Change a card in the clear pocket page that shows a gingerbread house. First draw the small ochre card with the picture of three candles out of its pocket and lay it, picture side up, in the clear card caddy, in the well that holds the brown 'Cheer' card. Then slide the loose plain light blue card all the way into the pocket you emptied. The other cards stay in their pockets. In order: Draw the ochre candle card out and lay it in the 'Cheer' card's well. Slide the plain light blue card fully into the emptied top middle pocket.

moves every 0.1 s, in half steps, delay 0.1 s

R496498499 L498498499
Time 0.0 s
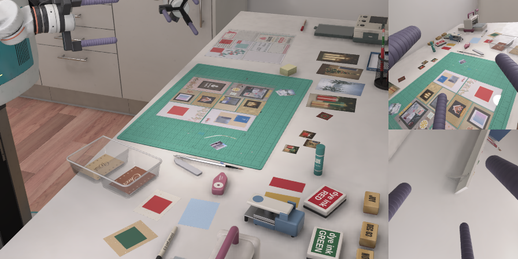C530 R447599568590507543460475588116e313604480 L488647698527507404404497473116e376620773

hold
Re505510497
hold
Re507514496
hold
Re507514496
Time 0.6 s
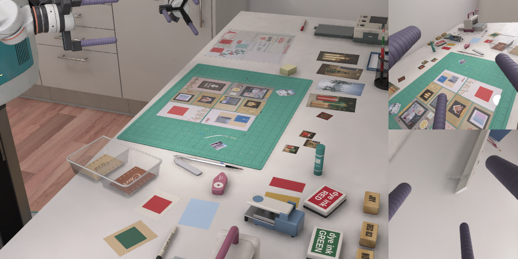C530 R447599568590507543460475588116e314606479 L488647698527507404404497473116e376620773

hold
R498500499500500500471e507514496 L498496499500500500484
R499506506496498499500 L507498494498496500500
R503518514489494498500 L522498489495492503500
R511534528483490496500 L544500479490488509500
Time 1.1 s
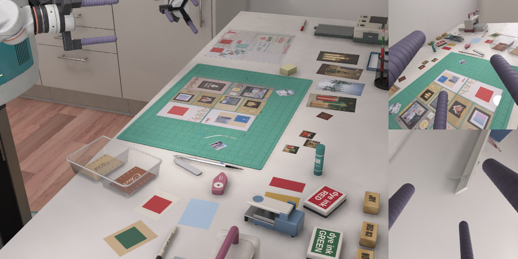C530 R447600569590508543460477588095e316609478 L489647698528506404404496472100e376621773

R516550541474486496500 L565504472486480512500
R518558549470484497500 L580510464485476514500
R518560549468484495500 L587514460484474518500
R517560552468484495500 L589518460486472520500
R515560552468484497500 L589524458489472521500
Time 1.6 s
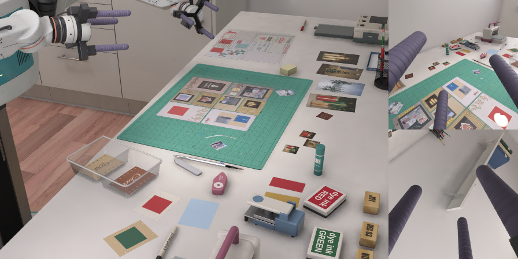C530 R452614580584516552448500585087e327604480 L508650690544499410412480457100e388626771

R515560552468482497500 L586530455491472523500
R517560554468482495500 L581536454493472524500
R517560552470484495500 L575540453498472525500
R515562552470484495500 L571544452500474527500
R513554546470486497500 L558540457502476524500
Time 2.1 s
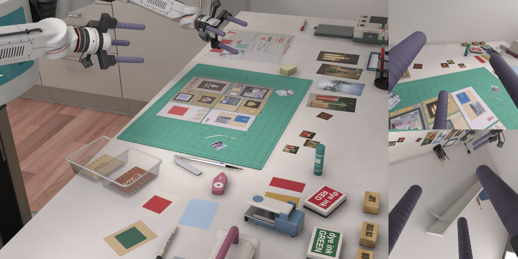C530 R458631595576530558435526571087e345596486 L532659678565505424432458440100e403632765

R510546543475488498500 L543536463505480521500
R509540537479488497500 L533534467507482519500
R505534530483490498500 L526524473506486515500
R505526521487494497500 L516518480505490511500
R502522518489494498500 L511514485504490509500
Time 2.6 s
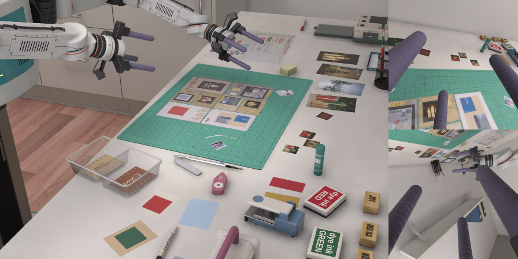C530 R462645607570542558428543555087e359588496 L545670668574521436453449428100e415633758

R502520518489494498500 L509516486504492509500
R504518517489494498500 L511514487504492509500
R505522519487494499500 L511516485505492511500
R506530525483494498500 L512520481507490513500
R507536531481492498500 L512522481512488514500e540450460
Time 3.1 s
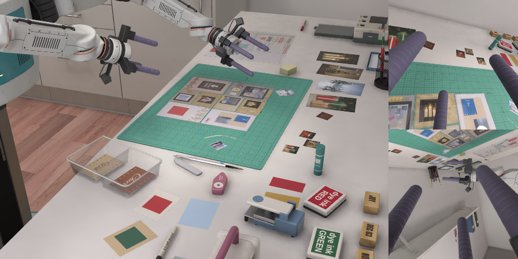C530 R464651613567547557426550545087e366584503 L549675664576531443463448423100e422627753

R508538535481490496500 L512526481512486516500e542446453
R510548543476486495500 L510528483514484517500e546438442
R512558551470484497500 L508532484519482520500
R513560554468484495500 L505526488521478520500
R513562554470486495500 L499522496521478520500
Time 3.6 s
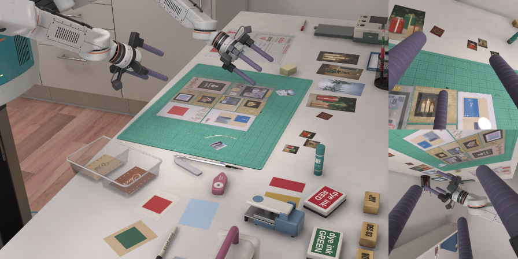C530 R468665624562558553424560524087e380577521 L553684659577549459483454413100e432611740

R513562552470486495500e552494603 L494518499523480519500
R513562552468484495500e549506599 L491512504523480519500
R513564554468484495500e546518596 L502518501520482516500
R513566554468484495500e543528594 L519532493515486511500
R515568554468484497500e542536591 L533546484508492506500
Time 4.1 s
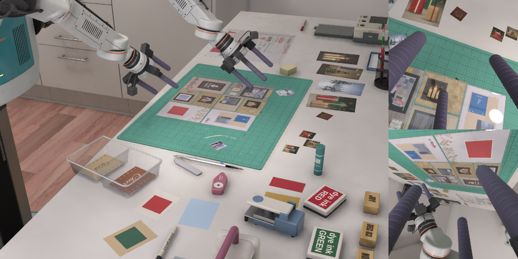C530 R472683640557570543425566493087e393577549 L554689660573567485507472404100e439592717

R516566556470484497500e541548583 L540552480
R519570555472486496500e543568566 L535542483502500500500
R524572550478488495500e544588547 L521526487
R527560535487492497500e540594521 L508510492
R527546520e533592498
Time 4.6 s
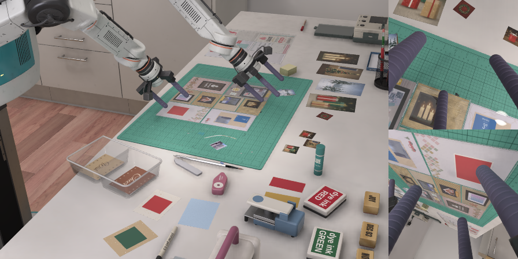C530 R479703655554579530430562464087e404592569 L564701656571570490511476404100e447600703

R520534507e522572490
R507524502501500498500e514550490
R500516500e508534492
R498516499e506530492 L496498499
Re505524495
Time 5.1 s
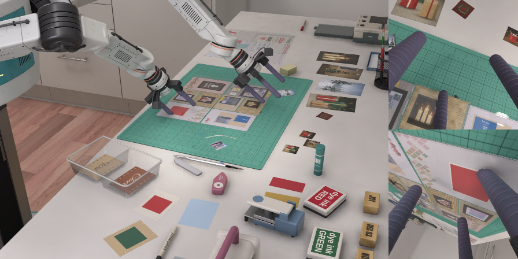C530 R483713659554579529431561462087e410608568 L564702656571570490511476404100e448601703

R500512498
hold
hold
hold
hold
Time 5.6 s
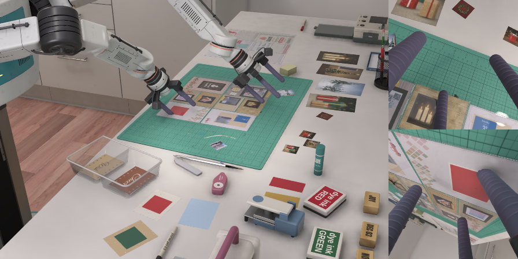C530 R483713659554579530431562462087e410609567 L564702656571570490511476404100e448601702

hold
L498496499
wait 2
L498498499
hold
L498502499
L498514500
L499522502
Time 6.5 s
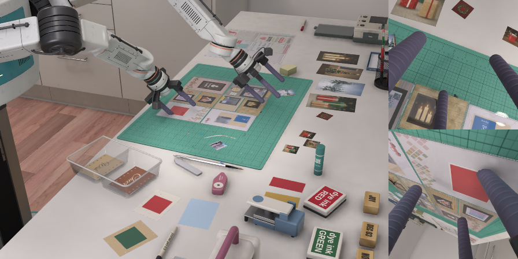C530 R483713659554579529431562462087e410609567 L563702655571570490511476404100e448601702

L499524502
L498518500
L498514500
L500510500
L503512497
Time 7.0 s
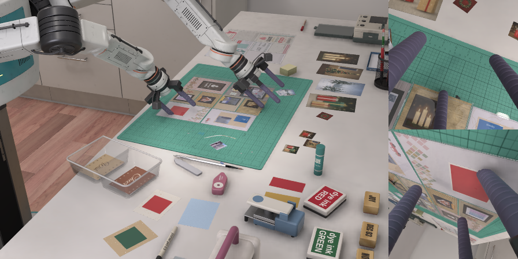C530 R483713659554579530431562462087e410609567 L564706656571569490511476404100e449605702

L509510496
L511508495
L513508495
L513506495
R496512499 L514506497
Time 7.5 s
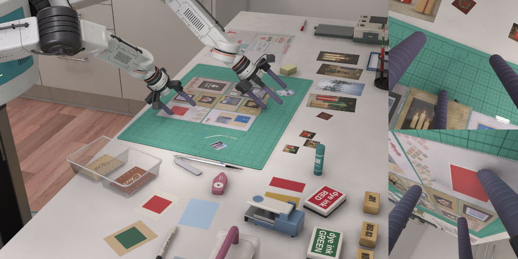C530 R484713659554579530431562462087e410610567 L566707655571570490511476404100e450606699

L516506496
L514506497
hold
L508504498
hold
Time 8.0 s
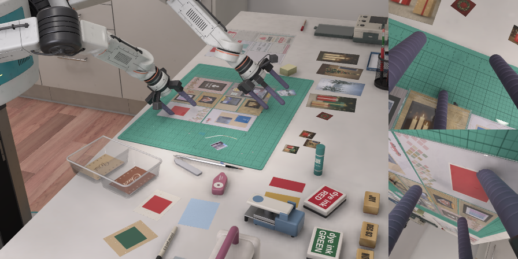C530 R484713659555578530431562463087e410610567 L567707654570571491511476403100e450607697

hold
L504494499e501502496
L500486502e498494500
L487484505e495490514
L473490509e493488520
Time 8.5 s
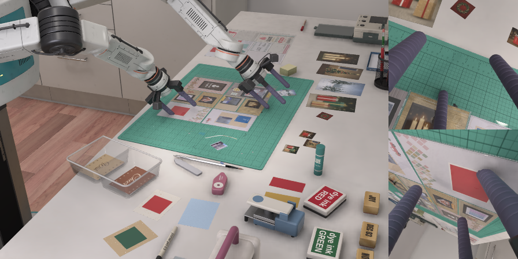C530 R484713659554578530431562463087e410609567 L568706654571570490511476404100e450606697

L479500507
L490508502
L496514499
L498510499
L501510498
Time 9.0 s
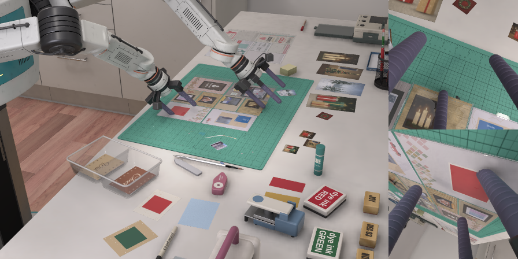C530 R484713659555578530431562463087e410609567 L565707655571569490511476404100e449604701

L505510497
L509508496
L513508495
L515508492
L515506492
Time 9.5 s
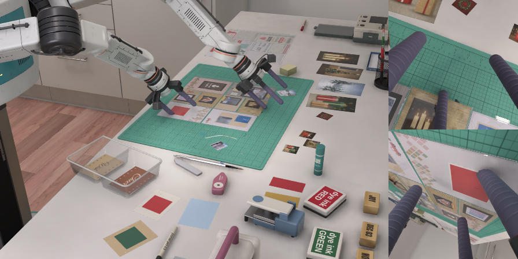C530 R484713658555578530431562463087e410610567 L566707655570570491511476404100e450605698

L517506492
L515506494
hold
hold
L508504498
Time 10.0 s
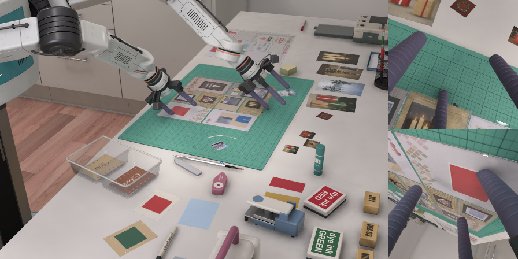C530 R484713658555578530431562463087e410610567 L568707654570571491511477403100e451607696

hold
hold
L504494499
L498484500
L484482504
L473490509
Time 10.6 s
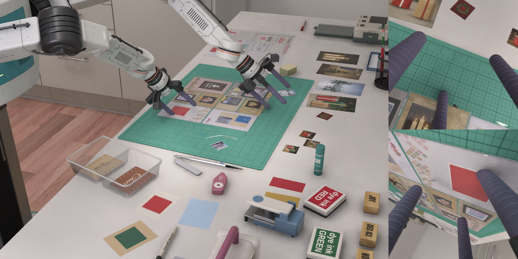C530 R484713658555578529431562463087e410609567 L568706654571570490511476404100e450606697

L477502508
L488508503
L496512501
L498512500
L501510498
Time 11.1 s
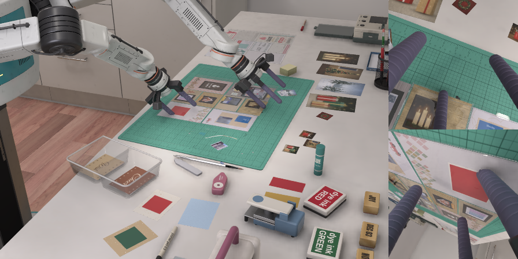C530 R484713658555578530431562463087e410609567 L565707655571569490511476404100e449604701

L505510497
L509508496
L513508495e507514478
L515508492
L515506492
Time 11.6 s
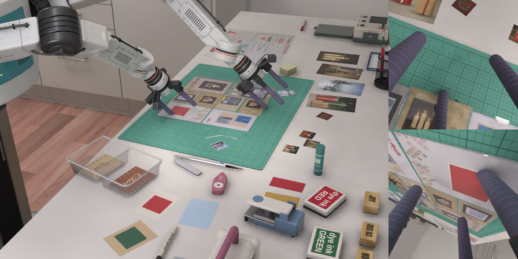C530 R484713658555578530431562463087e410610567 L567707654571570491511476404100e450605698

L515506494
L515506494
hold
hold
hold
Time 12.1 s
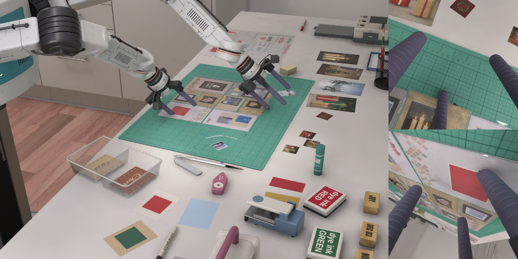C530 R484713658555578530431562463087e410610567 L568707653570571491511477403100e451606695

hold
L502496501
L499488502
L487486505
L477488506
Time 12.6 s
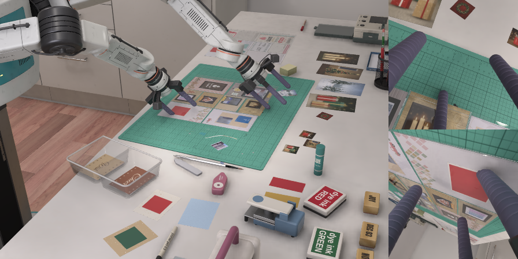C530 R484713658555578529431562463087e410609567 L568706654571570490511476404100e450606696

L481498505
L490506502
L496512501
L498508499
hold
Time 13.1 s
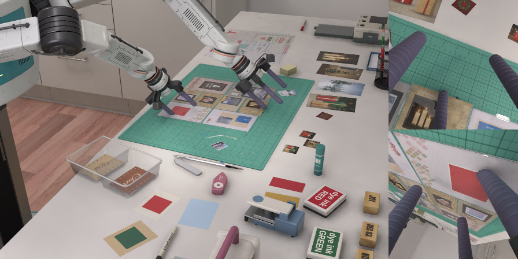C530 R484713658555578530431562463087e410610567 L565707655571570490511476404100e450604699

hold
L500506498
L501506498
L503506497
L505506497
L505506497
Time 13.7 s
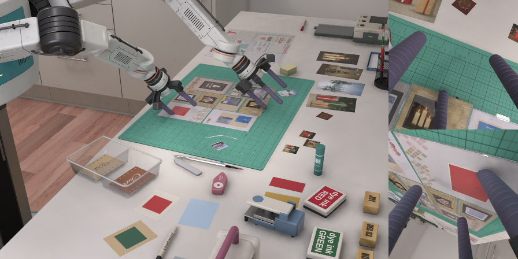C530 R484713658555578530431562463087e410610567 L566707655571570491511476404100e450605698

L505506497
L505506497
L505506497
L504504499
hold
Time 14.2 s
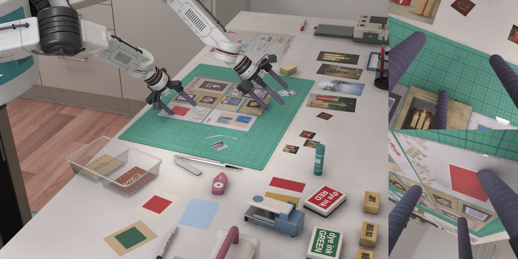C530 R484713658555578530431562463087e410610567 L567707654571570491511476403100e450605697

hold
L498494500
L492488502
L488490503
L486498503
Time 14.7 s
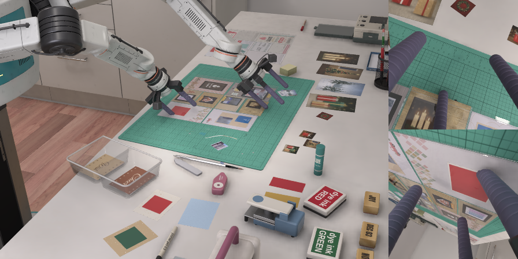C530 R484713658555578529431562463087e410609567 L566707654571570490511476404100e450605698

L490506502
L498508500
L505508497
L511508493
L517506492e508516473
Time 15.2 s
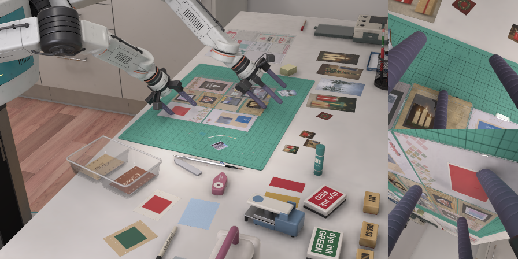C530 R484713658555578530431562463087e410610567 L566707655571570490511476404100e450605699

L517506492e508516473
hold
L505504497
hold
hold
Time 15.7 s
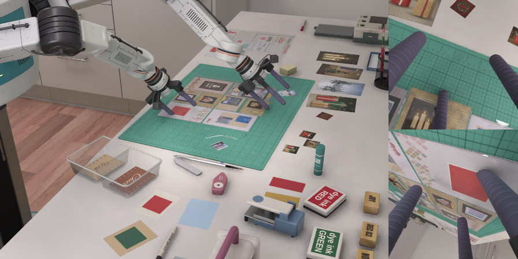C530 R484713658555578530431562463087e410610567 L568707654570570491511476403100e450606695

L496494501
L488486503
L485490506
L483502504
L488510503
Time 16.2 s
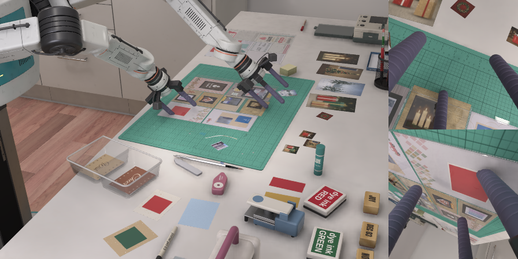C530 R484713658555578529431562463087e410609567 L567706654571570490511476404100e450604697

L496512501
L505514497
L515514494
L520512491
L524512490
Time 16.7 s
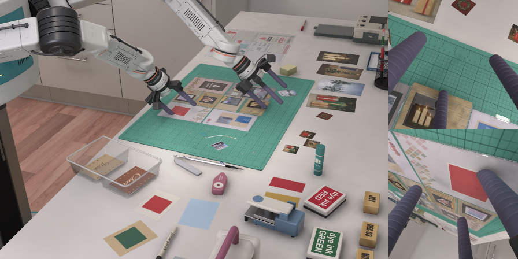C530 R484713658555578530431562463087e410610567 L566707654571570491511476404100e450605697

hold
hold
hold
L502498500
L498488500
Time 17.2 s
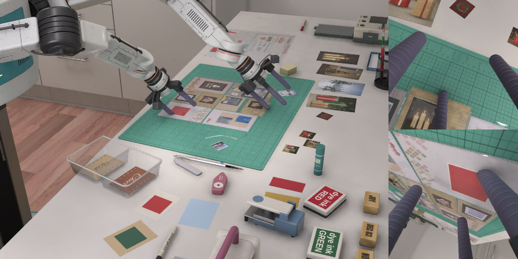C530 R484713658555578530431562463087e410610567 L568707653570571491511476403100e451606694

L485486506e495486512
L474490510e494484516
L479502507e498500511
L492512502e503512497
L505510497
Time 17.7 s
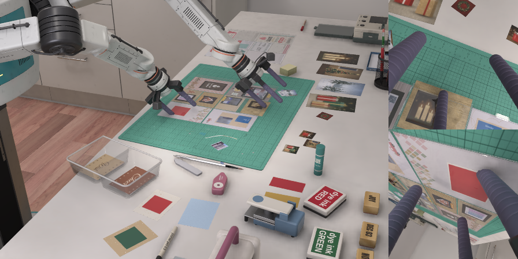C530 R484713658555578529431562463087e410610567 L565706655571570490511476404100e449603698

L513506493
L517504492
L517504492
L511502495
hold
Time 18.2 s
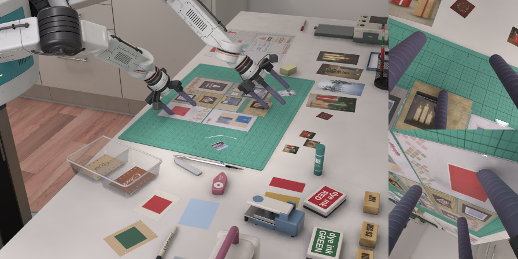C530 R484713658555578530431562463087e410610567 L568707654571570491511476404100e450605694

L501502498
hold
hold
L496496501
L490490502
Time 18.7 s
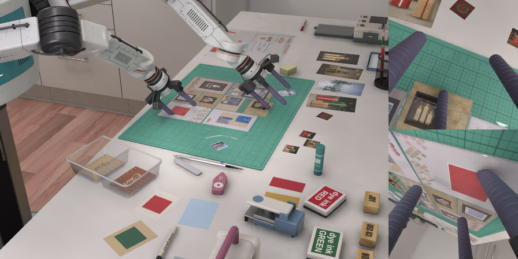C530 R484713658555578529431562463087e410610567 L569707653571570491511476404100e451605694

L483490506
L479496507
L484504504
L494510499
L507508496
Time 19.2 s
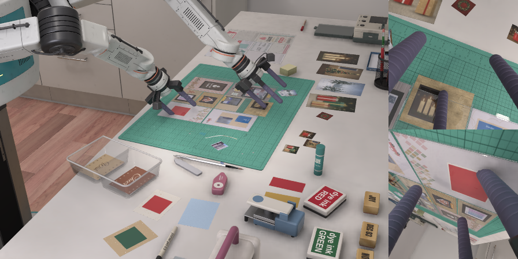C530 R484713658555578529431562463087e410609567 L565706655571570490511476404100e449603698

L519504491
L528504487e511522462
L534504486e511528462
L534504486
L534502486
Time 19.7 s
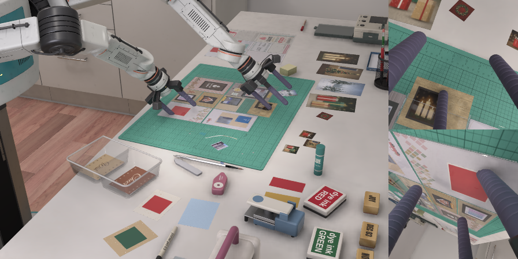C530 R484713658555578530431562463087e410610567 L571707653571570491511476404100e451606692

L534502486
L535502483
L532502486
L526500490
L515500494
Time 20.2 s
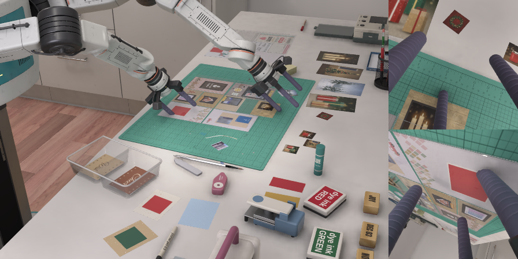C530 R484713658555578529431562463087e410610567 L579707649570571491511476404100e453616688

hold
hold
hold
L494492501
L486486503
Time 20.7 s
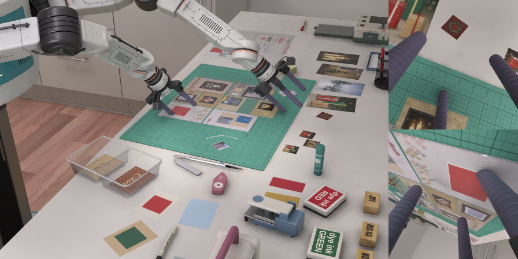C530 R484713658555578529431562463087e410610567 L581707648571570491511476404100e454618687

L471484509
L455492517
L447496521e488450511
L447500519e488456509
L454500515e491470513
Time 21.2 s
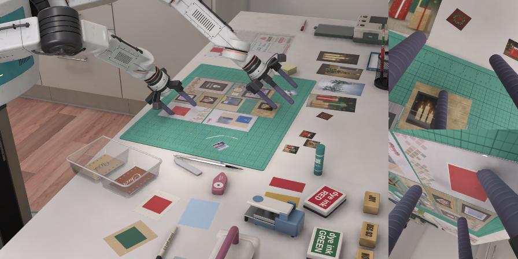C530 R484713658555578529431562463087e410609567 L573705652571569490510476404100e451606690

L464504513e494486516
L477508508
L490510502
L500508498
L505504495
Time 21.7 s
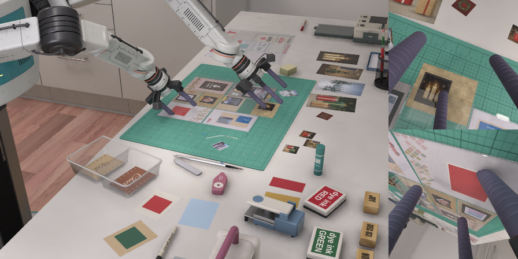C530 R484713658555578529431562463087e410609567 L566707655571569490511475404100e450602694

L509504494
L511504493
L511504495
L513504495
L513504493
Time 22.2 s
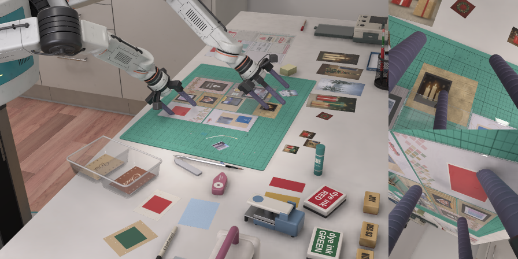C530 R484713658555578530431562463087e410610567 L568707654571570491511476404100e450603691

L513504493
L513502493
L515502494
L515502494
L513502495
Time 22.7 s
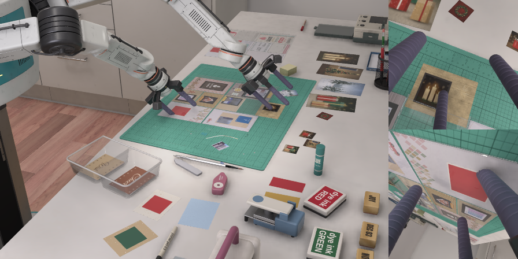C530 R484713658555578530431562463087e410610567 L571707653571570491511476404100e451605689

L513502493
L515502492
L515502492
L513502495
L513502495
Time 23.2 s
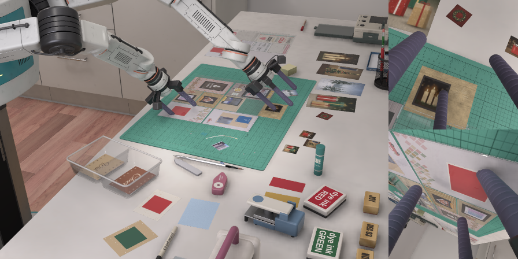C530 R484713658555578530431562463087e410610567 L574707651570570491511476403100e452609688

L513502495
L509502496
L511502495
hold
hold
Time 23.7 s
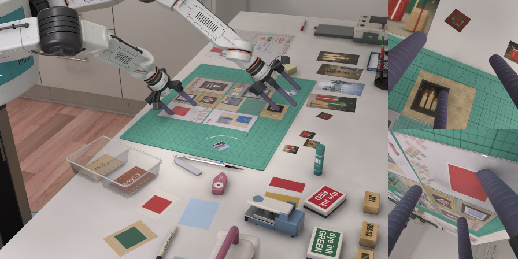C530 R484713658555578530431562463087e410610567 L577707650570570491511476404100e453612688

L507502496
L515500492
L519500491
L517500492
L515500492
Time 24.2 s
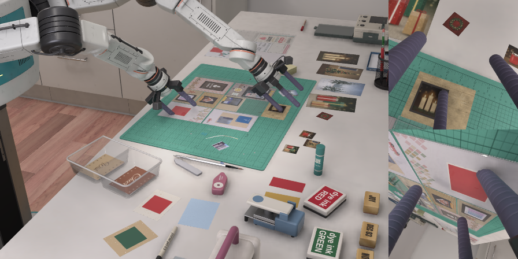C530 R484713658555578529431562463087e410610567 L580707649570570491511476404100e453616687

L513500493
hold
hold
hold
L499494504
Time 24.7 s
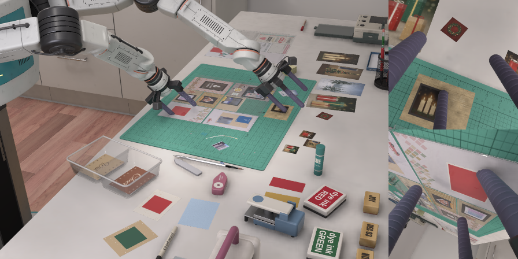C530 R484713658555578529431562463087e410610567 L582707648571570490511476404100e454620686

L499488513
L498488533
L495492548
L497496548
L497498538
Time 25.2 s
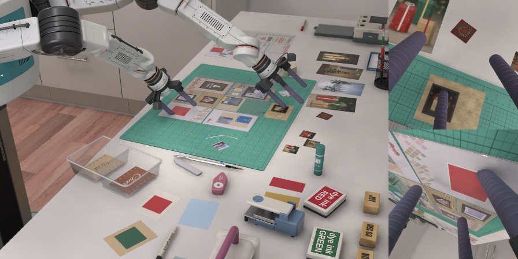C530 R484713658555578529431562463087e410609567 L583706655571570490511476404100e453618691

L496506519
L495508505
L491506488500502500500
L486502477500506502500
L483502465500508502500
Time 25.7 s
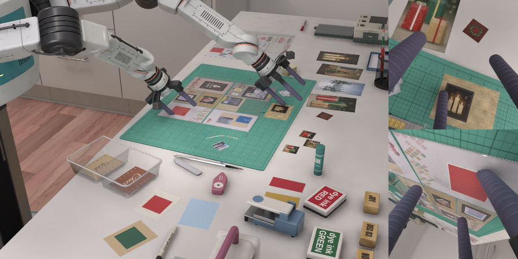C530 R484713658555578529431562463087e410609567 L583707660571570490510476404100e453618694

L483502463498506500500e503500485
L482502461498506500500
L483502463500508502500
L483502465500508502500
L483502465498508500500
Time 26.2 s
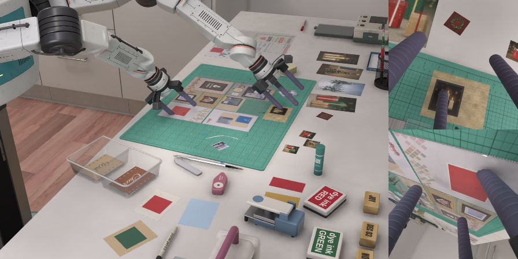C530 R484713658555578529431562463087e410610567 L579707651569571485504477403100e453616692

L483502463498508500500
L485502463498506500500
L485502463498506500500
L483502463498508500500
L483502463498508500500
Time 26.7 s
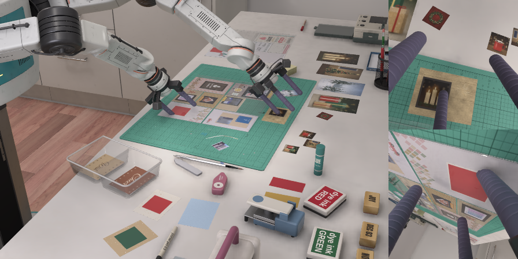C530 R484713658555578529431562463087e410610567 L575707641567572481497477403100e453615691

L483502465500506500500
L485502464500506500500
L487502464498508500500
L485502464498508500500
L484502467498506500500
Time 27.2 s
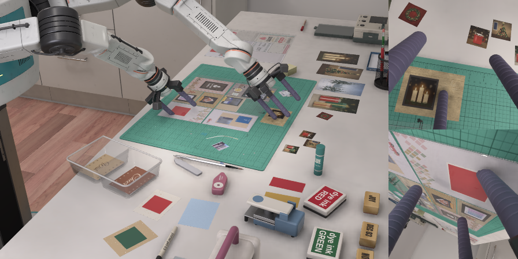C530 R484713658555578529431562463087e410610567 L571707632564573476490477403100e453615689

L486502466498506500500
L489502472498506500500
L492502485
hold
L498500499500500498500
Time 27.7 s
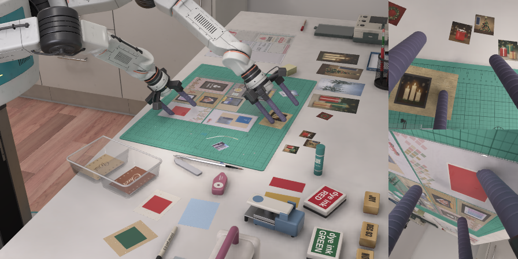C530 R484713658555578529431562463086e410610567 L568708625562574473485477404100e453616688

hold
hold
L501494504
L505488511
L512486532
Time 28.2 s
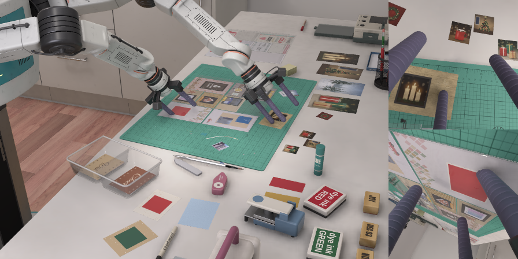C530 R484713658555578529431562463086e410609567 L568708625562573473485477404100e453615688

L518490551
L523496562
L521498561
L518498551
L513500536
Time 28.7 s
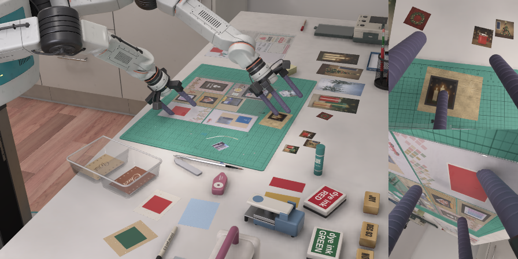C530 R484713658555579529431562463086e410609567 L574706638562573472485477404100e453620696

L505504519
L499508504
L494506493
L490502486
L489502480
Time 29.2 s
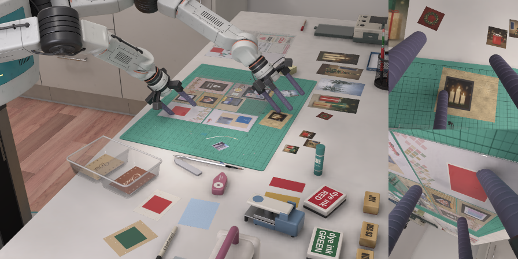C530 R484713658555578529431562463086e410609567 L576707643563573473485477404100e453623699

L489502478
L490502478
L489502480e504498481
L489502478
L489502478
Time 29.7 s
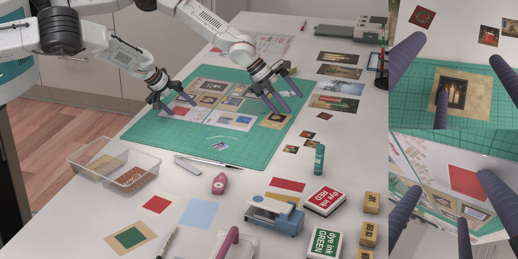C530 R484713658555578529431562463086e410609567 L574707639562573473485477404100e453620696

L491502480
L491502480
L490502478
L489502478
L491502480
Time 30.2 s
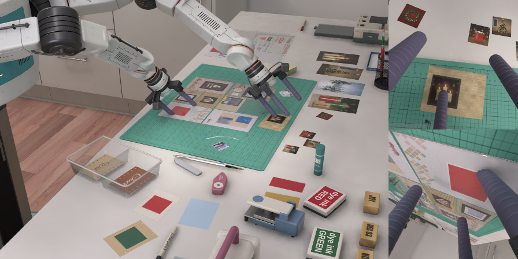C530 R484713658555578529431562463086e410610567 L572708634562573473485477404100e453618693

L491500480
L491500480
L491500480
L491502480
L489502480
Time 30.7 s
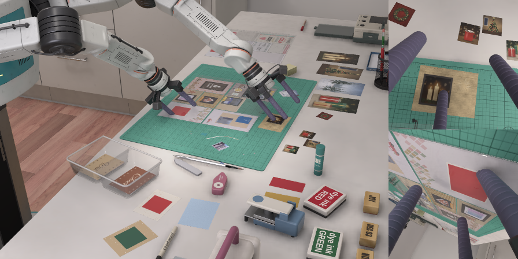C530 R484713658555578529431562463086e410609567 L570708629562573473485477404100e453616690

L489502480
L491502480
L493500479
L491500480
L491500481
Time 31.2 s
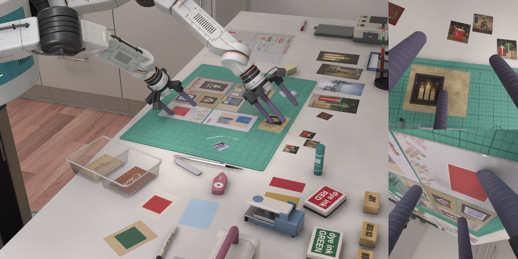C530 R484713658555578529431562463086e410610567 L567708624562573473485477404100e453614686

L491500481
L491500481
L491500481
L491500480
L491500480
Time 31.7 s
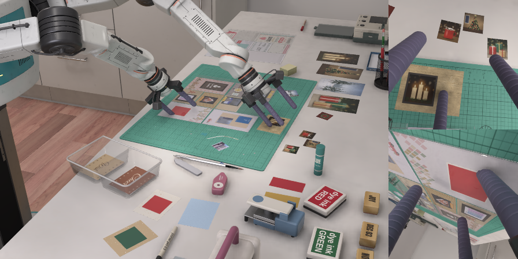C530 R484713658555578529431562463086e410609567 L565708619562573473485477404100e453613683

L491500480
L491500481
L491500481
L491500480
L491500480
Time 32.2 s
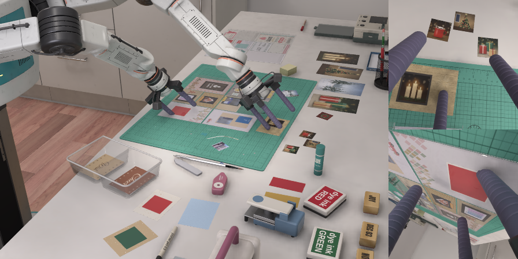C530 R484713658555578529431562463086e410609567 L563708614562573473485477404100e453611679

L491500481
L492500483
L492502483e499504480
hold
hold
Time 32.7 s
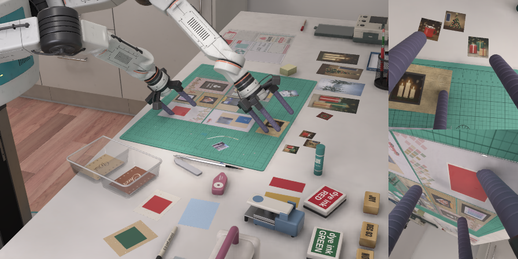C530 R484713658555578529431562463086e410609567 L562707610562573473485477404100e452610675

hold
L501494506
L508488515498498499500
L521486536497494497500
L530490557499492496500
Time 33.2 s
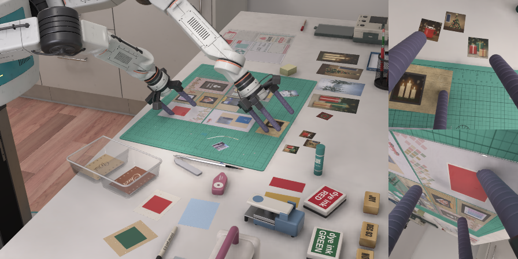C530 R484713658555578529431562463087e410609567 L562707610563573473485476404100e452610676

L535496568500492498500
L537496567500492498500
L531498558500492498500
L522498542499494496500
L512504524500496498500
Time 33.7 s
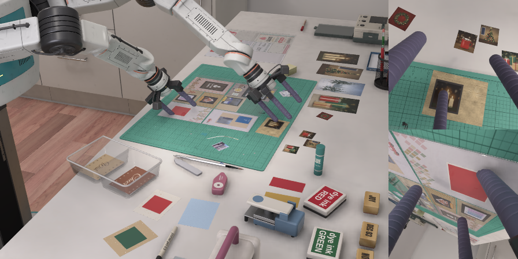C530 R484713658554579529431562463087e410609567 L572706627566572477492476403100e453614684

L501510506
L491506490
L482502476
L471502456
L463502439
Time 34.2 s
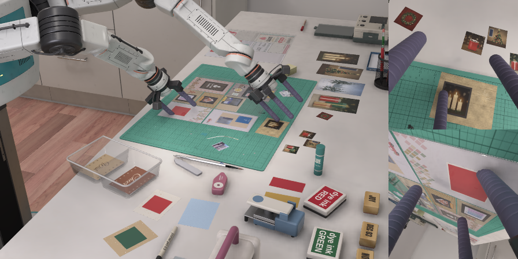C530 R484713658555578529431562463087e410609567 L573707629567571478494476403100e453615683

L458502430e494478440
L456502428
L454502427
L454502429
L459502432
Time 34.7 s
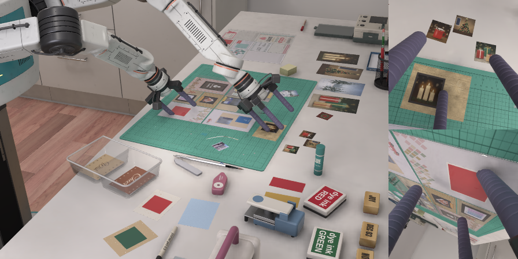C530 R484713658555578529431562463087e410609567 L562707611567571478494476403100e451606669

L463502441
L473502455
L483502471
L492502485
hold
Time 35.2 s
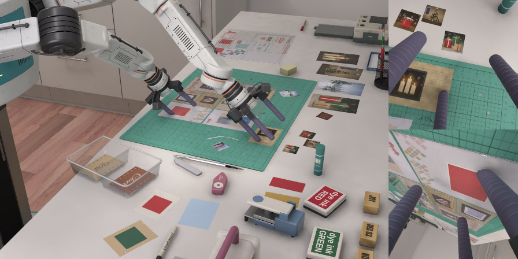C530 R484713658555578529431562463087e410609567 L554707597567571479494477403100e448604659

hold
L501494504
L507488513498502500500
L521488534498504500500
L532492554500506500500
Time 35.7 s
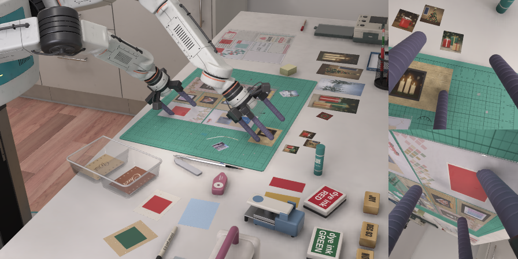C530 R484713658555578529431562463087e410609567 L554706597566571478493476403100e448603661

L536498565500506502500
L536500563500506502500
L532498554500506502500
L522500540500506500500
L511506522
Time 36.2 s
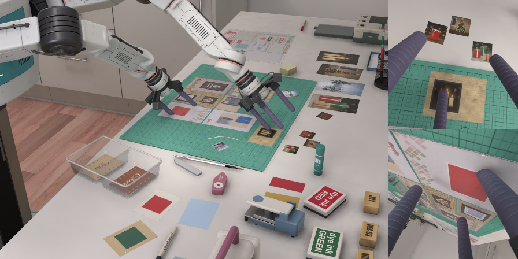C530 R484713658554579529431562463087e410609567 L564706613564573475488476404100e452610677

L499512506
R494512501 L491506490500500500500
L484502475
L473502455e496492460
L465502439e493486444
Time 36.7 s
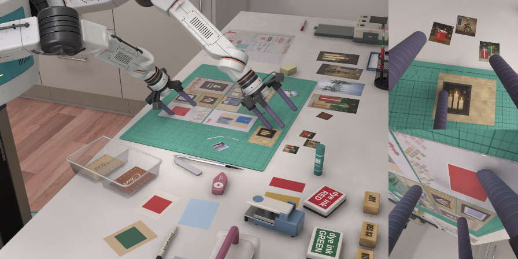C530 R484713658555579529431562463087e410609567 L565707614563573474487477404100e453612678

L460502427
L456502428
L458502428
L458502430
L462502429
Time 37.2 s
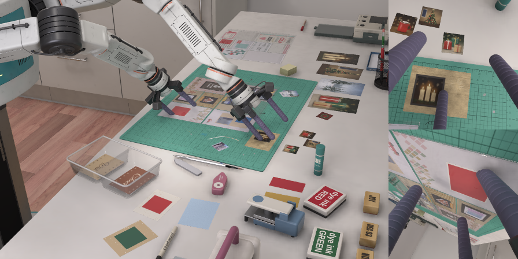C530 R484713658555578529431562463086e410610567 L554707596563573474487477404100e449606663

L465502439
L475502455
L483502471
L492502485
R493512504
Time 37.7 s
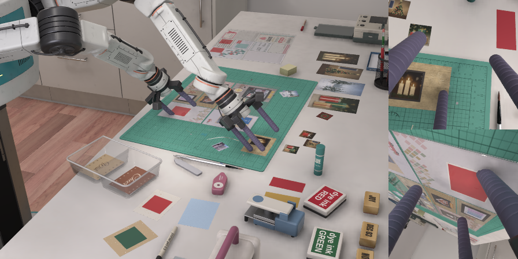C530 R484713658555578529431562463087e410610567 L547707582563573474487477404100e446604653

hold
hold
L507494502
L516488508498502499500
L540486521497502497500
L557490532497504495500
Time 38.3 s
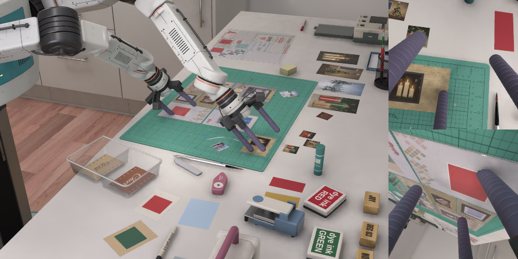C530 R484713658555578529431562463087e410609567 L548707582563573473486477404100e447605654

L556494534497504495500
L546496528497504497500
L527502516
L506510509
R492512502 L484506504500500498500
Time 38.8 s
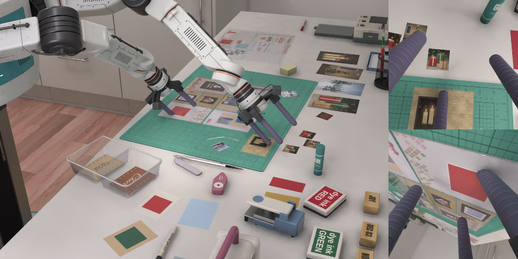C530 R484713658554579529431562463087e410609567 L561706589564571470483475405100e451615662

L468500506e493470487
L459500510
L454502513e490462494
L450502514e494468510
L446502515
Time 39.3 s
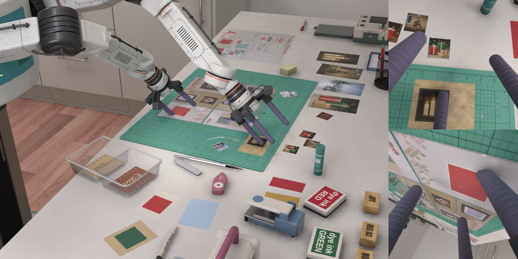C530 R484713658555578529431562463087e410609567 L554707591565570470482475405100e449606660

L444502516
L442502516
L439502519
L446502515
L461502509
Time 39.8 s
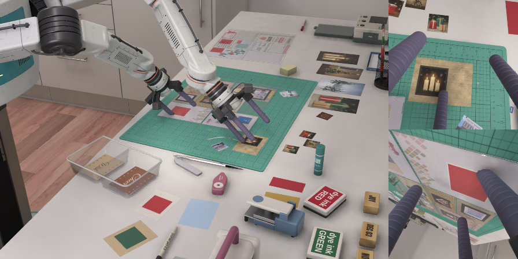C530 R484713658555578529431562463087e410609567 L540707596565569470482475405100e448598671

L477502506
hold
hold
hold
hold
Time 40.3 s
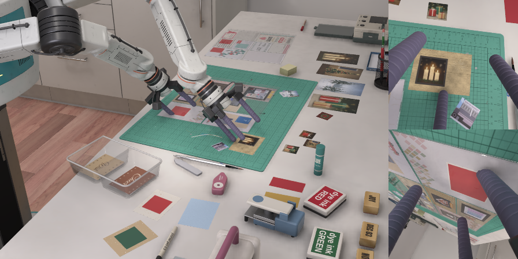C530 R484713658555578529431562463087e410609567 L534707597565570470482475405100e448596675

hold
hold
hold
hold
hold
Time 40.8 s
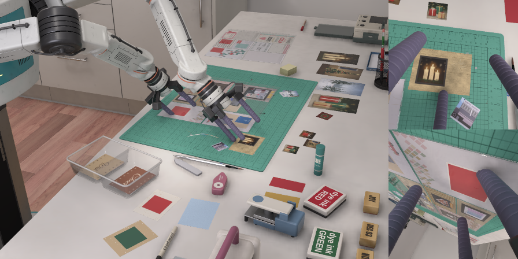C530 R484713658555578529431562463087e410609567 L534707597565570470482475405100e448596674

hold
hold
L507494496
L515490494502500501500
L525492492503500505500
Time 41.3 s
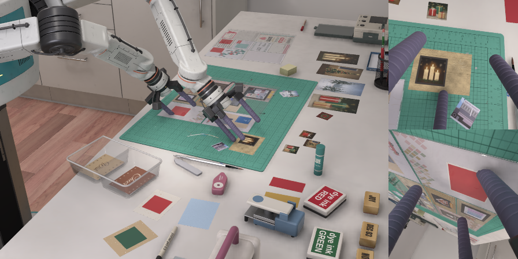C530 R484713658555578529431562463087e410609567 L535707597564570470483475405100e448596674

L531496491503500505500e499510461
L534496488503502505500e504524474
L534500488501502506500e511536485
L534502488501500506500e515546494
L533502490503500505500
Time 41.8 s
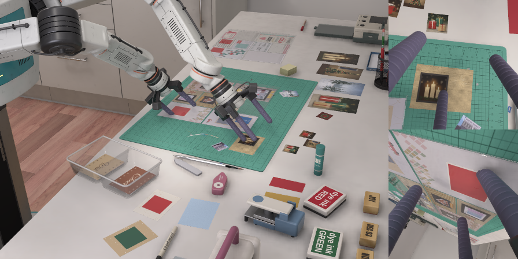C530 R484713658555578529431562463087e410609567 L543706594560574471483477404100e448599667

L519508493
L506510499500500502500
L488506501
L477502506
L462502511
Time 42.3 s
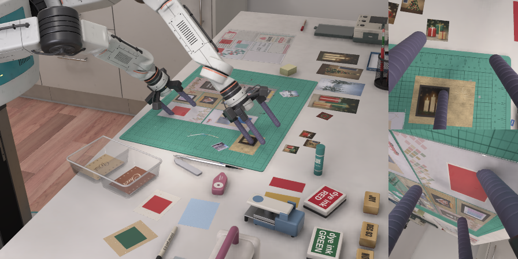C530 R484713658555579529431562463087e410609567 L548708593558577472484478404100e450605667

L452502516
L456502513
L469502509e493482496
L481502507
hold
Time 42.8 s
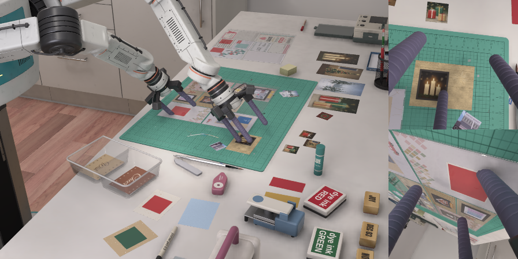C530 R484713658555578529431562463087e410609567 L538708596558577472484478404100e447596667

hold
L498488500
L498476500502502500506
L500476498504510501500
L499486496507516502500
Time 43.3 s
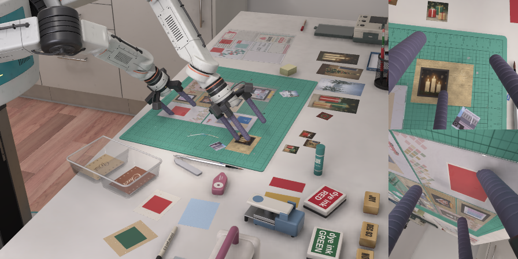C530 R484713658555579529431562463087e410609567 L538706596558577472483478404100e446594668

L499492496509520504500
L497498497512524505500
L497502497512526505500e520546538
L497504497511528503500e518552541
L496502499514528505500
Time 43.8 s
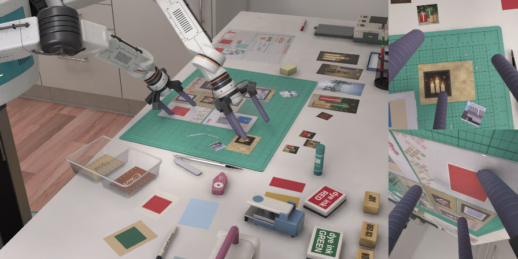C530 R484713658555579529431562463087e410609567 L538704595548582469465486407106e450599676

L494504499514530505500
R494512501 L493504498514532505500
L494506499516532506500
L494504499516532506500
L494504499514532505500
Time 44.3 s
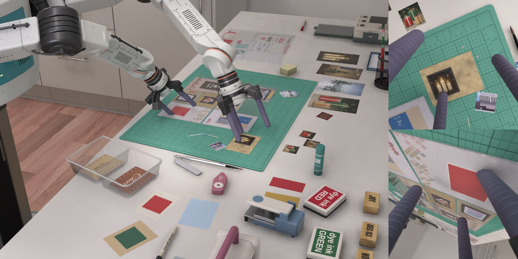C530 R484713658555579529431562463087e410609567 L537706595535588469440495420106e452609680

L492506502514530505500
L491506504515530504500
L491504504515532504500
L491504506514532507500
L492506508514530507500
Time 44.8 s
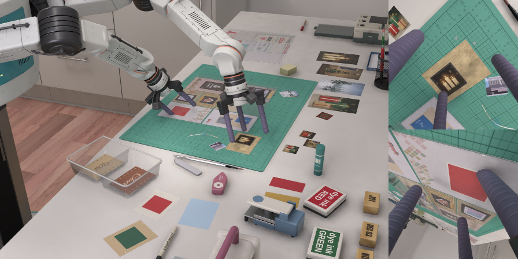C530 R484713658555579529431562463087e410609567 L535708596521594473419501441106e453614676

L492504508515530505500
L492504510515532505500
L490504511516532506500
L491504513516530506500
L491506513515530504500
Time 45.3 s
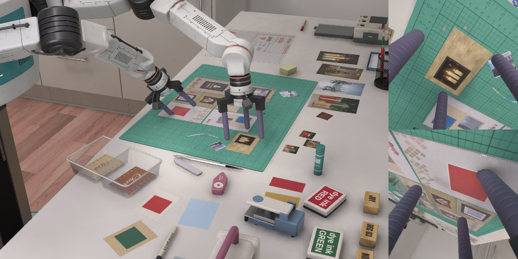C530 R484713658555579529431562463087e410609567 L533709599508598482405502468106e453619668

L491506514515530504500
L493508512512524505500
L494518508507514502500
L495516505
L497506503502502500500
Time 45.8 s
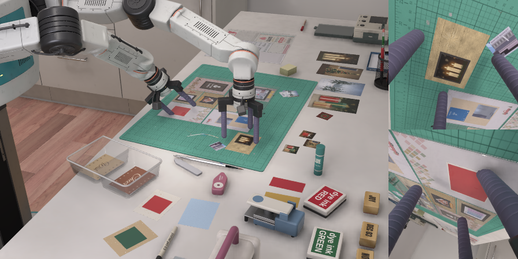C530 R484713658555579529431562463087e410609567 L532713602501600493400500492106e452625660

hold
hold
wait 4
L497498503
hold
hold
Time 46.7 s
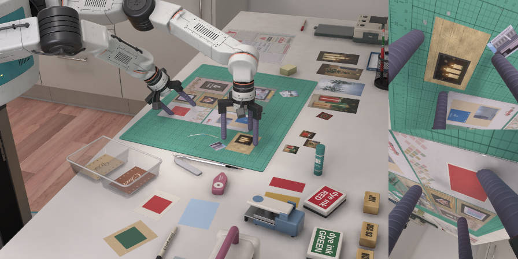C530 R484713658555579529431562463087e410609567 L532714602501600493400500493106e452625659

L496500501500500500494
L496504501
L496508501
L498510500
L498510500
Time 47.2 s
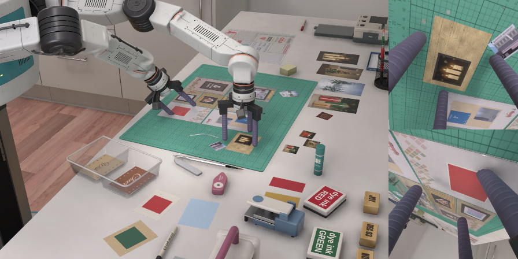C530 R484713658555579529431562463087e410609567 L532715602501600493400500493100e452626659

L496508499
L496508501
L496508501
L496506501
L496510499
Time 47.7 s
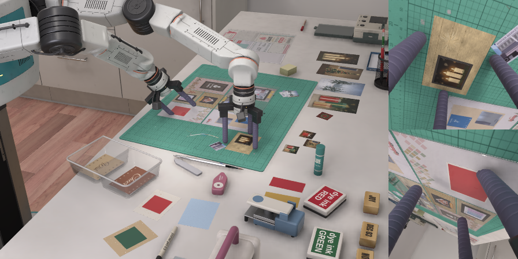C530 R484713658555578529431562463087e410609567 L532717602501600494400500492100e451628658

L496512499
L496512501498500500500
L497512503
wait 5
L497512505
hold
hold
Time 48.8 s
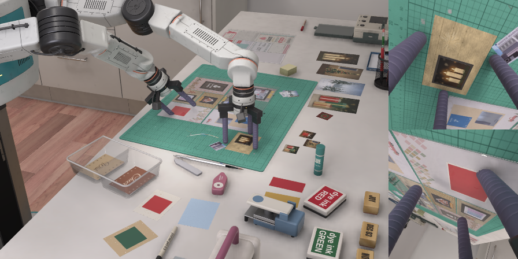C530 R484713658555578529431562463087e410610567 L532717602502600494400501492099e451629657

L498512507
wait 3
L498512507
hold
hold
L498512507
hold
hold
L497506503
L494500501
L494496499
L493492498
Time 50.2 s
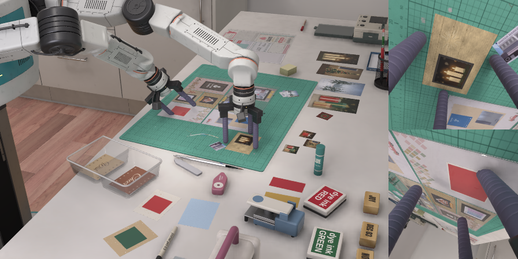C530 R484713658555578529431562463087e410609567 L533717603501600494400501492100e451628658

hold
L496494499
hold
hold
L496498499
L495498497
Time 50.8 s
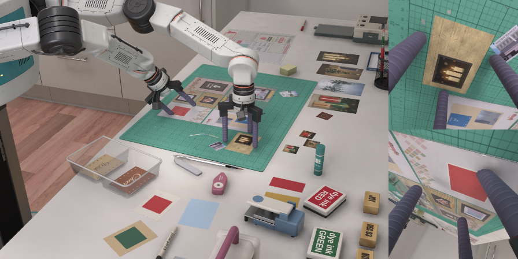C530 R484713658555579529431562463087e410609567 L532716602501600493400500492100e451627659

L495502497502500500500
L496504499
L496506501
L496506501
L496508501
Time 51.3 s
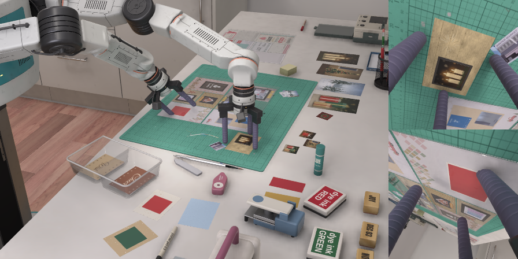C530 R484713658555579529431562463087e410609567 L532717602501600494400500492100e451628658

L496510501
L497510503
hold
hold
hold
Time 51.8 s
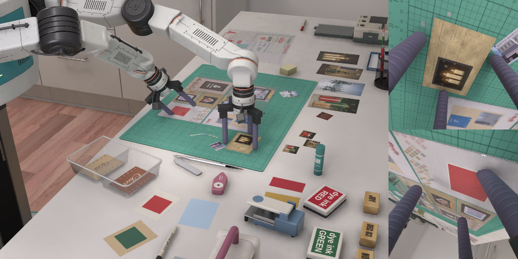C530 R484713658555578529431562463087e410610567 L532717602502600495400501492100e451629657

L497510505
hold
hold
hold
hold
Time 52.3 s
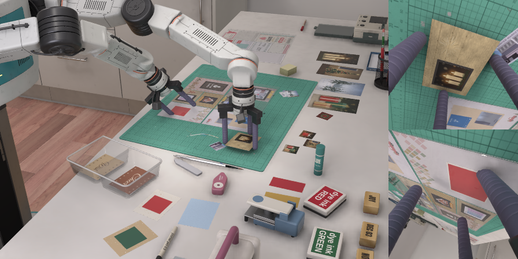C530 R484713658555578529431562463087e410610567 L532717602502600495400501492100e451629657

L498510507497502503500
hold
hold
hold
hold
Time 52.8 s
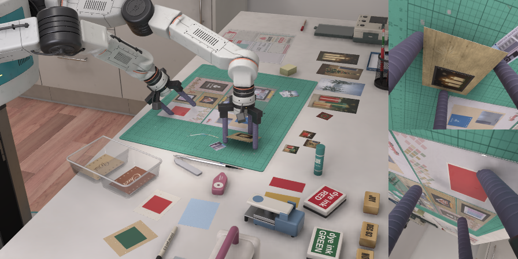C530 R484713658555578529431562463087e410610567 L532717602501600495400501493100e451629657

hold
L495508503498500500493
hold
hold
L494508499
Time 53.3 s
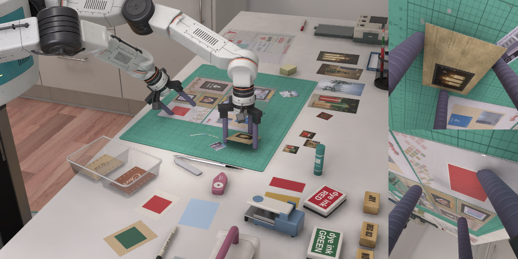C530 R484713658555578529431562463087e410609567 L533717603502600495400502493096e451628658

hold
hold
L493498498
L493488498
L494472499
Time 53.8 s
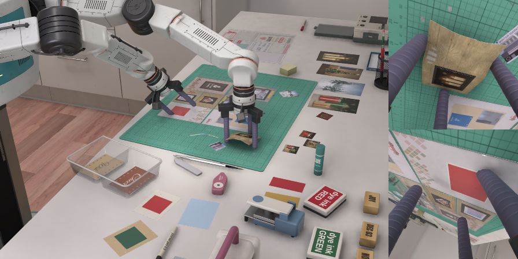C530 R484713658555579529431562463087e410609567 L533717603502600495400501493093e451628658

L496462501
L496466501
L496476501
hold
hold
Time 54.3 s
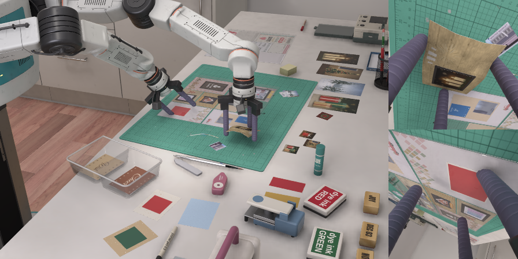C530 R484713658555579529431562463087e410609567 L532710602501600494400501493093e452623660

L496498501
hold
R496510501 L496498501
R496498501
R496482499
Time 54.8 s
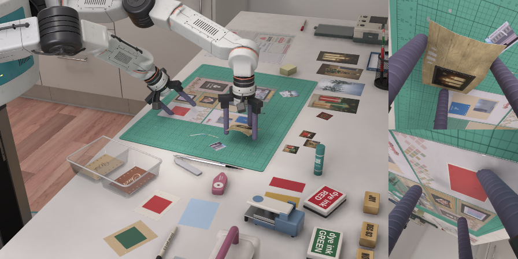C530 R484713658554579529431562463087e410609567 L532710603501600494400501493093e452623660

R494458483500500502500
R491442461499502504500
R486452431498502507500
R484472409496504509500
R486482400497504511500
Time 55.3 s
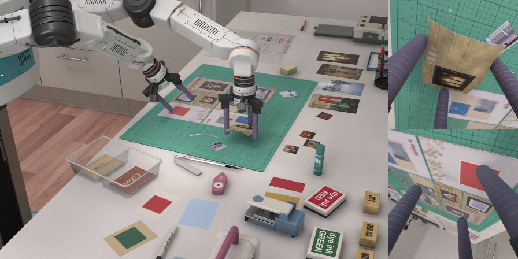C530 R482703650552581528428559463087e407600559 L532710603501600494400500493093e452623660

R484484399495504514500
R484484399495506514500
R482484399495506514500
R484482399497504513500
R484482399497504513500
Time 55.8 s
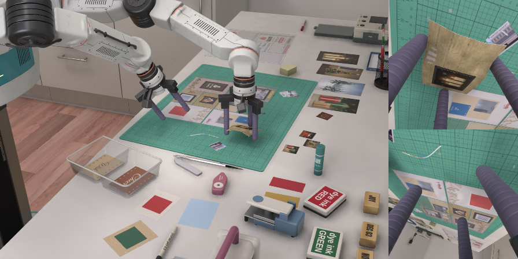C530 R479699623544587522421549464087e400593540 L533710603501600494400500493093e452623660

R483484397495506512500
R488484398495506512500
R492486399495504514500
R496490398495504514519
R500494399495506514500
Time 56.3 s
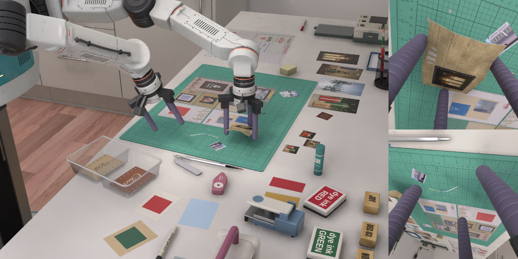C530 R476694594534592518414538466087e390591522 L532710602501600494400500493093e452623660

R507496400495506514500 L494496499
R513500402495506514500 L483490496
R520502403495506514500 L471482489
R527506405495506514500 L452470479
R531508406495506512500 L435462468e495448512
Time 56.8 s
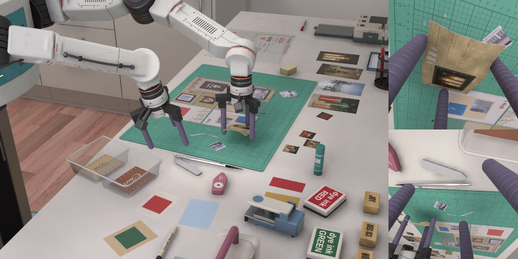C530 R479694566523597513408526470106e385595513 L529708601501600494400501493093e452619663

R531510408495504512500 L420458460499502502500
R533510408495504512500 L413460453497502503500
R535512407495506512500 L409466448493502506500
R536512411495506512500 L409476446490504509500
R532510420494504510500 L418488450488506509500
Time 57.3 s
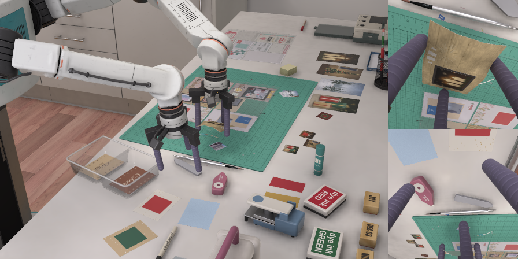C530 R488697540511599508404513474106e389603514 L508698589500600491400499494093e450604668

R527508432496504509500 L428494456488506511500
R525512441496504507500 L430496457486506512500
R519522450495502505500 L425496454484506512500
R515534459495502505500 L418496450482508512500e504512501
R508546475 L411494445482508512500
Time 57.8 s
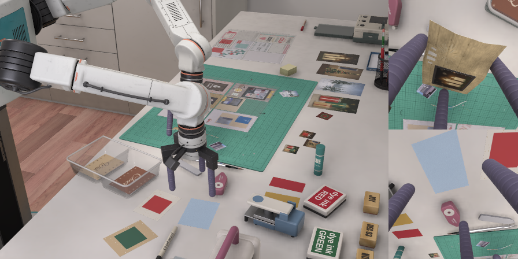C530 R497702521502600505403503476106e398615523 L487696575489597479401489501093e450603672

R502554491 L406494442480508513500
R498546499 L402492443481508515500
R496530501 L402488445481508515500
R496514501 L410488450480508513500
L420488458482508512500
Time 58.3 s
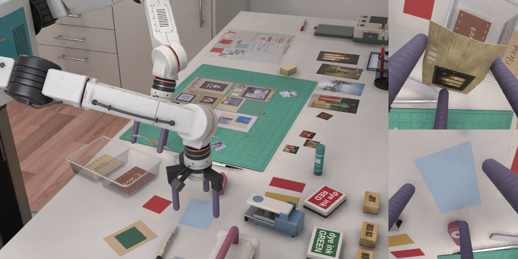C530 R498714517501600503403502477106e402626527 L462695559475590465403478511093e451606672

L442492471486506510500
L463494482491504506500
L482496492495502503500
L493498498
hold
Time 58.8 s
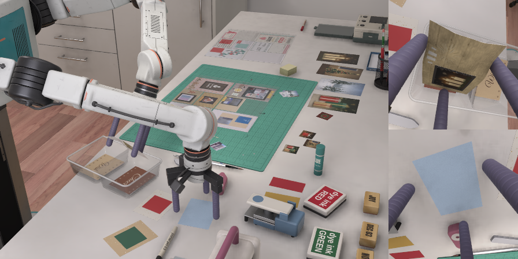C530 R498715517501600503403502477106e402626527 L448693551467584457406473518093e452611672

hold
hold
hold
R493496504
R491494504 L499498502
hold
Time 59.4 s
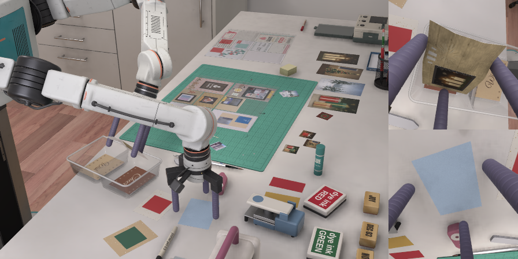C530 R498714517501600503403502477106e402626527 L448693551467584456406473518093e452611672

hold
hold
L498512500
L496528499
L493544496498498500500e503526485
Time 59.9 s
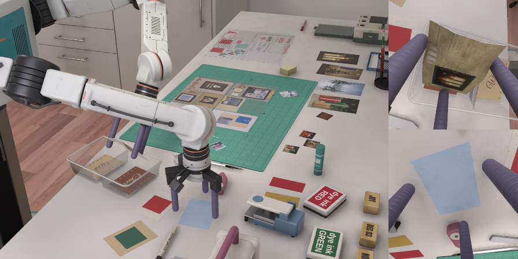C530 R498714518501600503403502477106e402625526 L448695551467584456406473519093e452612672

L495550495
L495542495498500500500
L495530497
L496522499
L496516499
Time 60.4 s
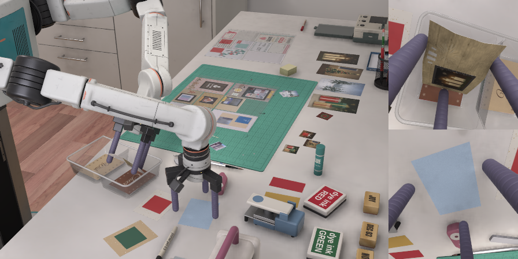C530 R498714518501600503403502477106e402625526 L447707550467583455406472518093e453618670

hold
L498500500
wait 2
L496498501500500500503
L496496501500500500509
L496494499
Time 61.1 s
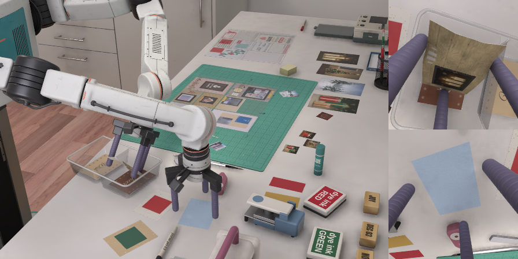C530 R498714518501600503403502477106e402625526 L446708549467583455406472518093e453620669

L495496497
hold
L499496502
L502486508
L507474513
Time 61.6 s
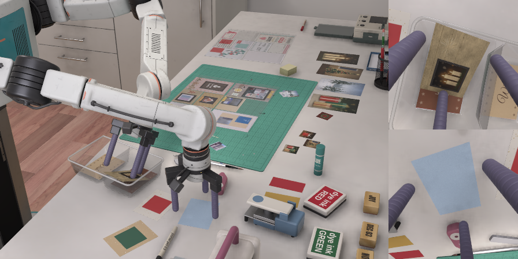C530 R498714518501600503403502477106e402625526 L446708549467583455406472518102e453619669

L513464520
L516458525
L511462522
L508472515
L502488508
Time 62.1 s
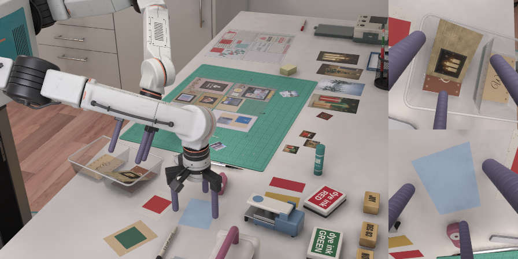C530 R498714518501600503403502477106e402625526 L450699554467583455406472518102e453615675

hold
L498498500
hold
L499498502502500500460
L499502504509500494460
L501504504518498488460
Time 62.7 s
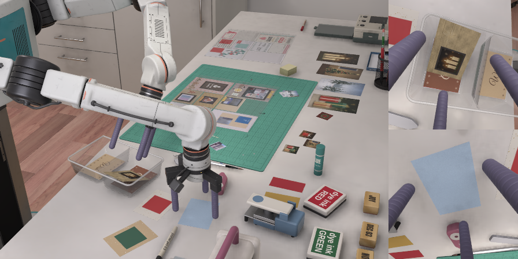C530 R498714518501600503403502477106e402625526 L450697554467583456406472518102e453614675

L501504504525498484460e483452445
L502506508526498481460
L502506510528498479460
L504506509528498479460
L506504509528498479478
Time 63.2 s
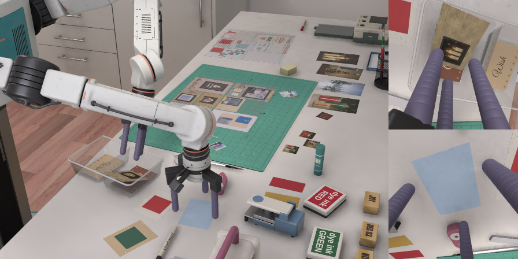C530 R498714517501600503403502477106e402625526 L451700556481595475402484512029e448601662

L504506509528498479500
L504514509524498482500
L502524508521498485500
L501538506512500491500
L501548504
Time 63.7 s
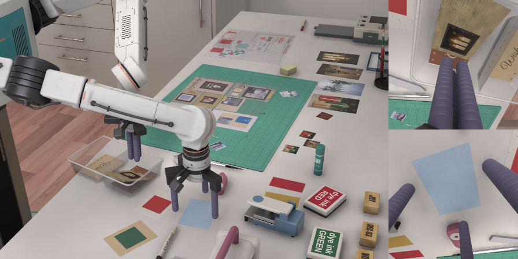C530 R498714517501600503403502477106e402625526 L453704558499600498400499508009e440594646

L499548504e504530483
L499538502
L499524502
L500516508
L503510512
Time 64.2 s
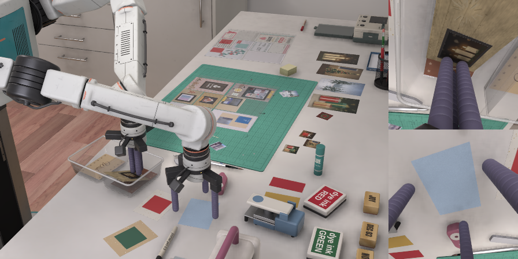C530 R498714518501600503403502477106e402625526 L453715558500600500400500508009e440600642

L507506513
L508504515
L508504517
L508502515
L507498513
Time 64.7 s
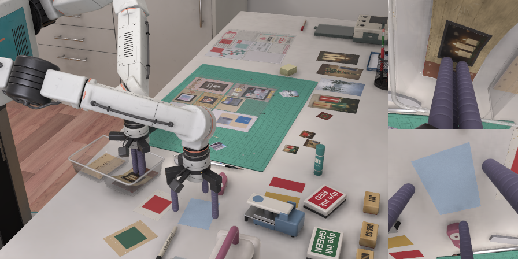C530 R498714517501600503403502477106e402625526 L455717561500600500400500508009e442601644

L502488510
L499472504
L498452500
L498438499
L496432501
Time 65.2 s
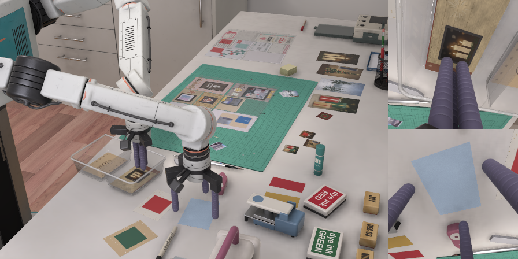C530 R498714518501600503403502477106e402625526 L456712562500600500400500508009e442597647

L496436501
L498452500
L498470500
L498484500
hold
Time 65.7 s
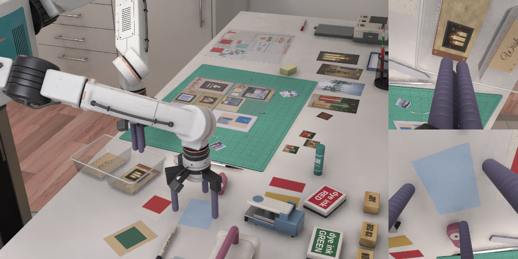C530 R498714517501600503403502477106e402625526 L456697562500600500400500508009e440590650

hold
L509498512498496499540e500500502
L524496521496490499540
L541490533493484498540
L558488546490480494540
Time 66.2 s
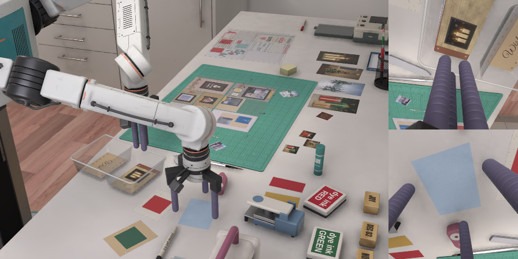C530 R498714517501600503403502477106e402625526 L458697564500600498400501505028e440589652

L571488555486476495540
L576490560485472495535
L575492556484470494500
L572492551486470493500
L569496547486470493500e507504548
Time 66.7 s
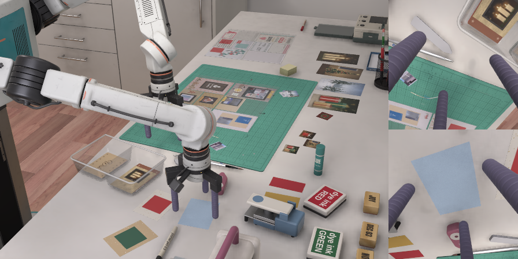C530 R498714518501600503403502477106e402625526 L478694578507599487402504480101e444588671

L568498545484470492500
R494498501 L568498543486470491500
L565500540486470493500
L567500539484470494500
L567500539484470494500
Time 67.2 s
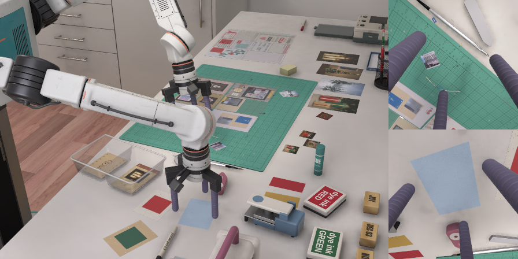C530 R498714518501600503403502477106e401625526 L497694590519595476413505452101e445589684

L568498541486470493500
R496498501500500500492 L570498541486470491500
R496502499 L570498543484470492500
R496508499 L570496545484468494500e504514516
R498510500500502500500 L572494544484468494500e504512509
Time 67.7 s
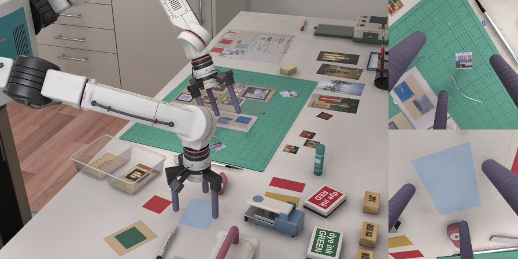C530 R498715517501600503403502477098e402625527 L517694601533590470431501428101e446592693

R498508500 L570494545486470491500
L571496549486470491500
L571494549484470492500
L572492551484470492500
R494498499 L572494553486470493500
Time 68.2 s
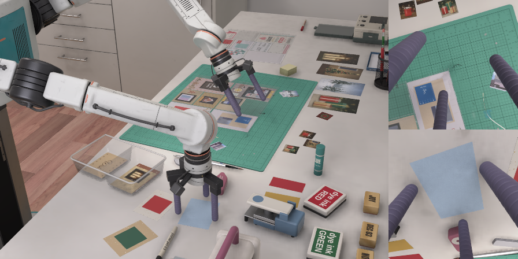C530 R498717517501600503402502478098e402627528 L538694614547582469455492411101e447595698

L573492554486470493500
L571492555486470493500
L564492552486472493500
L557492548488474493500
L541494535490480494500
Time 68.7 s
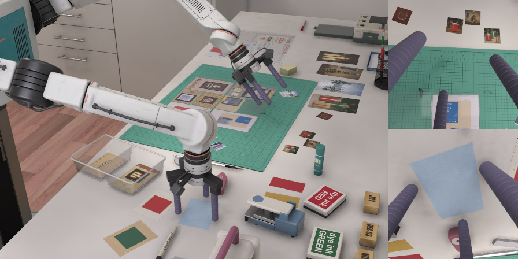C530 R498717517501600503402502478098e402627528 L559692629560575473481481404101e448601700

L524494521495488495500
L509494510497494497500
hold
L496498501
hold
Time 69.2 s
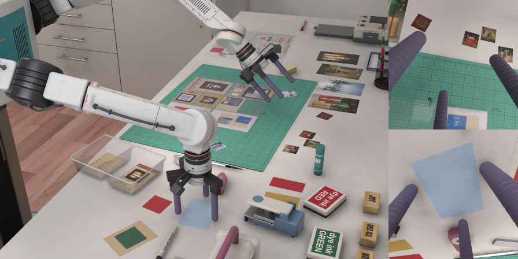C530 R498717517501600503402502478098e402627528 L566692635565572476491476403101e449602699

hold
hold
L495496497
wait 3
R494500499
R494502499500498500500
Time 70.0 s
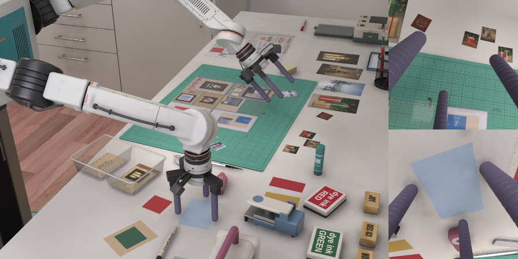C530 R498717517501600503402502478098e402627528 L566692635565572476491476403101e449602699

R494504499
R494506499
R494504499
R494504501
R494506501 L496498499
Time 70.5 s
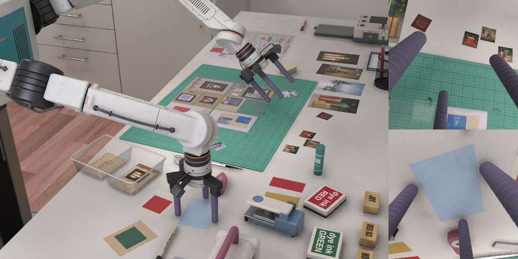C530 R498718517501600503403501477098e402628528 L566692635565572476490476403101e449602699

R494508501
R494508499
hold
R494508499
hold
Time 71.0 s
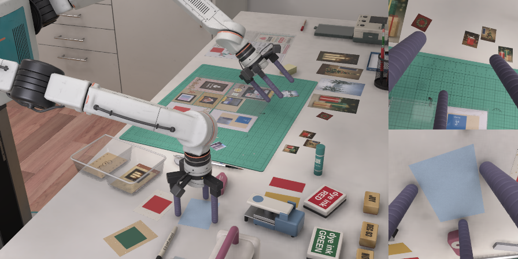C530 R498718517501600502403501477098e403629529 L566692635565572476491476403101e449603699

hold
R493508498
hold
hold
hold
R493508496
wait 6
R492508494
hold
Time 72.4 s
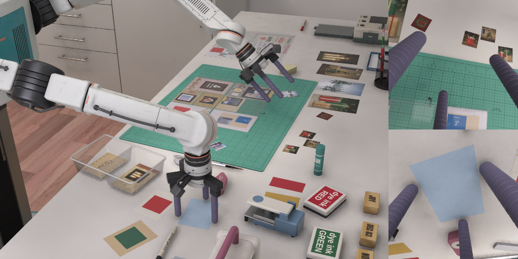C530 R498718517501600502403501477098e403629529 L566692635565572476490476403101e449603699

hold
hold
L496498499
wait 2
R494502499
R494496501
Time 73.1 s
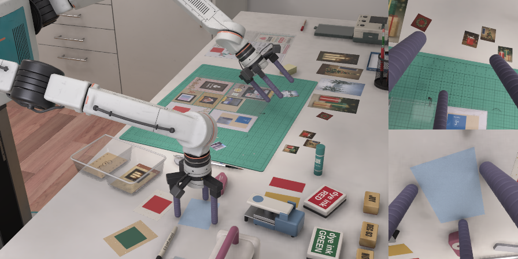C530 R498718516500600502403501477098e403629529 L565692635565572476490476403101e449602699

R495492503
R495490505
R495490503
hold
hold
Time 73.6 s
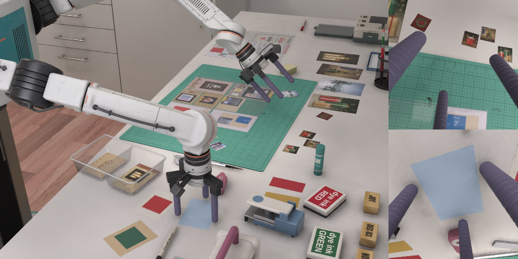C530 R498717517501600503403501477098e402628528 L565692635565572476490476403101e449602699

R494498501
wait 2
R494500501
R494502501500502498500
R494504501
R494504499
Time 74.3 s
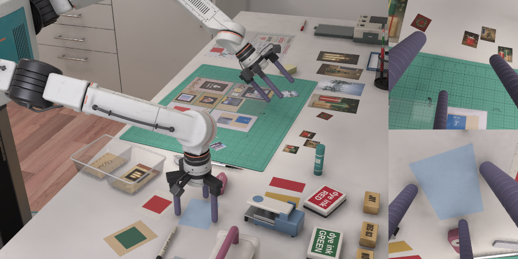C530 R498718517501600503402502478098e402628527 L566692635565572476491476403101e449602699

R494504499
R494506499
R493508498
R493510498
hold
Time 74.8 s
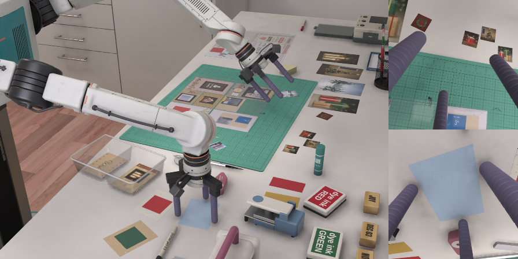C530 R498718517502600502402502478098e402628527 L565692635565572476491476403101e449602699

hold
L498498499
hold
hold
R493508498
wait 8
R494502499
R494498501
R494494501
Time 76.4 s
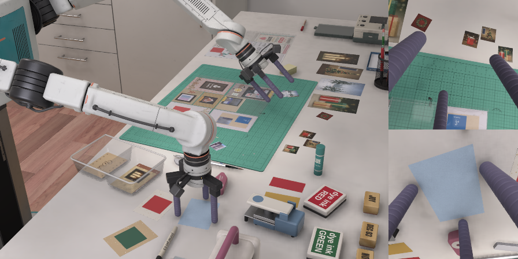C530 R498718517501600502402502478098e402628528 L566692635565572476491476403101e449602699

R496494499
R496498499502500500500 L496496499
R494504499
R493508498
R493510496 L496498499
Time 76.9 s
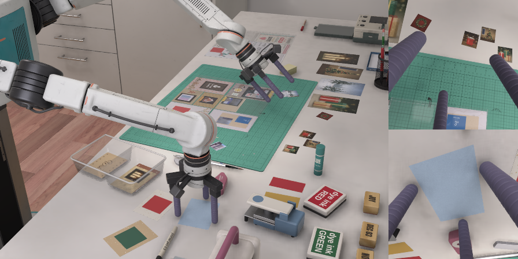C530 R498718517501600503402502478098e402628527 L566692635565572476491476403101e449602699

hold
R493510498
hold
L498498499
hold
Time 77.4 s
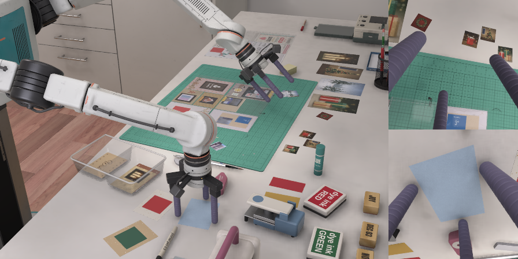C530 R498718517501600502402501478098e403629528 L565692635565572476491476403101e449602699

hold
hold
hold
hold
hold
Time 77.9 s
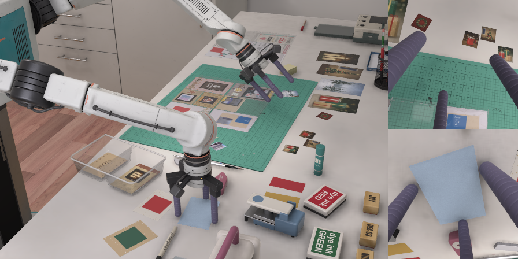C530 R498718517501600502402501478098e403629528 L566692635565572476490476403101e449603699

R493508496
L495498497e503504489
Le503504489
hold
hold
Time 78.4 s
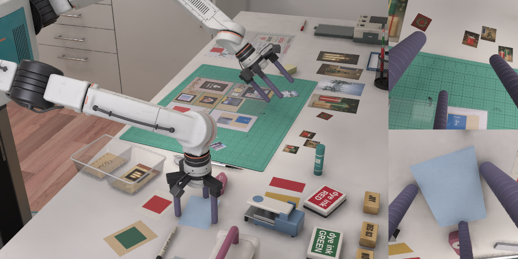C530 R498718516501600502402501478098e402629528 L565692635565572476491476403101e449602698

hold
hold
R493508498502500500494
hold
hold
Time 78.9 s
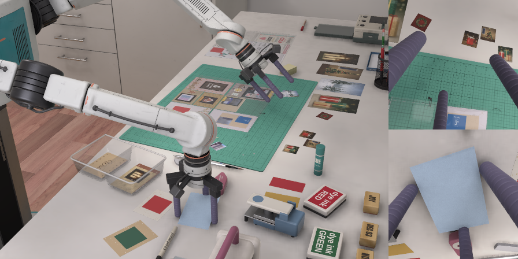C530 R498718516501600502402501478098e402629528 L565692635565572476491476403101e449602698

hold
hold
L498498499
hold
hold
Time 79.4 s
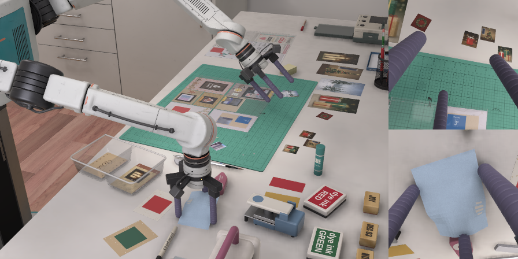C530 R498718516501600501402501478092e402629528 L565692635565572476491476403101e449602698

R495498503
R495486503
R495470503
R494458501
R492464502 L494494501
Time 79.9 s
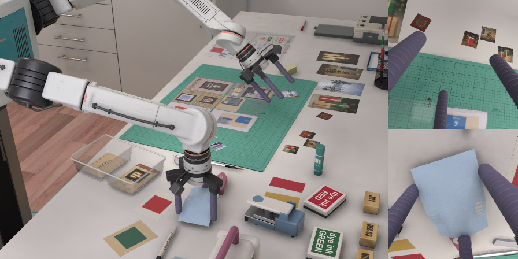C530 R498715516501600503402502478092e402627527 L566692635565572476491476403101e449602698

R494476501502500500500
R496488501
hold
hold
hold
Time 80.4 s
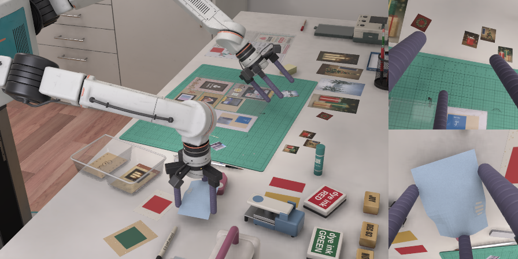C530 R498710516501600504402502478092e401623526 L566692635565572476491476403101e449602699

R493492514
R495486530e506488515
R496480552
R499474572
R508474586501502496500
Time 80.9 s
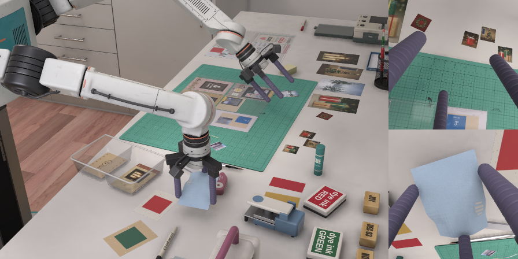C530 R498707525501600504402502478092e401619526 L566692635565572476491476403101e449602699

R519478594502502491500
R529484596501504487500
R537488596502506483500
R539492593504506483500
R541492593504504481500
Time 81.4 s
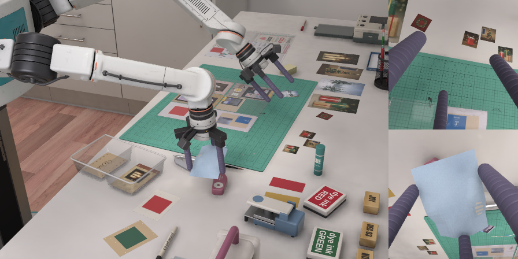C530 R506703551512599504402513482092e403614533 L566692635565572476491476403101e449602699

R542492591504506481500
R542490591504506481500
R543490593504506481500
R543488593503506479500e519510561
R541490587503506479500
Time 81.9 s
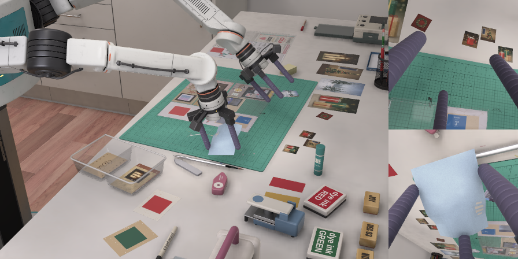C530 R519701578529595506405530488092e408615545 L566692635565572476491476403101e449602699

R540494581502506481500
R535510561503504487500
R533524542502502491500
R527534516501500494500
R517538504
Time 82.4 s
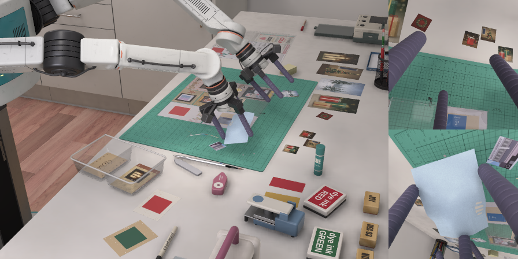C530 R531704595541591506409541492092e412622561 L566692635565572476491476403101e449602698

R505528497
R497518497
R495506495
hold
L496498499
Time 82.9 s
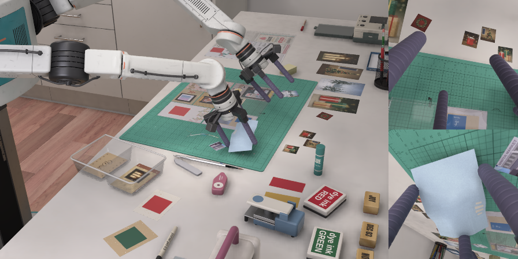C530 R533711595542591506410542492092e412631568 L566692635565572476490476403101e449602698

hold
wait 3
R491496496
hold
hold
hold
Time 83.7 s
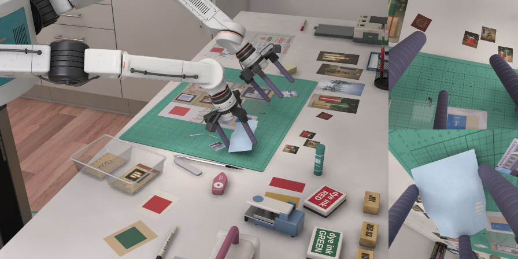C530 R533710595542591506410542492092e412631567 L566692635565572476491476403101e449602698

R493500498
R495504495
R495504495
R495502495500500500503
hold
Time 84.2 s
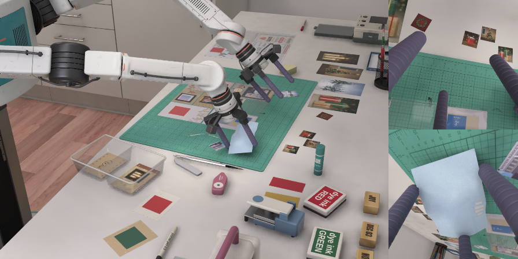C530 R533712594542591506410542492092e412632567 L566692635565572476491476403101e449602698

R494496501500500500508
R495494503
R493496504
R492496500
hold
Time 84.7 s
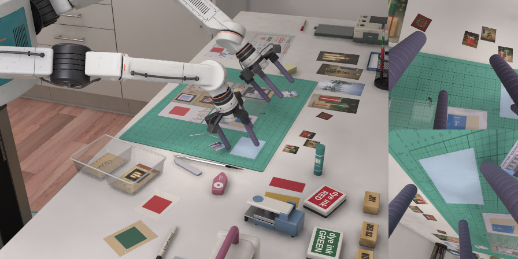C530 R534712595542591506410542492100e412634570 L566692635565572476491476403101e449602698

hold
R487484497
R479470499500500498487
R472464503
R464466511502498500500
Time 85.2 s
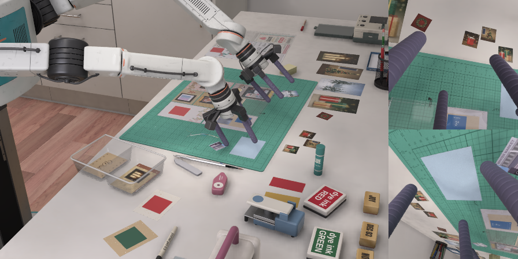C530 R532708595542590506410543492099e412629565 L566692635565572476491476403101e449602698

R460470522501494498500
R454482538501492496500
R447492552501490496500
R439496562502488493500 L491498490
R432496570502488493500e491458498 L484500477500502500500
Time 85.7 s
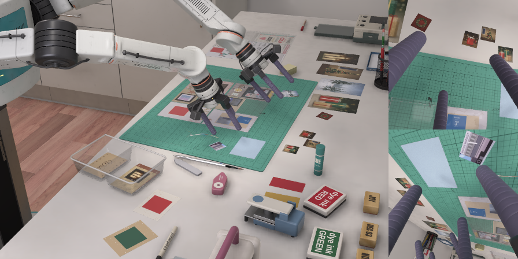C530 R520703605545589510412546486087e410613554 L566692635565572476491476403101e449602698

R429496573502486493500 L476502459
R430494577502484491500 L468504442502504500500
R430496575502486491500 L459506425502506500500
R430496577502486493500 L453508415500504500500
R430496578502484493500 L450510411500504500500e502494440
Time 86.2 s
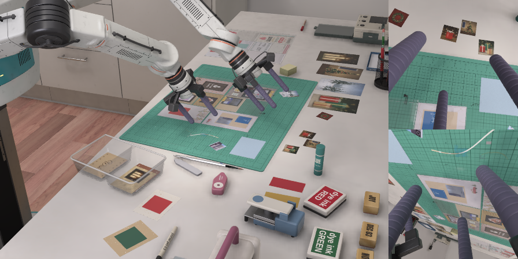C530 R501703626551584518419554476087e406600556 L558694620564572474487477404101e449599691

R430494578502486491500 L450512411500504500500e501498438
R431496580502486491500 L454512419500504500500e500502442
R433496580502484491500 L455514424e501508444
R452510575501486494500e507516529 L456518428
R477530567501490496500e523556517 L456520430
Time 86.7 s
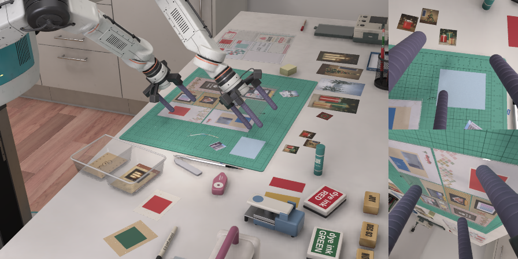C530 R483702649554580526428560465087e404592566 L546698597563572472484476404101e449597676

R501540547501494498500e528576504 L461520433
R516538523501498498500e520562506 L464518437
R514530509e514548505 L467514450
R505520503e509536496 L476506469500502498500
R498516500e508534490 L486502485
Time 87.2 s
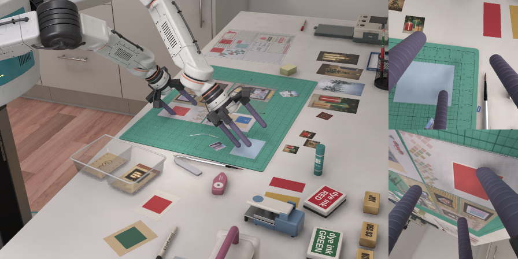C530 R485712658554579529430561463087e409606569 L537703580563572472484477404101e448599663

R498514499e508534490
R498514499 L498498499
R498516499
hold
hold
hold
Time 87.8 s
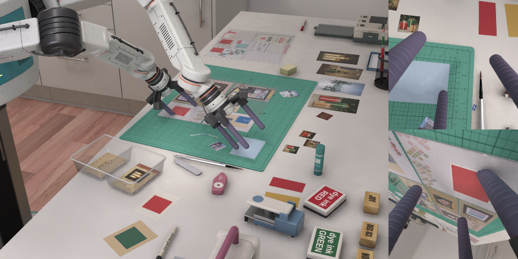C530 R485713658555578529431562463087e410610567 L536703579563572471483476404101e448600662

hold
hold
L500500502
L502500501
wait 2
L496506501500500498500
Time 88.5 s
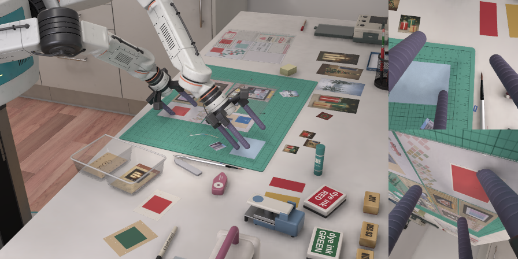C530 R485713658555579529431562463087e410610567 L536703579563572471483476404101e448600662

L494514501499498494500
L495518503
L499516502498500499500
L508508506
L518502514
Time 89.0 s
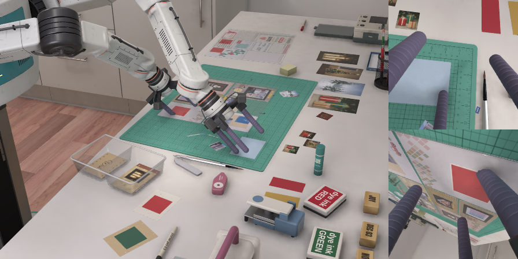C530 R485713658555578529431562463087e410610567 L536707580565570471483475405100e448603662

L533502525
L542502531
L546502536
L543502535
L535502526
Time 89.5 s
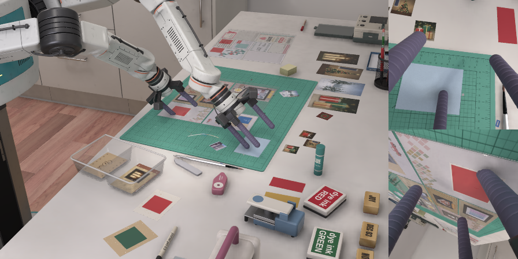C530 R485713658555578529431562463086e410610567 L545707588565570471484475404100e450605666

L524502515
hold
L502502501
hold
hold
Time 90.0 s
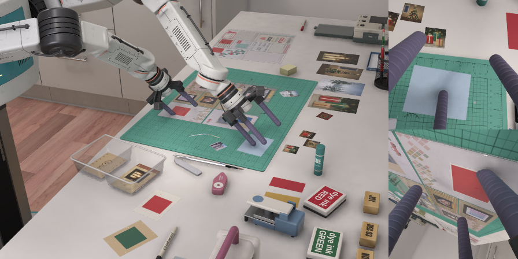C530 R485713658555578529431562463086e410610567 L549707590565570471484475405100e451607667

L511502512501496498500
L523502527501492498500e501510496
L536502545500488498500e504514499
L549502558500484498500
L552502564500482498500
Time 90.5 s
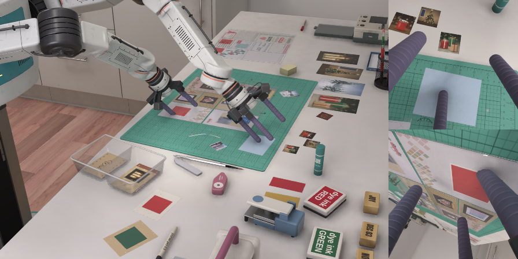C530 R485713658555578529431562463086e410610567 L555707598567570476491476403100e451608668

L554500561500482498500
L540500546500486498500
L525500529500490498500
L513500513
L503500503
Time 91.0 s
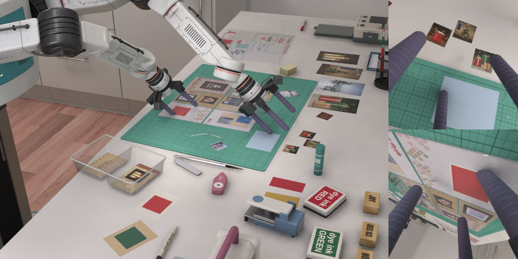C530 R485713658555578529431562463086e410610567 L566707611569570485504475403100e452612670

hold
L500500500501500498500
hold
L497498497
L493492489500502498500
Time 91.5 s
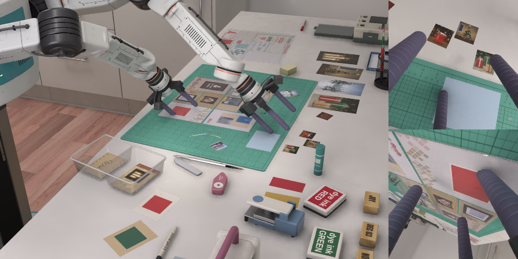C530 R485713658555578529431562463086e410610567 L566707611570570485504476403100e452613670

L488486476500504500500
L477488454500508502500
L466496436501512504500
L462500427501514504500
L462500429501514504500
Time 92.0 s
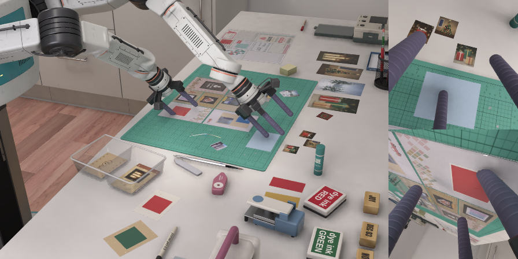C530 R485713658555578529431562463086e410610567 L561706600567572481497476403101e452611668

L468502444501510504500
L478502458500508502500
L487508479
L495512495
L500508510
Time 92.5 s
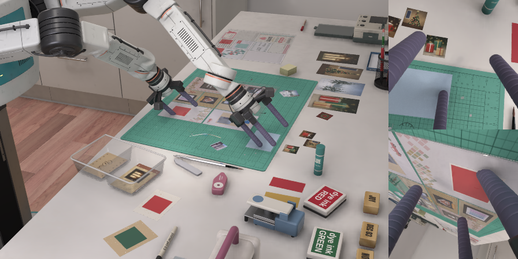C530 R485713658555578529431562463086e410610567 L555707588564573476491477403101e451613663

L507502527e504504507
L516502548500498500500
L521502561
L521502569500498500500
L524502572
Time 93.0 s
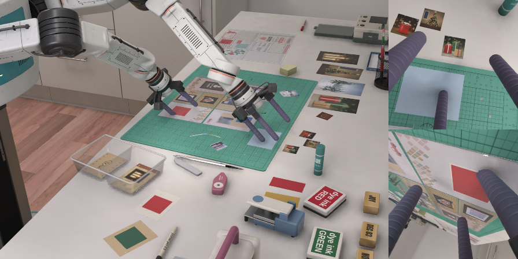C530 R485713658555578529431562463086e410610567 L558708599564573477492476403100e452612668

L526502572502496500500
L523502569
L522500565500498498500
L518500557500498498500
L512502540
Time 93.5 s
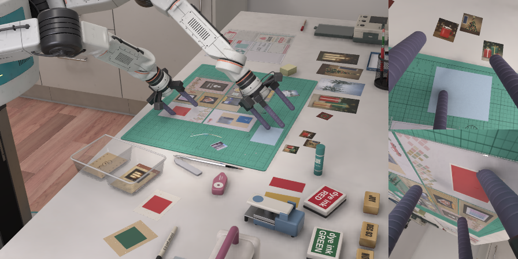C530 R485713658555578529431562463086e410610567 L565708618565573479495477403100e453613680

L508502523
hold
hold
L498494492
L496486483
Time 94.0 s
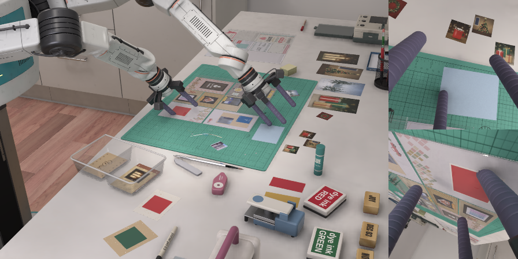C530 R485713658555578529431562463086e410610567 L566708622564574479495477403100e453613684

L488486460500498498500
L481492439
L478496427
L479498429e496504441
L482498441500498500500e496506448
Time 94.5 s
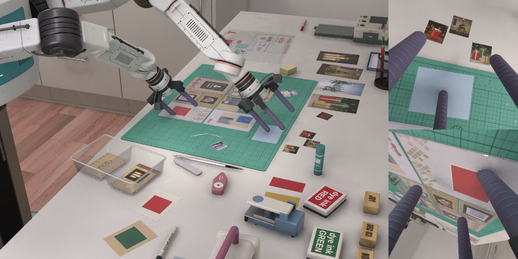C530 R485713658555578529431562463086e410610567 L563706608565573480496477403101e453612676

L485500454
L490506476
L496510493
L500508508
L503502522
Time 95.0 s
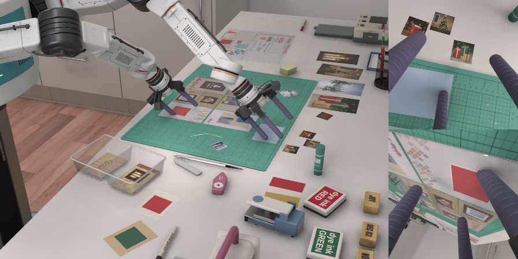C530 R485713658555578529431562463086e410610567 L561708600565573480497477403100e452613667

L510502541
L516502556
L520502567500502498500
L521500571
L522502573
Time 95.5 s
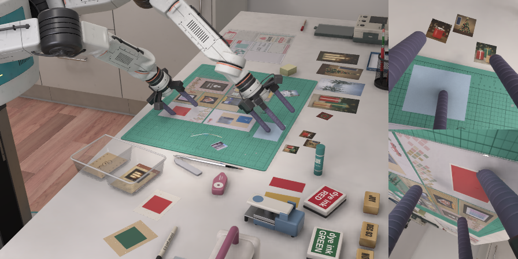C530 R485713658555578529431562463086e410610567 L564707614565573480496476403101e453613676

L523504571
L518502568502502500500
L518500557
L514500542
L508500525
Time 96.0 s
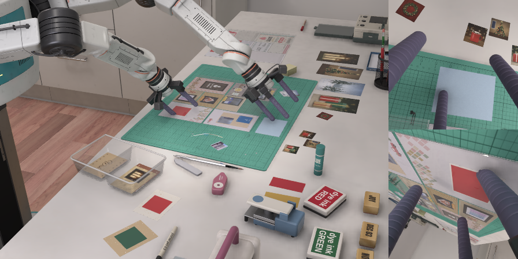C530 R485713658555578529431562463086e410610567 L570708632564574479495477403100e453615689

L503500512
hold
hold
hold
L496492493500500498500
L494486483
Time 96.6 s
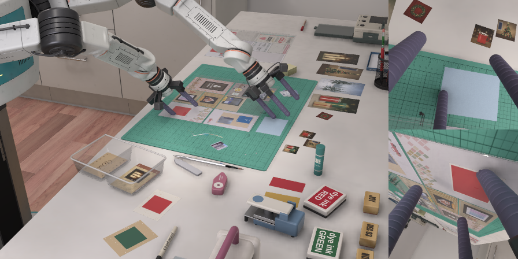C530 R485713658555578529431562463086e410610567 L571708635565573479495477403101e453616691

L488486458500496498500
L481492437500494498500
L476496428500492498500e500488432
L477498429500492498500
L481496439501494498500
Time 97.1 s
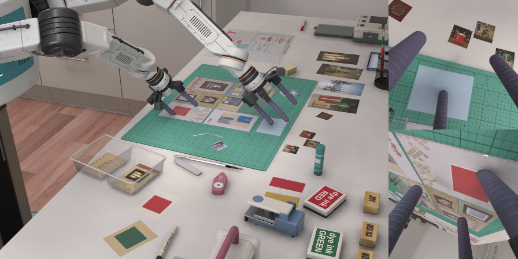C530 R485713658555578529431562463086e410610567 L567706620567572482499476403101e453612681

L485500456500494498500
L490506476
L494512493
L500508510
L506502523
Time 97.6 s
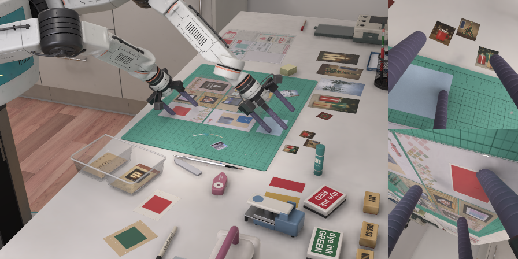C530 R485713658555578529431562463086e410610567 L565707612568572484502476403100e452612673

L513502544
L518502559
L523502569502498500500
L521502571
L524500572
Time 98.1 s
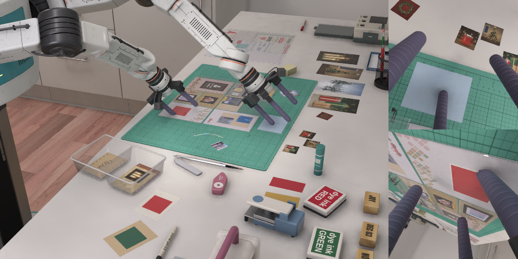C530 R485713658555578529431562463086e410610567 L570707627568572485504476403100e453613680

L524500574500500498500
L523500569
L518500559
L515500544500498498500
L509500527
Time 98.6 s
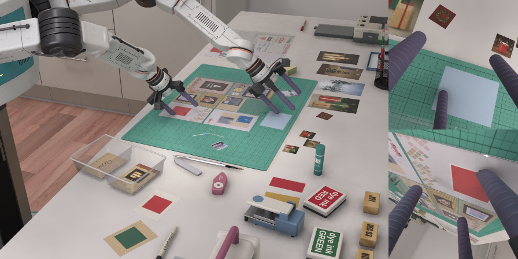C530 R485713658555578529431562463086e410610566 L576707646568572485504476403100e453616692

L505500511
hold
hold
hold
L498492490
L495486479
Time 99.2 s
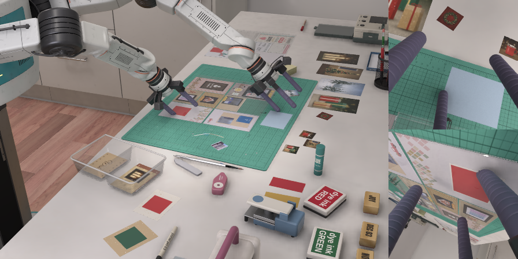C530 R485713658555578529431562463086e410610567 L577707648568572485505476403100e453618694

L489486455e503488462
L482492434501498498500e503488446
L479494421501496498500e502494442
L479498423500496500500e502500438
L482500434e498504451
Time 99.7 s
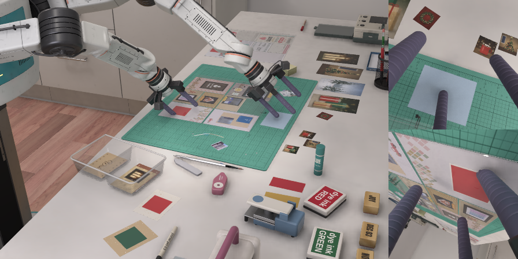C530 R485713658555578529431562463086e410610567 L574705633569571487506476403101e453613685

L484500450500498500500
L489506472
L496512491
L500508508500498500500
L502502524
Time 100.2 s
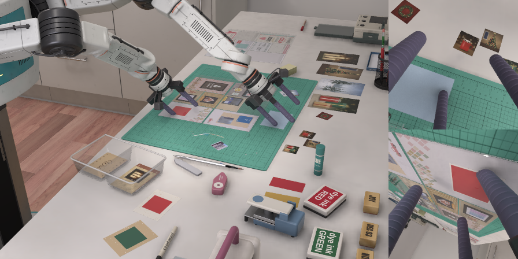C530 R485713658555578529431562463086e410610567 L572707624569571488507476403100e453614676

L506500544500496498500
L512500559500494500500
L514500569500492500500
L515500572500492498500
L514500575502492500500
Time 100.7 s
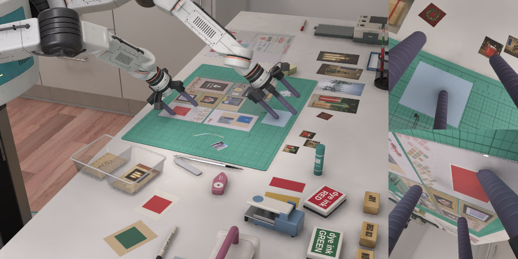C530 R485713658555578529431562463086e410610567 L575707638570571491513476404100e453614682

L515500572502492500500
L514500567500494498500
L513500561500494498500
L509500545502496500500
L505500528502498500500
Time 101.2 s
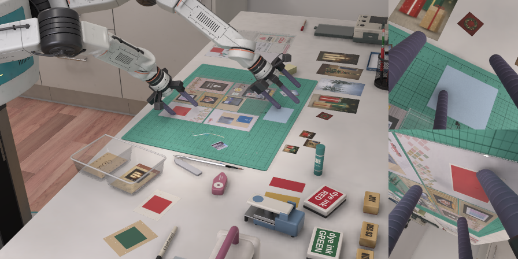C530 R485713658555578529431562463086e410610567 L579707657570571496519476405100e453616691

L501500512
hold
hold
hold
L500492492
L500486482500502498500
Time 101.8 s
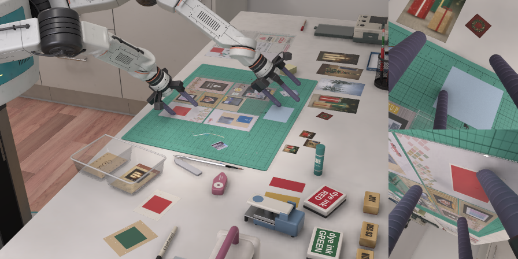C530 R485713658555578529431562463086e410610567 L579707659570571497520476405101e453616693

L502486456500508498500
L503492436500512498500
L502496423500512498500
L500498424500512498500
L501498436500512498500
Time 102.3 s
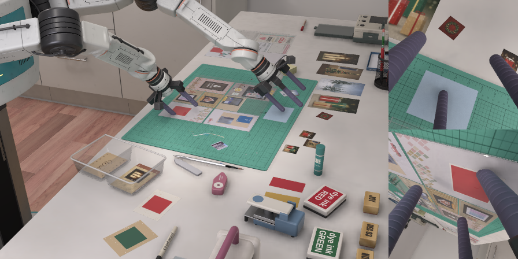C530 R485713658555578529431562463086e410610566 L581705644570570490511476404101e454618688

L499500453500508498500
L498504474500504498500
L496510493
L497508513500498500500
L499500531500496500500
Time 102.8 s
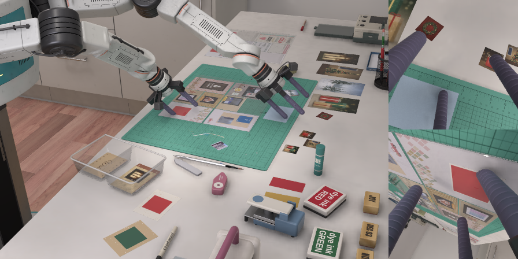C530 R485713658555578529431562463086e410610567 L581707636570570487506476403100e454623683

L500500549500492500500
L500500560500490498500e500494516
L500500551501494498500e499496513
L499500537502496500500
L498500519
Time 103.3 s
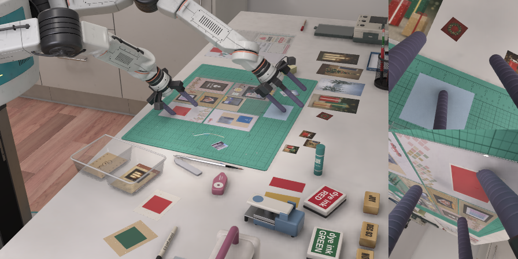C530 R485713658555578529431562463086e410610567 L582707649571570491512476404100e454620687

hold
hold
hold
L493500496
L488500495
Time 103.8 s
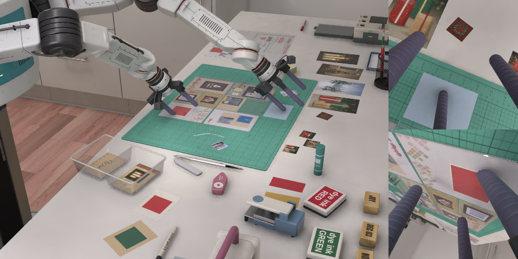C530 R485713658555578529431562463086e410610567 L582707651571570492513476404100e454620688

L485500497
L485500499
hold
hold
hold
L488500501500498500500
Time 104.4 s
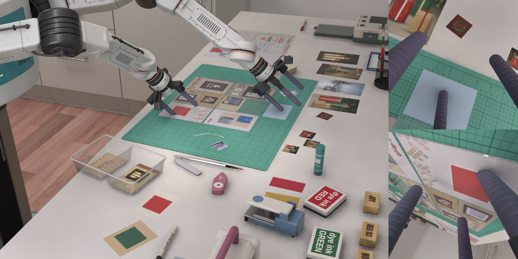C530 R485713658555578529431562463086e410610566 L580707650571570492513476404100e453617689

L478500503
L474500504
L475500506
L477500508
L478500510
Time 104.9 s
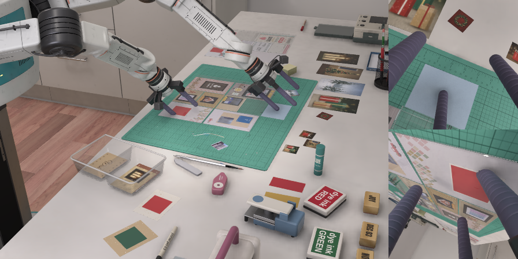C530 R485713658555578529431562463086e410610567 L576707651572569493513476404100e452612691

L477500508
L481500507
hold
hold
L496500499
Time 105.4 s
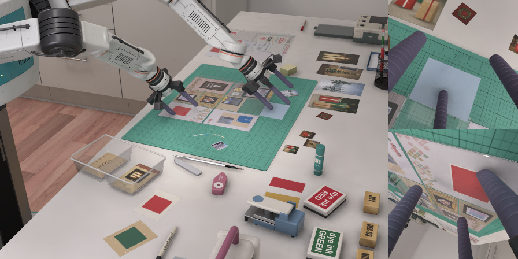C530 R485713658555578529431562463086e410610566 L571707653572569493513476404100e451608694

hold
hold
L503492497
L511486493
L529486483
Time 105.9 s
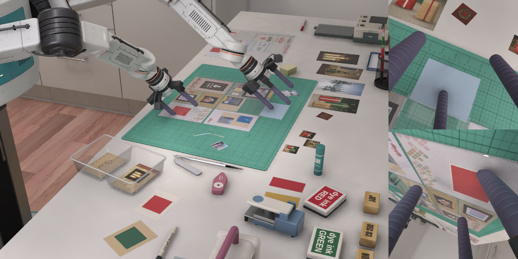C530 R485713658555578529431562463086e410610566 L572706653571570493514476404101e451608693

L544494477
L544500477
L533502484
L519504491
L503508497
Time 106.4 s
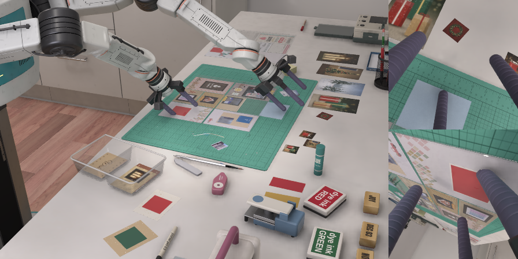C530 R485713658555578529431562463086e410610567 L583706648571570493514476404101e454619687

L488506503
L475500508
L468500512
L464500513e495468512
L463500515e494466508
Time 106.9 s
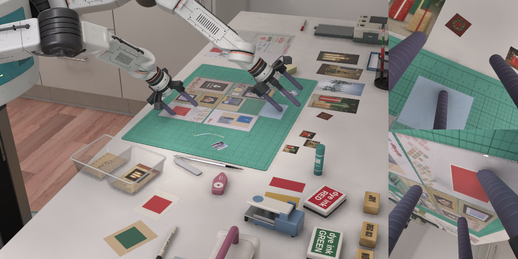C530 R485713658555578529431562463086e410610567 L578707650572569493513476404100e453616688

L462500513e492470510
L462500513e493474512
L462500513
L468500512
L476500510
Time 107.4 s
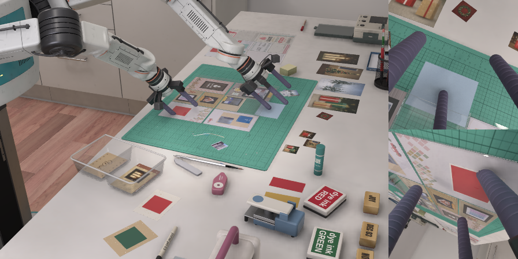C530 R485713658555578529431562463086e410610567 L569707654572569493513476404100e451605692

L485500506
L492500500
hold
hold
L503492497
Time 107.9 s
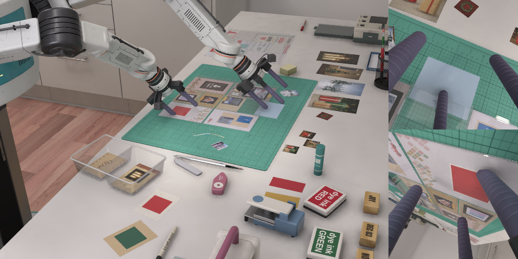C530 R485713658555578529431562463086e410610567 L567707655572569493513476404100e450603695

L513486493
L535488483e511532479
L552496475e519560475
L552500477e518566471
L541500482e514558472
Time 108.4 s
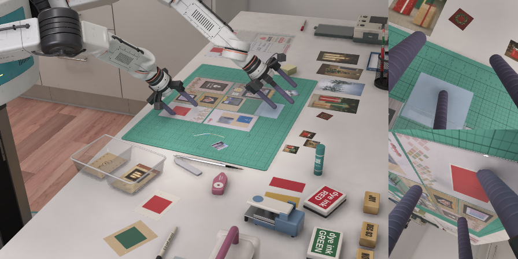C530 R485713658555578529431562463086e410610567 L576705651571570493514476404101e452609691

L524504488e509546479
L507508496e505530488
L496508501e503516495
L490500502e500502500
L488500503e500500502
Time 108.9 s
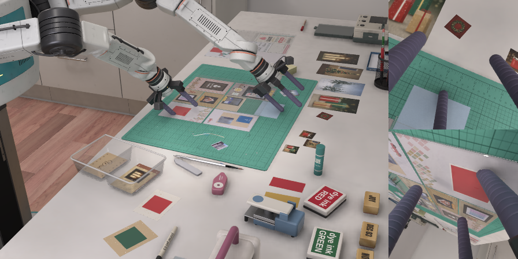C530 R485713658555578529431562463086e410610567 L580707649571570493514476404100e454617688

L488500503e500500500
L489500505e500498498
L488500503
L488500503
L486500503
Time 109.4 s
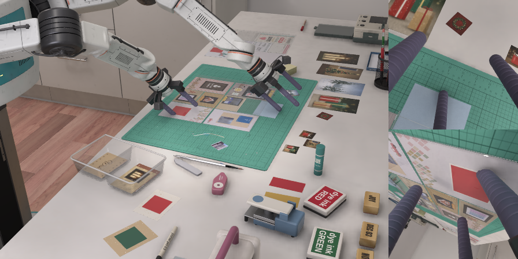C530 R485713658555578529431562463086e410610567 L578707650572569493513476404100e453614688

L488500503
L488500503
L488500503
L490500502
hold
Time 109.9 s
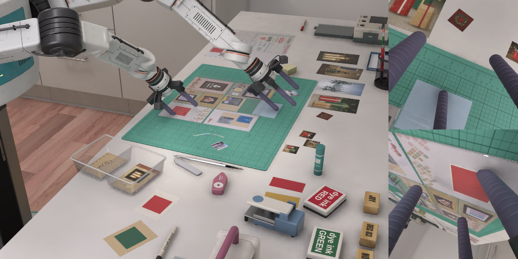C530 R485713658555578529431562463086e410610567 L576707651572569493513476404100e452611689

hold
hold
L488500503
L481500505
L475500508
L471500509
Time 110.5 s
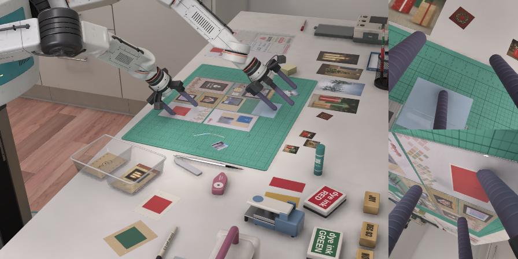C530 R485713658555578529431562463086e410610567 L574707652572569493514476404100e452609690

L469500509
L472498511
L476498510
L481498505
L488498503
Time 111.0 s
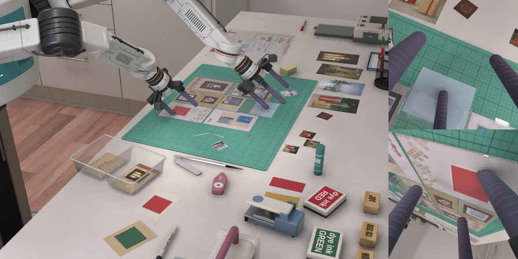C530 R485713658555578529431562463086e410610567 L567707655572569493513476404100e450604695

hold
hold
L500494498
L507490494
L524490488
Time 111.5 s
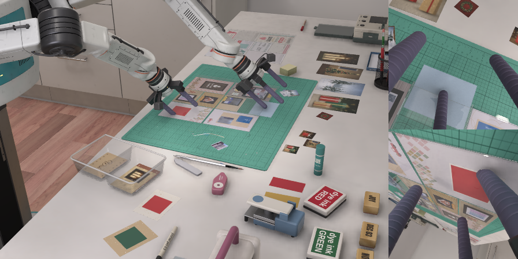C530 R485713658555578529431562463086e410610567 L566706655572570493514476404101e450603696

L537496485e513530462
L535498483e512534466
L525500486e509534479
L515506492e507530486
L504508499
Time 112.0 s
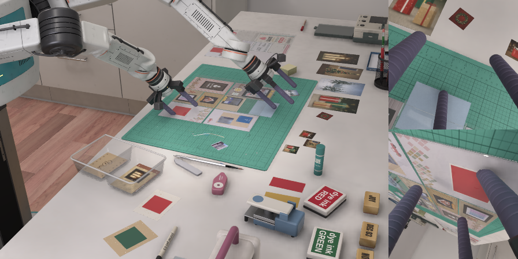C530 R485713658555578529431562463086e410610567 L575706652571570493514476404101e452609689

L494506501
L490500500
L488500501
L486500503
L479500507
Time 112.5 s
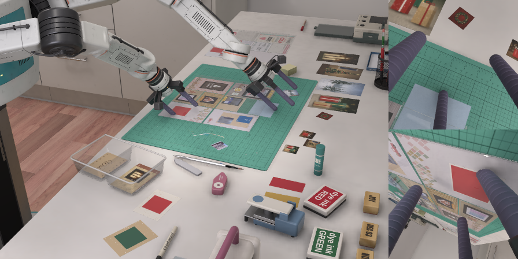C530 R485713658555578529431562463086e410610567 L574707652572569493513476404100e452609689

L474500510
L471500509
L471500509
L473500509
L477498508
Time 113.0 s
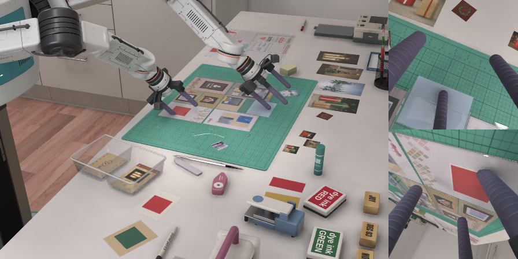C530 R485713658555578529431562463086e410610567 L569707654572569493513476404100e450604692

hold
hold
hold
L496500499
hold
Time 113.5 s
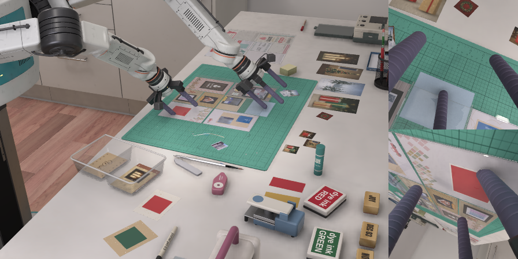C530 R485713658555578529431562463086e410610567 L566707655572569493514476404100e450603695

L501494498e503502485
L511490495e505504476
L524490490e506514474
L530498489e510528473
L520506491e510530481
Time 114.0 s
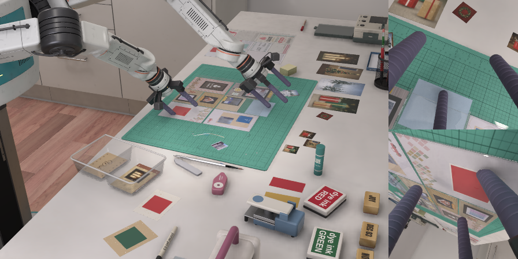C530 R485713658555578529431562463086e410610567 L570705654571570493514476404101e450603691

L505508497e506520490
L496504501e503510495
L490500500e501502498
L488500501
L486500501
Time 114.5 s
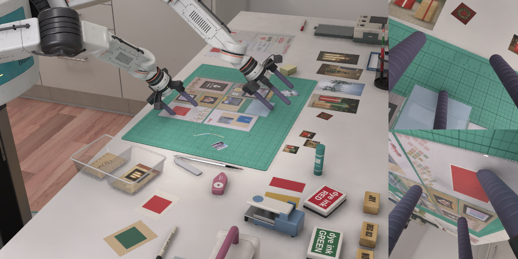C530 R485713658555578529431562463086e410610567 L571707653571570493513476404100e451606689

L481500505
L477500508
L478498510
L479498507
L486500503
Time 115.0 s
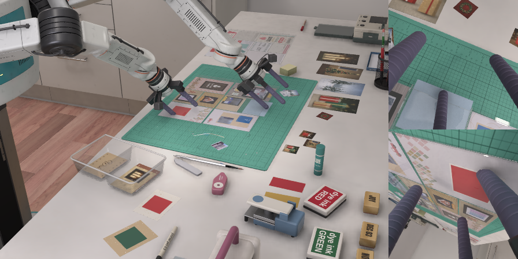C530 R485713658555578529431562463086e410610567 L567707655572569493513476404101e450602692

L494500501
hold
hold
L500494498
L505490495
L511490487e504506472
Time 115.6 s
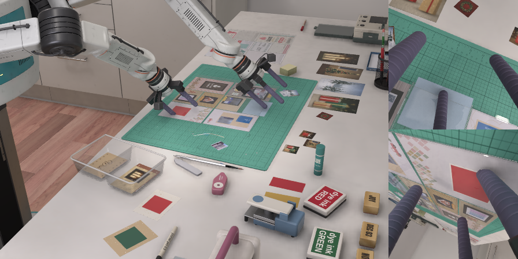C530 R485713658555578529431562463086e410610567 L566706655571570493514476404101e450602693

L517498484e505514468
L511504487
L501510498
L495506503
L491498504
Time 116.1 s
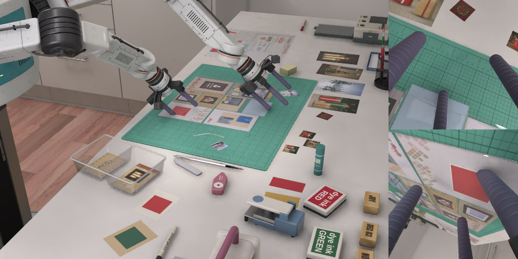C530 R485713658555578529431562463086e410610567 L569707653571570493514476404100e451604688

L489498505
L487498505
L487498507
L489500507
L489500505
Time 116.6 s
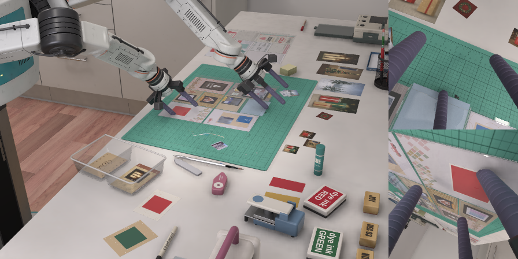C530 R485713658555578529431562463086e410610567 L567707654571570493514476404100e450602691

L491498504
hold
L494500501
hold
hold
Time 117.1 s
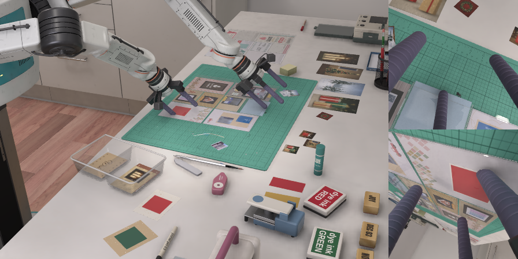C530 R485713658555578529431562463086e410610567 L566707655572569493513476404100e450601692

L498494499
L501490498
L507494494
L509502494
L505508497
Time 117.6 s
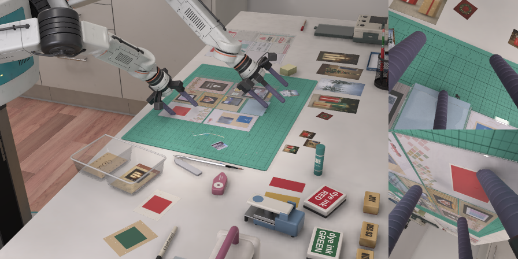C530 R485713658555578529431562463086e410610567 L567706654571570493514476404101e450601691

L500508500
L492504502
L488500503
L488500503
L488500503
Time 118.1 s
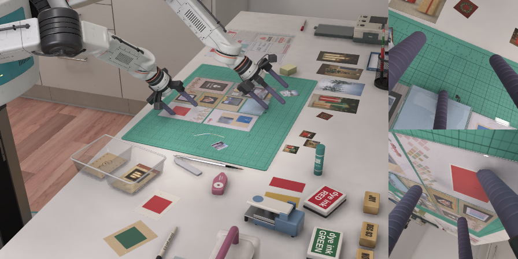C530 R485713658555578529431562463086e410610567 L567707655572569493514476404100e450602691

L488500503
L488500503
hold
hold
hold
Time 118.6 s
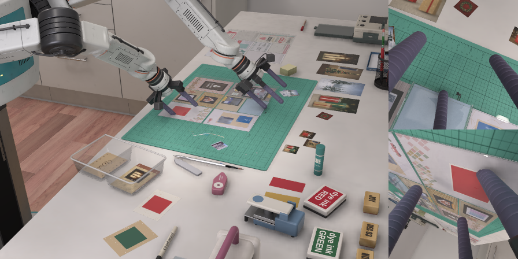C530 R485713658555578529431562463086e410610567 L566706655572569492513476404100e450601693

R493502498 L490488502e498488490
R490486494499500502530 L486470503500500502516e492474494
R487460489500500500500 L481444507e483456504
R480436478 L469426516e475444516
R469432456 L455416527e465436533
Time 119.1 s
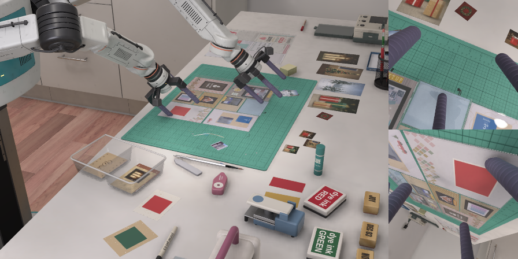C530 R484708657554579529431562463116e409607565 L563699657572569492513476404116e447595694

R461436441 L445422538e459436543
R459440434 L447432537e458444541
R461446433 L455442534e460454532
R465452439 L467458526e472468521
R471458447 L479474515e484482510
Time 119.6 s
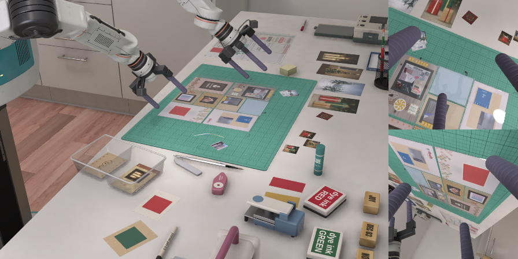C530 R474691640555578529431562463116e401591548 L551679666572569492513476404116e435577706

R478470462 L489488507e496494499
R484484477
R491492490
hold
R498498499
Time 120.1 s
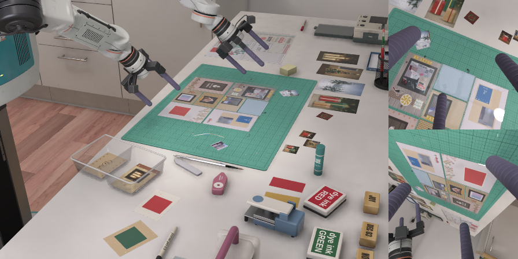C530 R470685633555579529431562463116e395585540 L549677668571570492513476404116e432574708

hold
hold
hold
R500500498
R502500500 L493496498
hold
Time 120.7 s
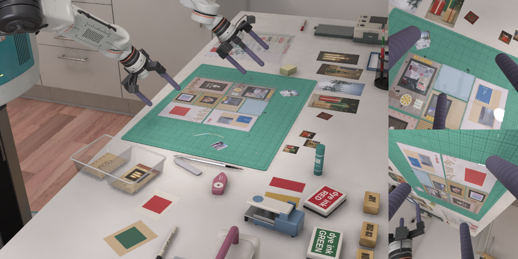C530 R470685633554579529430562463116e395584540 L549677668571570492513476404116e432574708

hold
hold
L498498499
hold
hold
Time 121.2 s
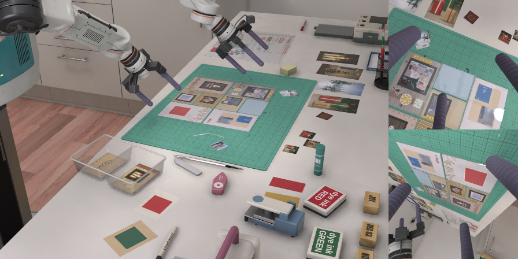C530 R470685633554579529431562463116e395585540 L549677667571570492513476404116e432574708

hold
hold
hold
hold
hold
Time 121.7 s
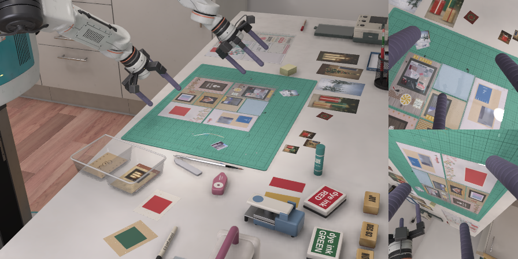C530 R470685633554579529431562463116e395585540 L549677667571570492513476404116e432574708

done
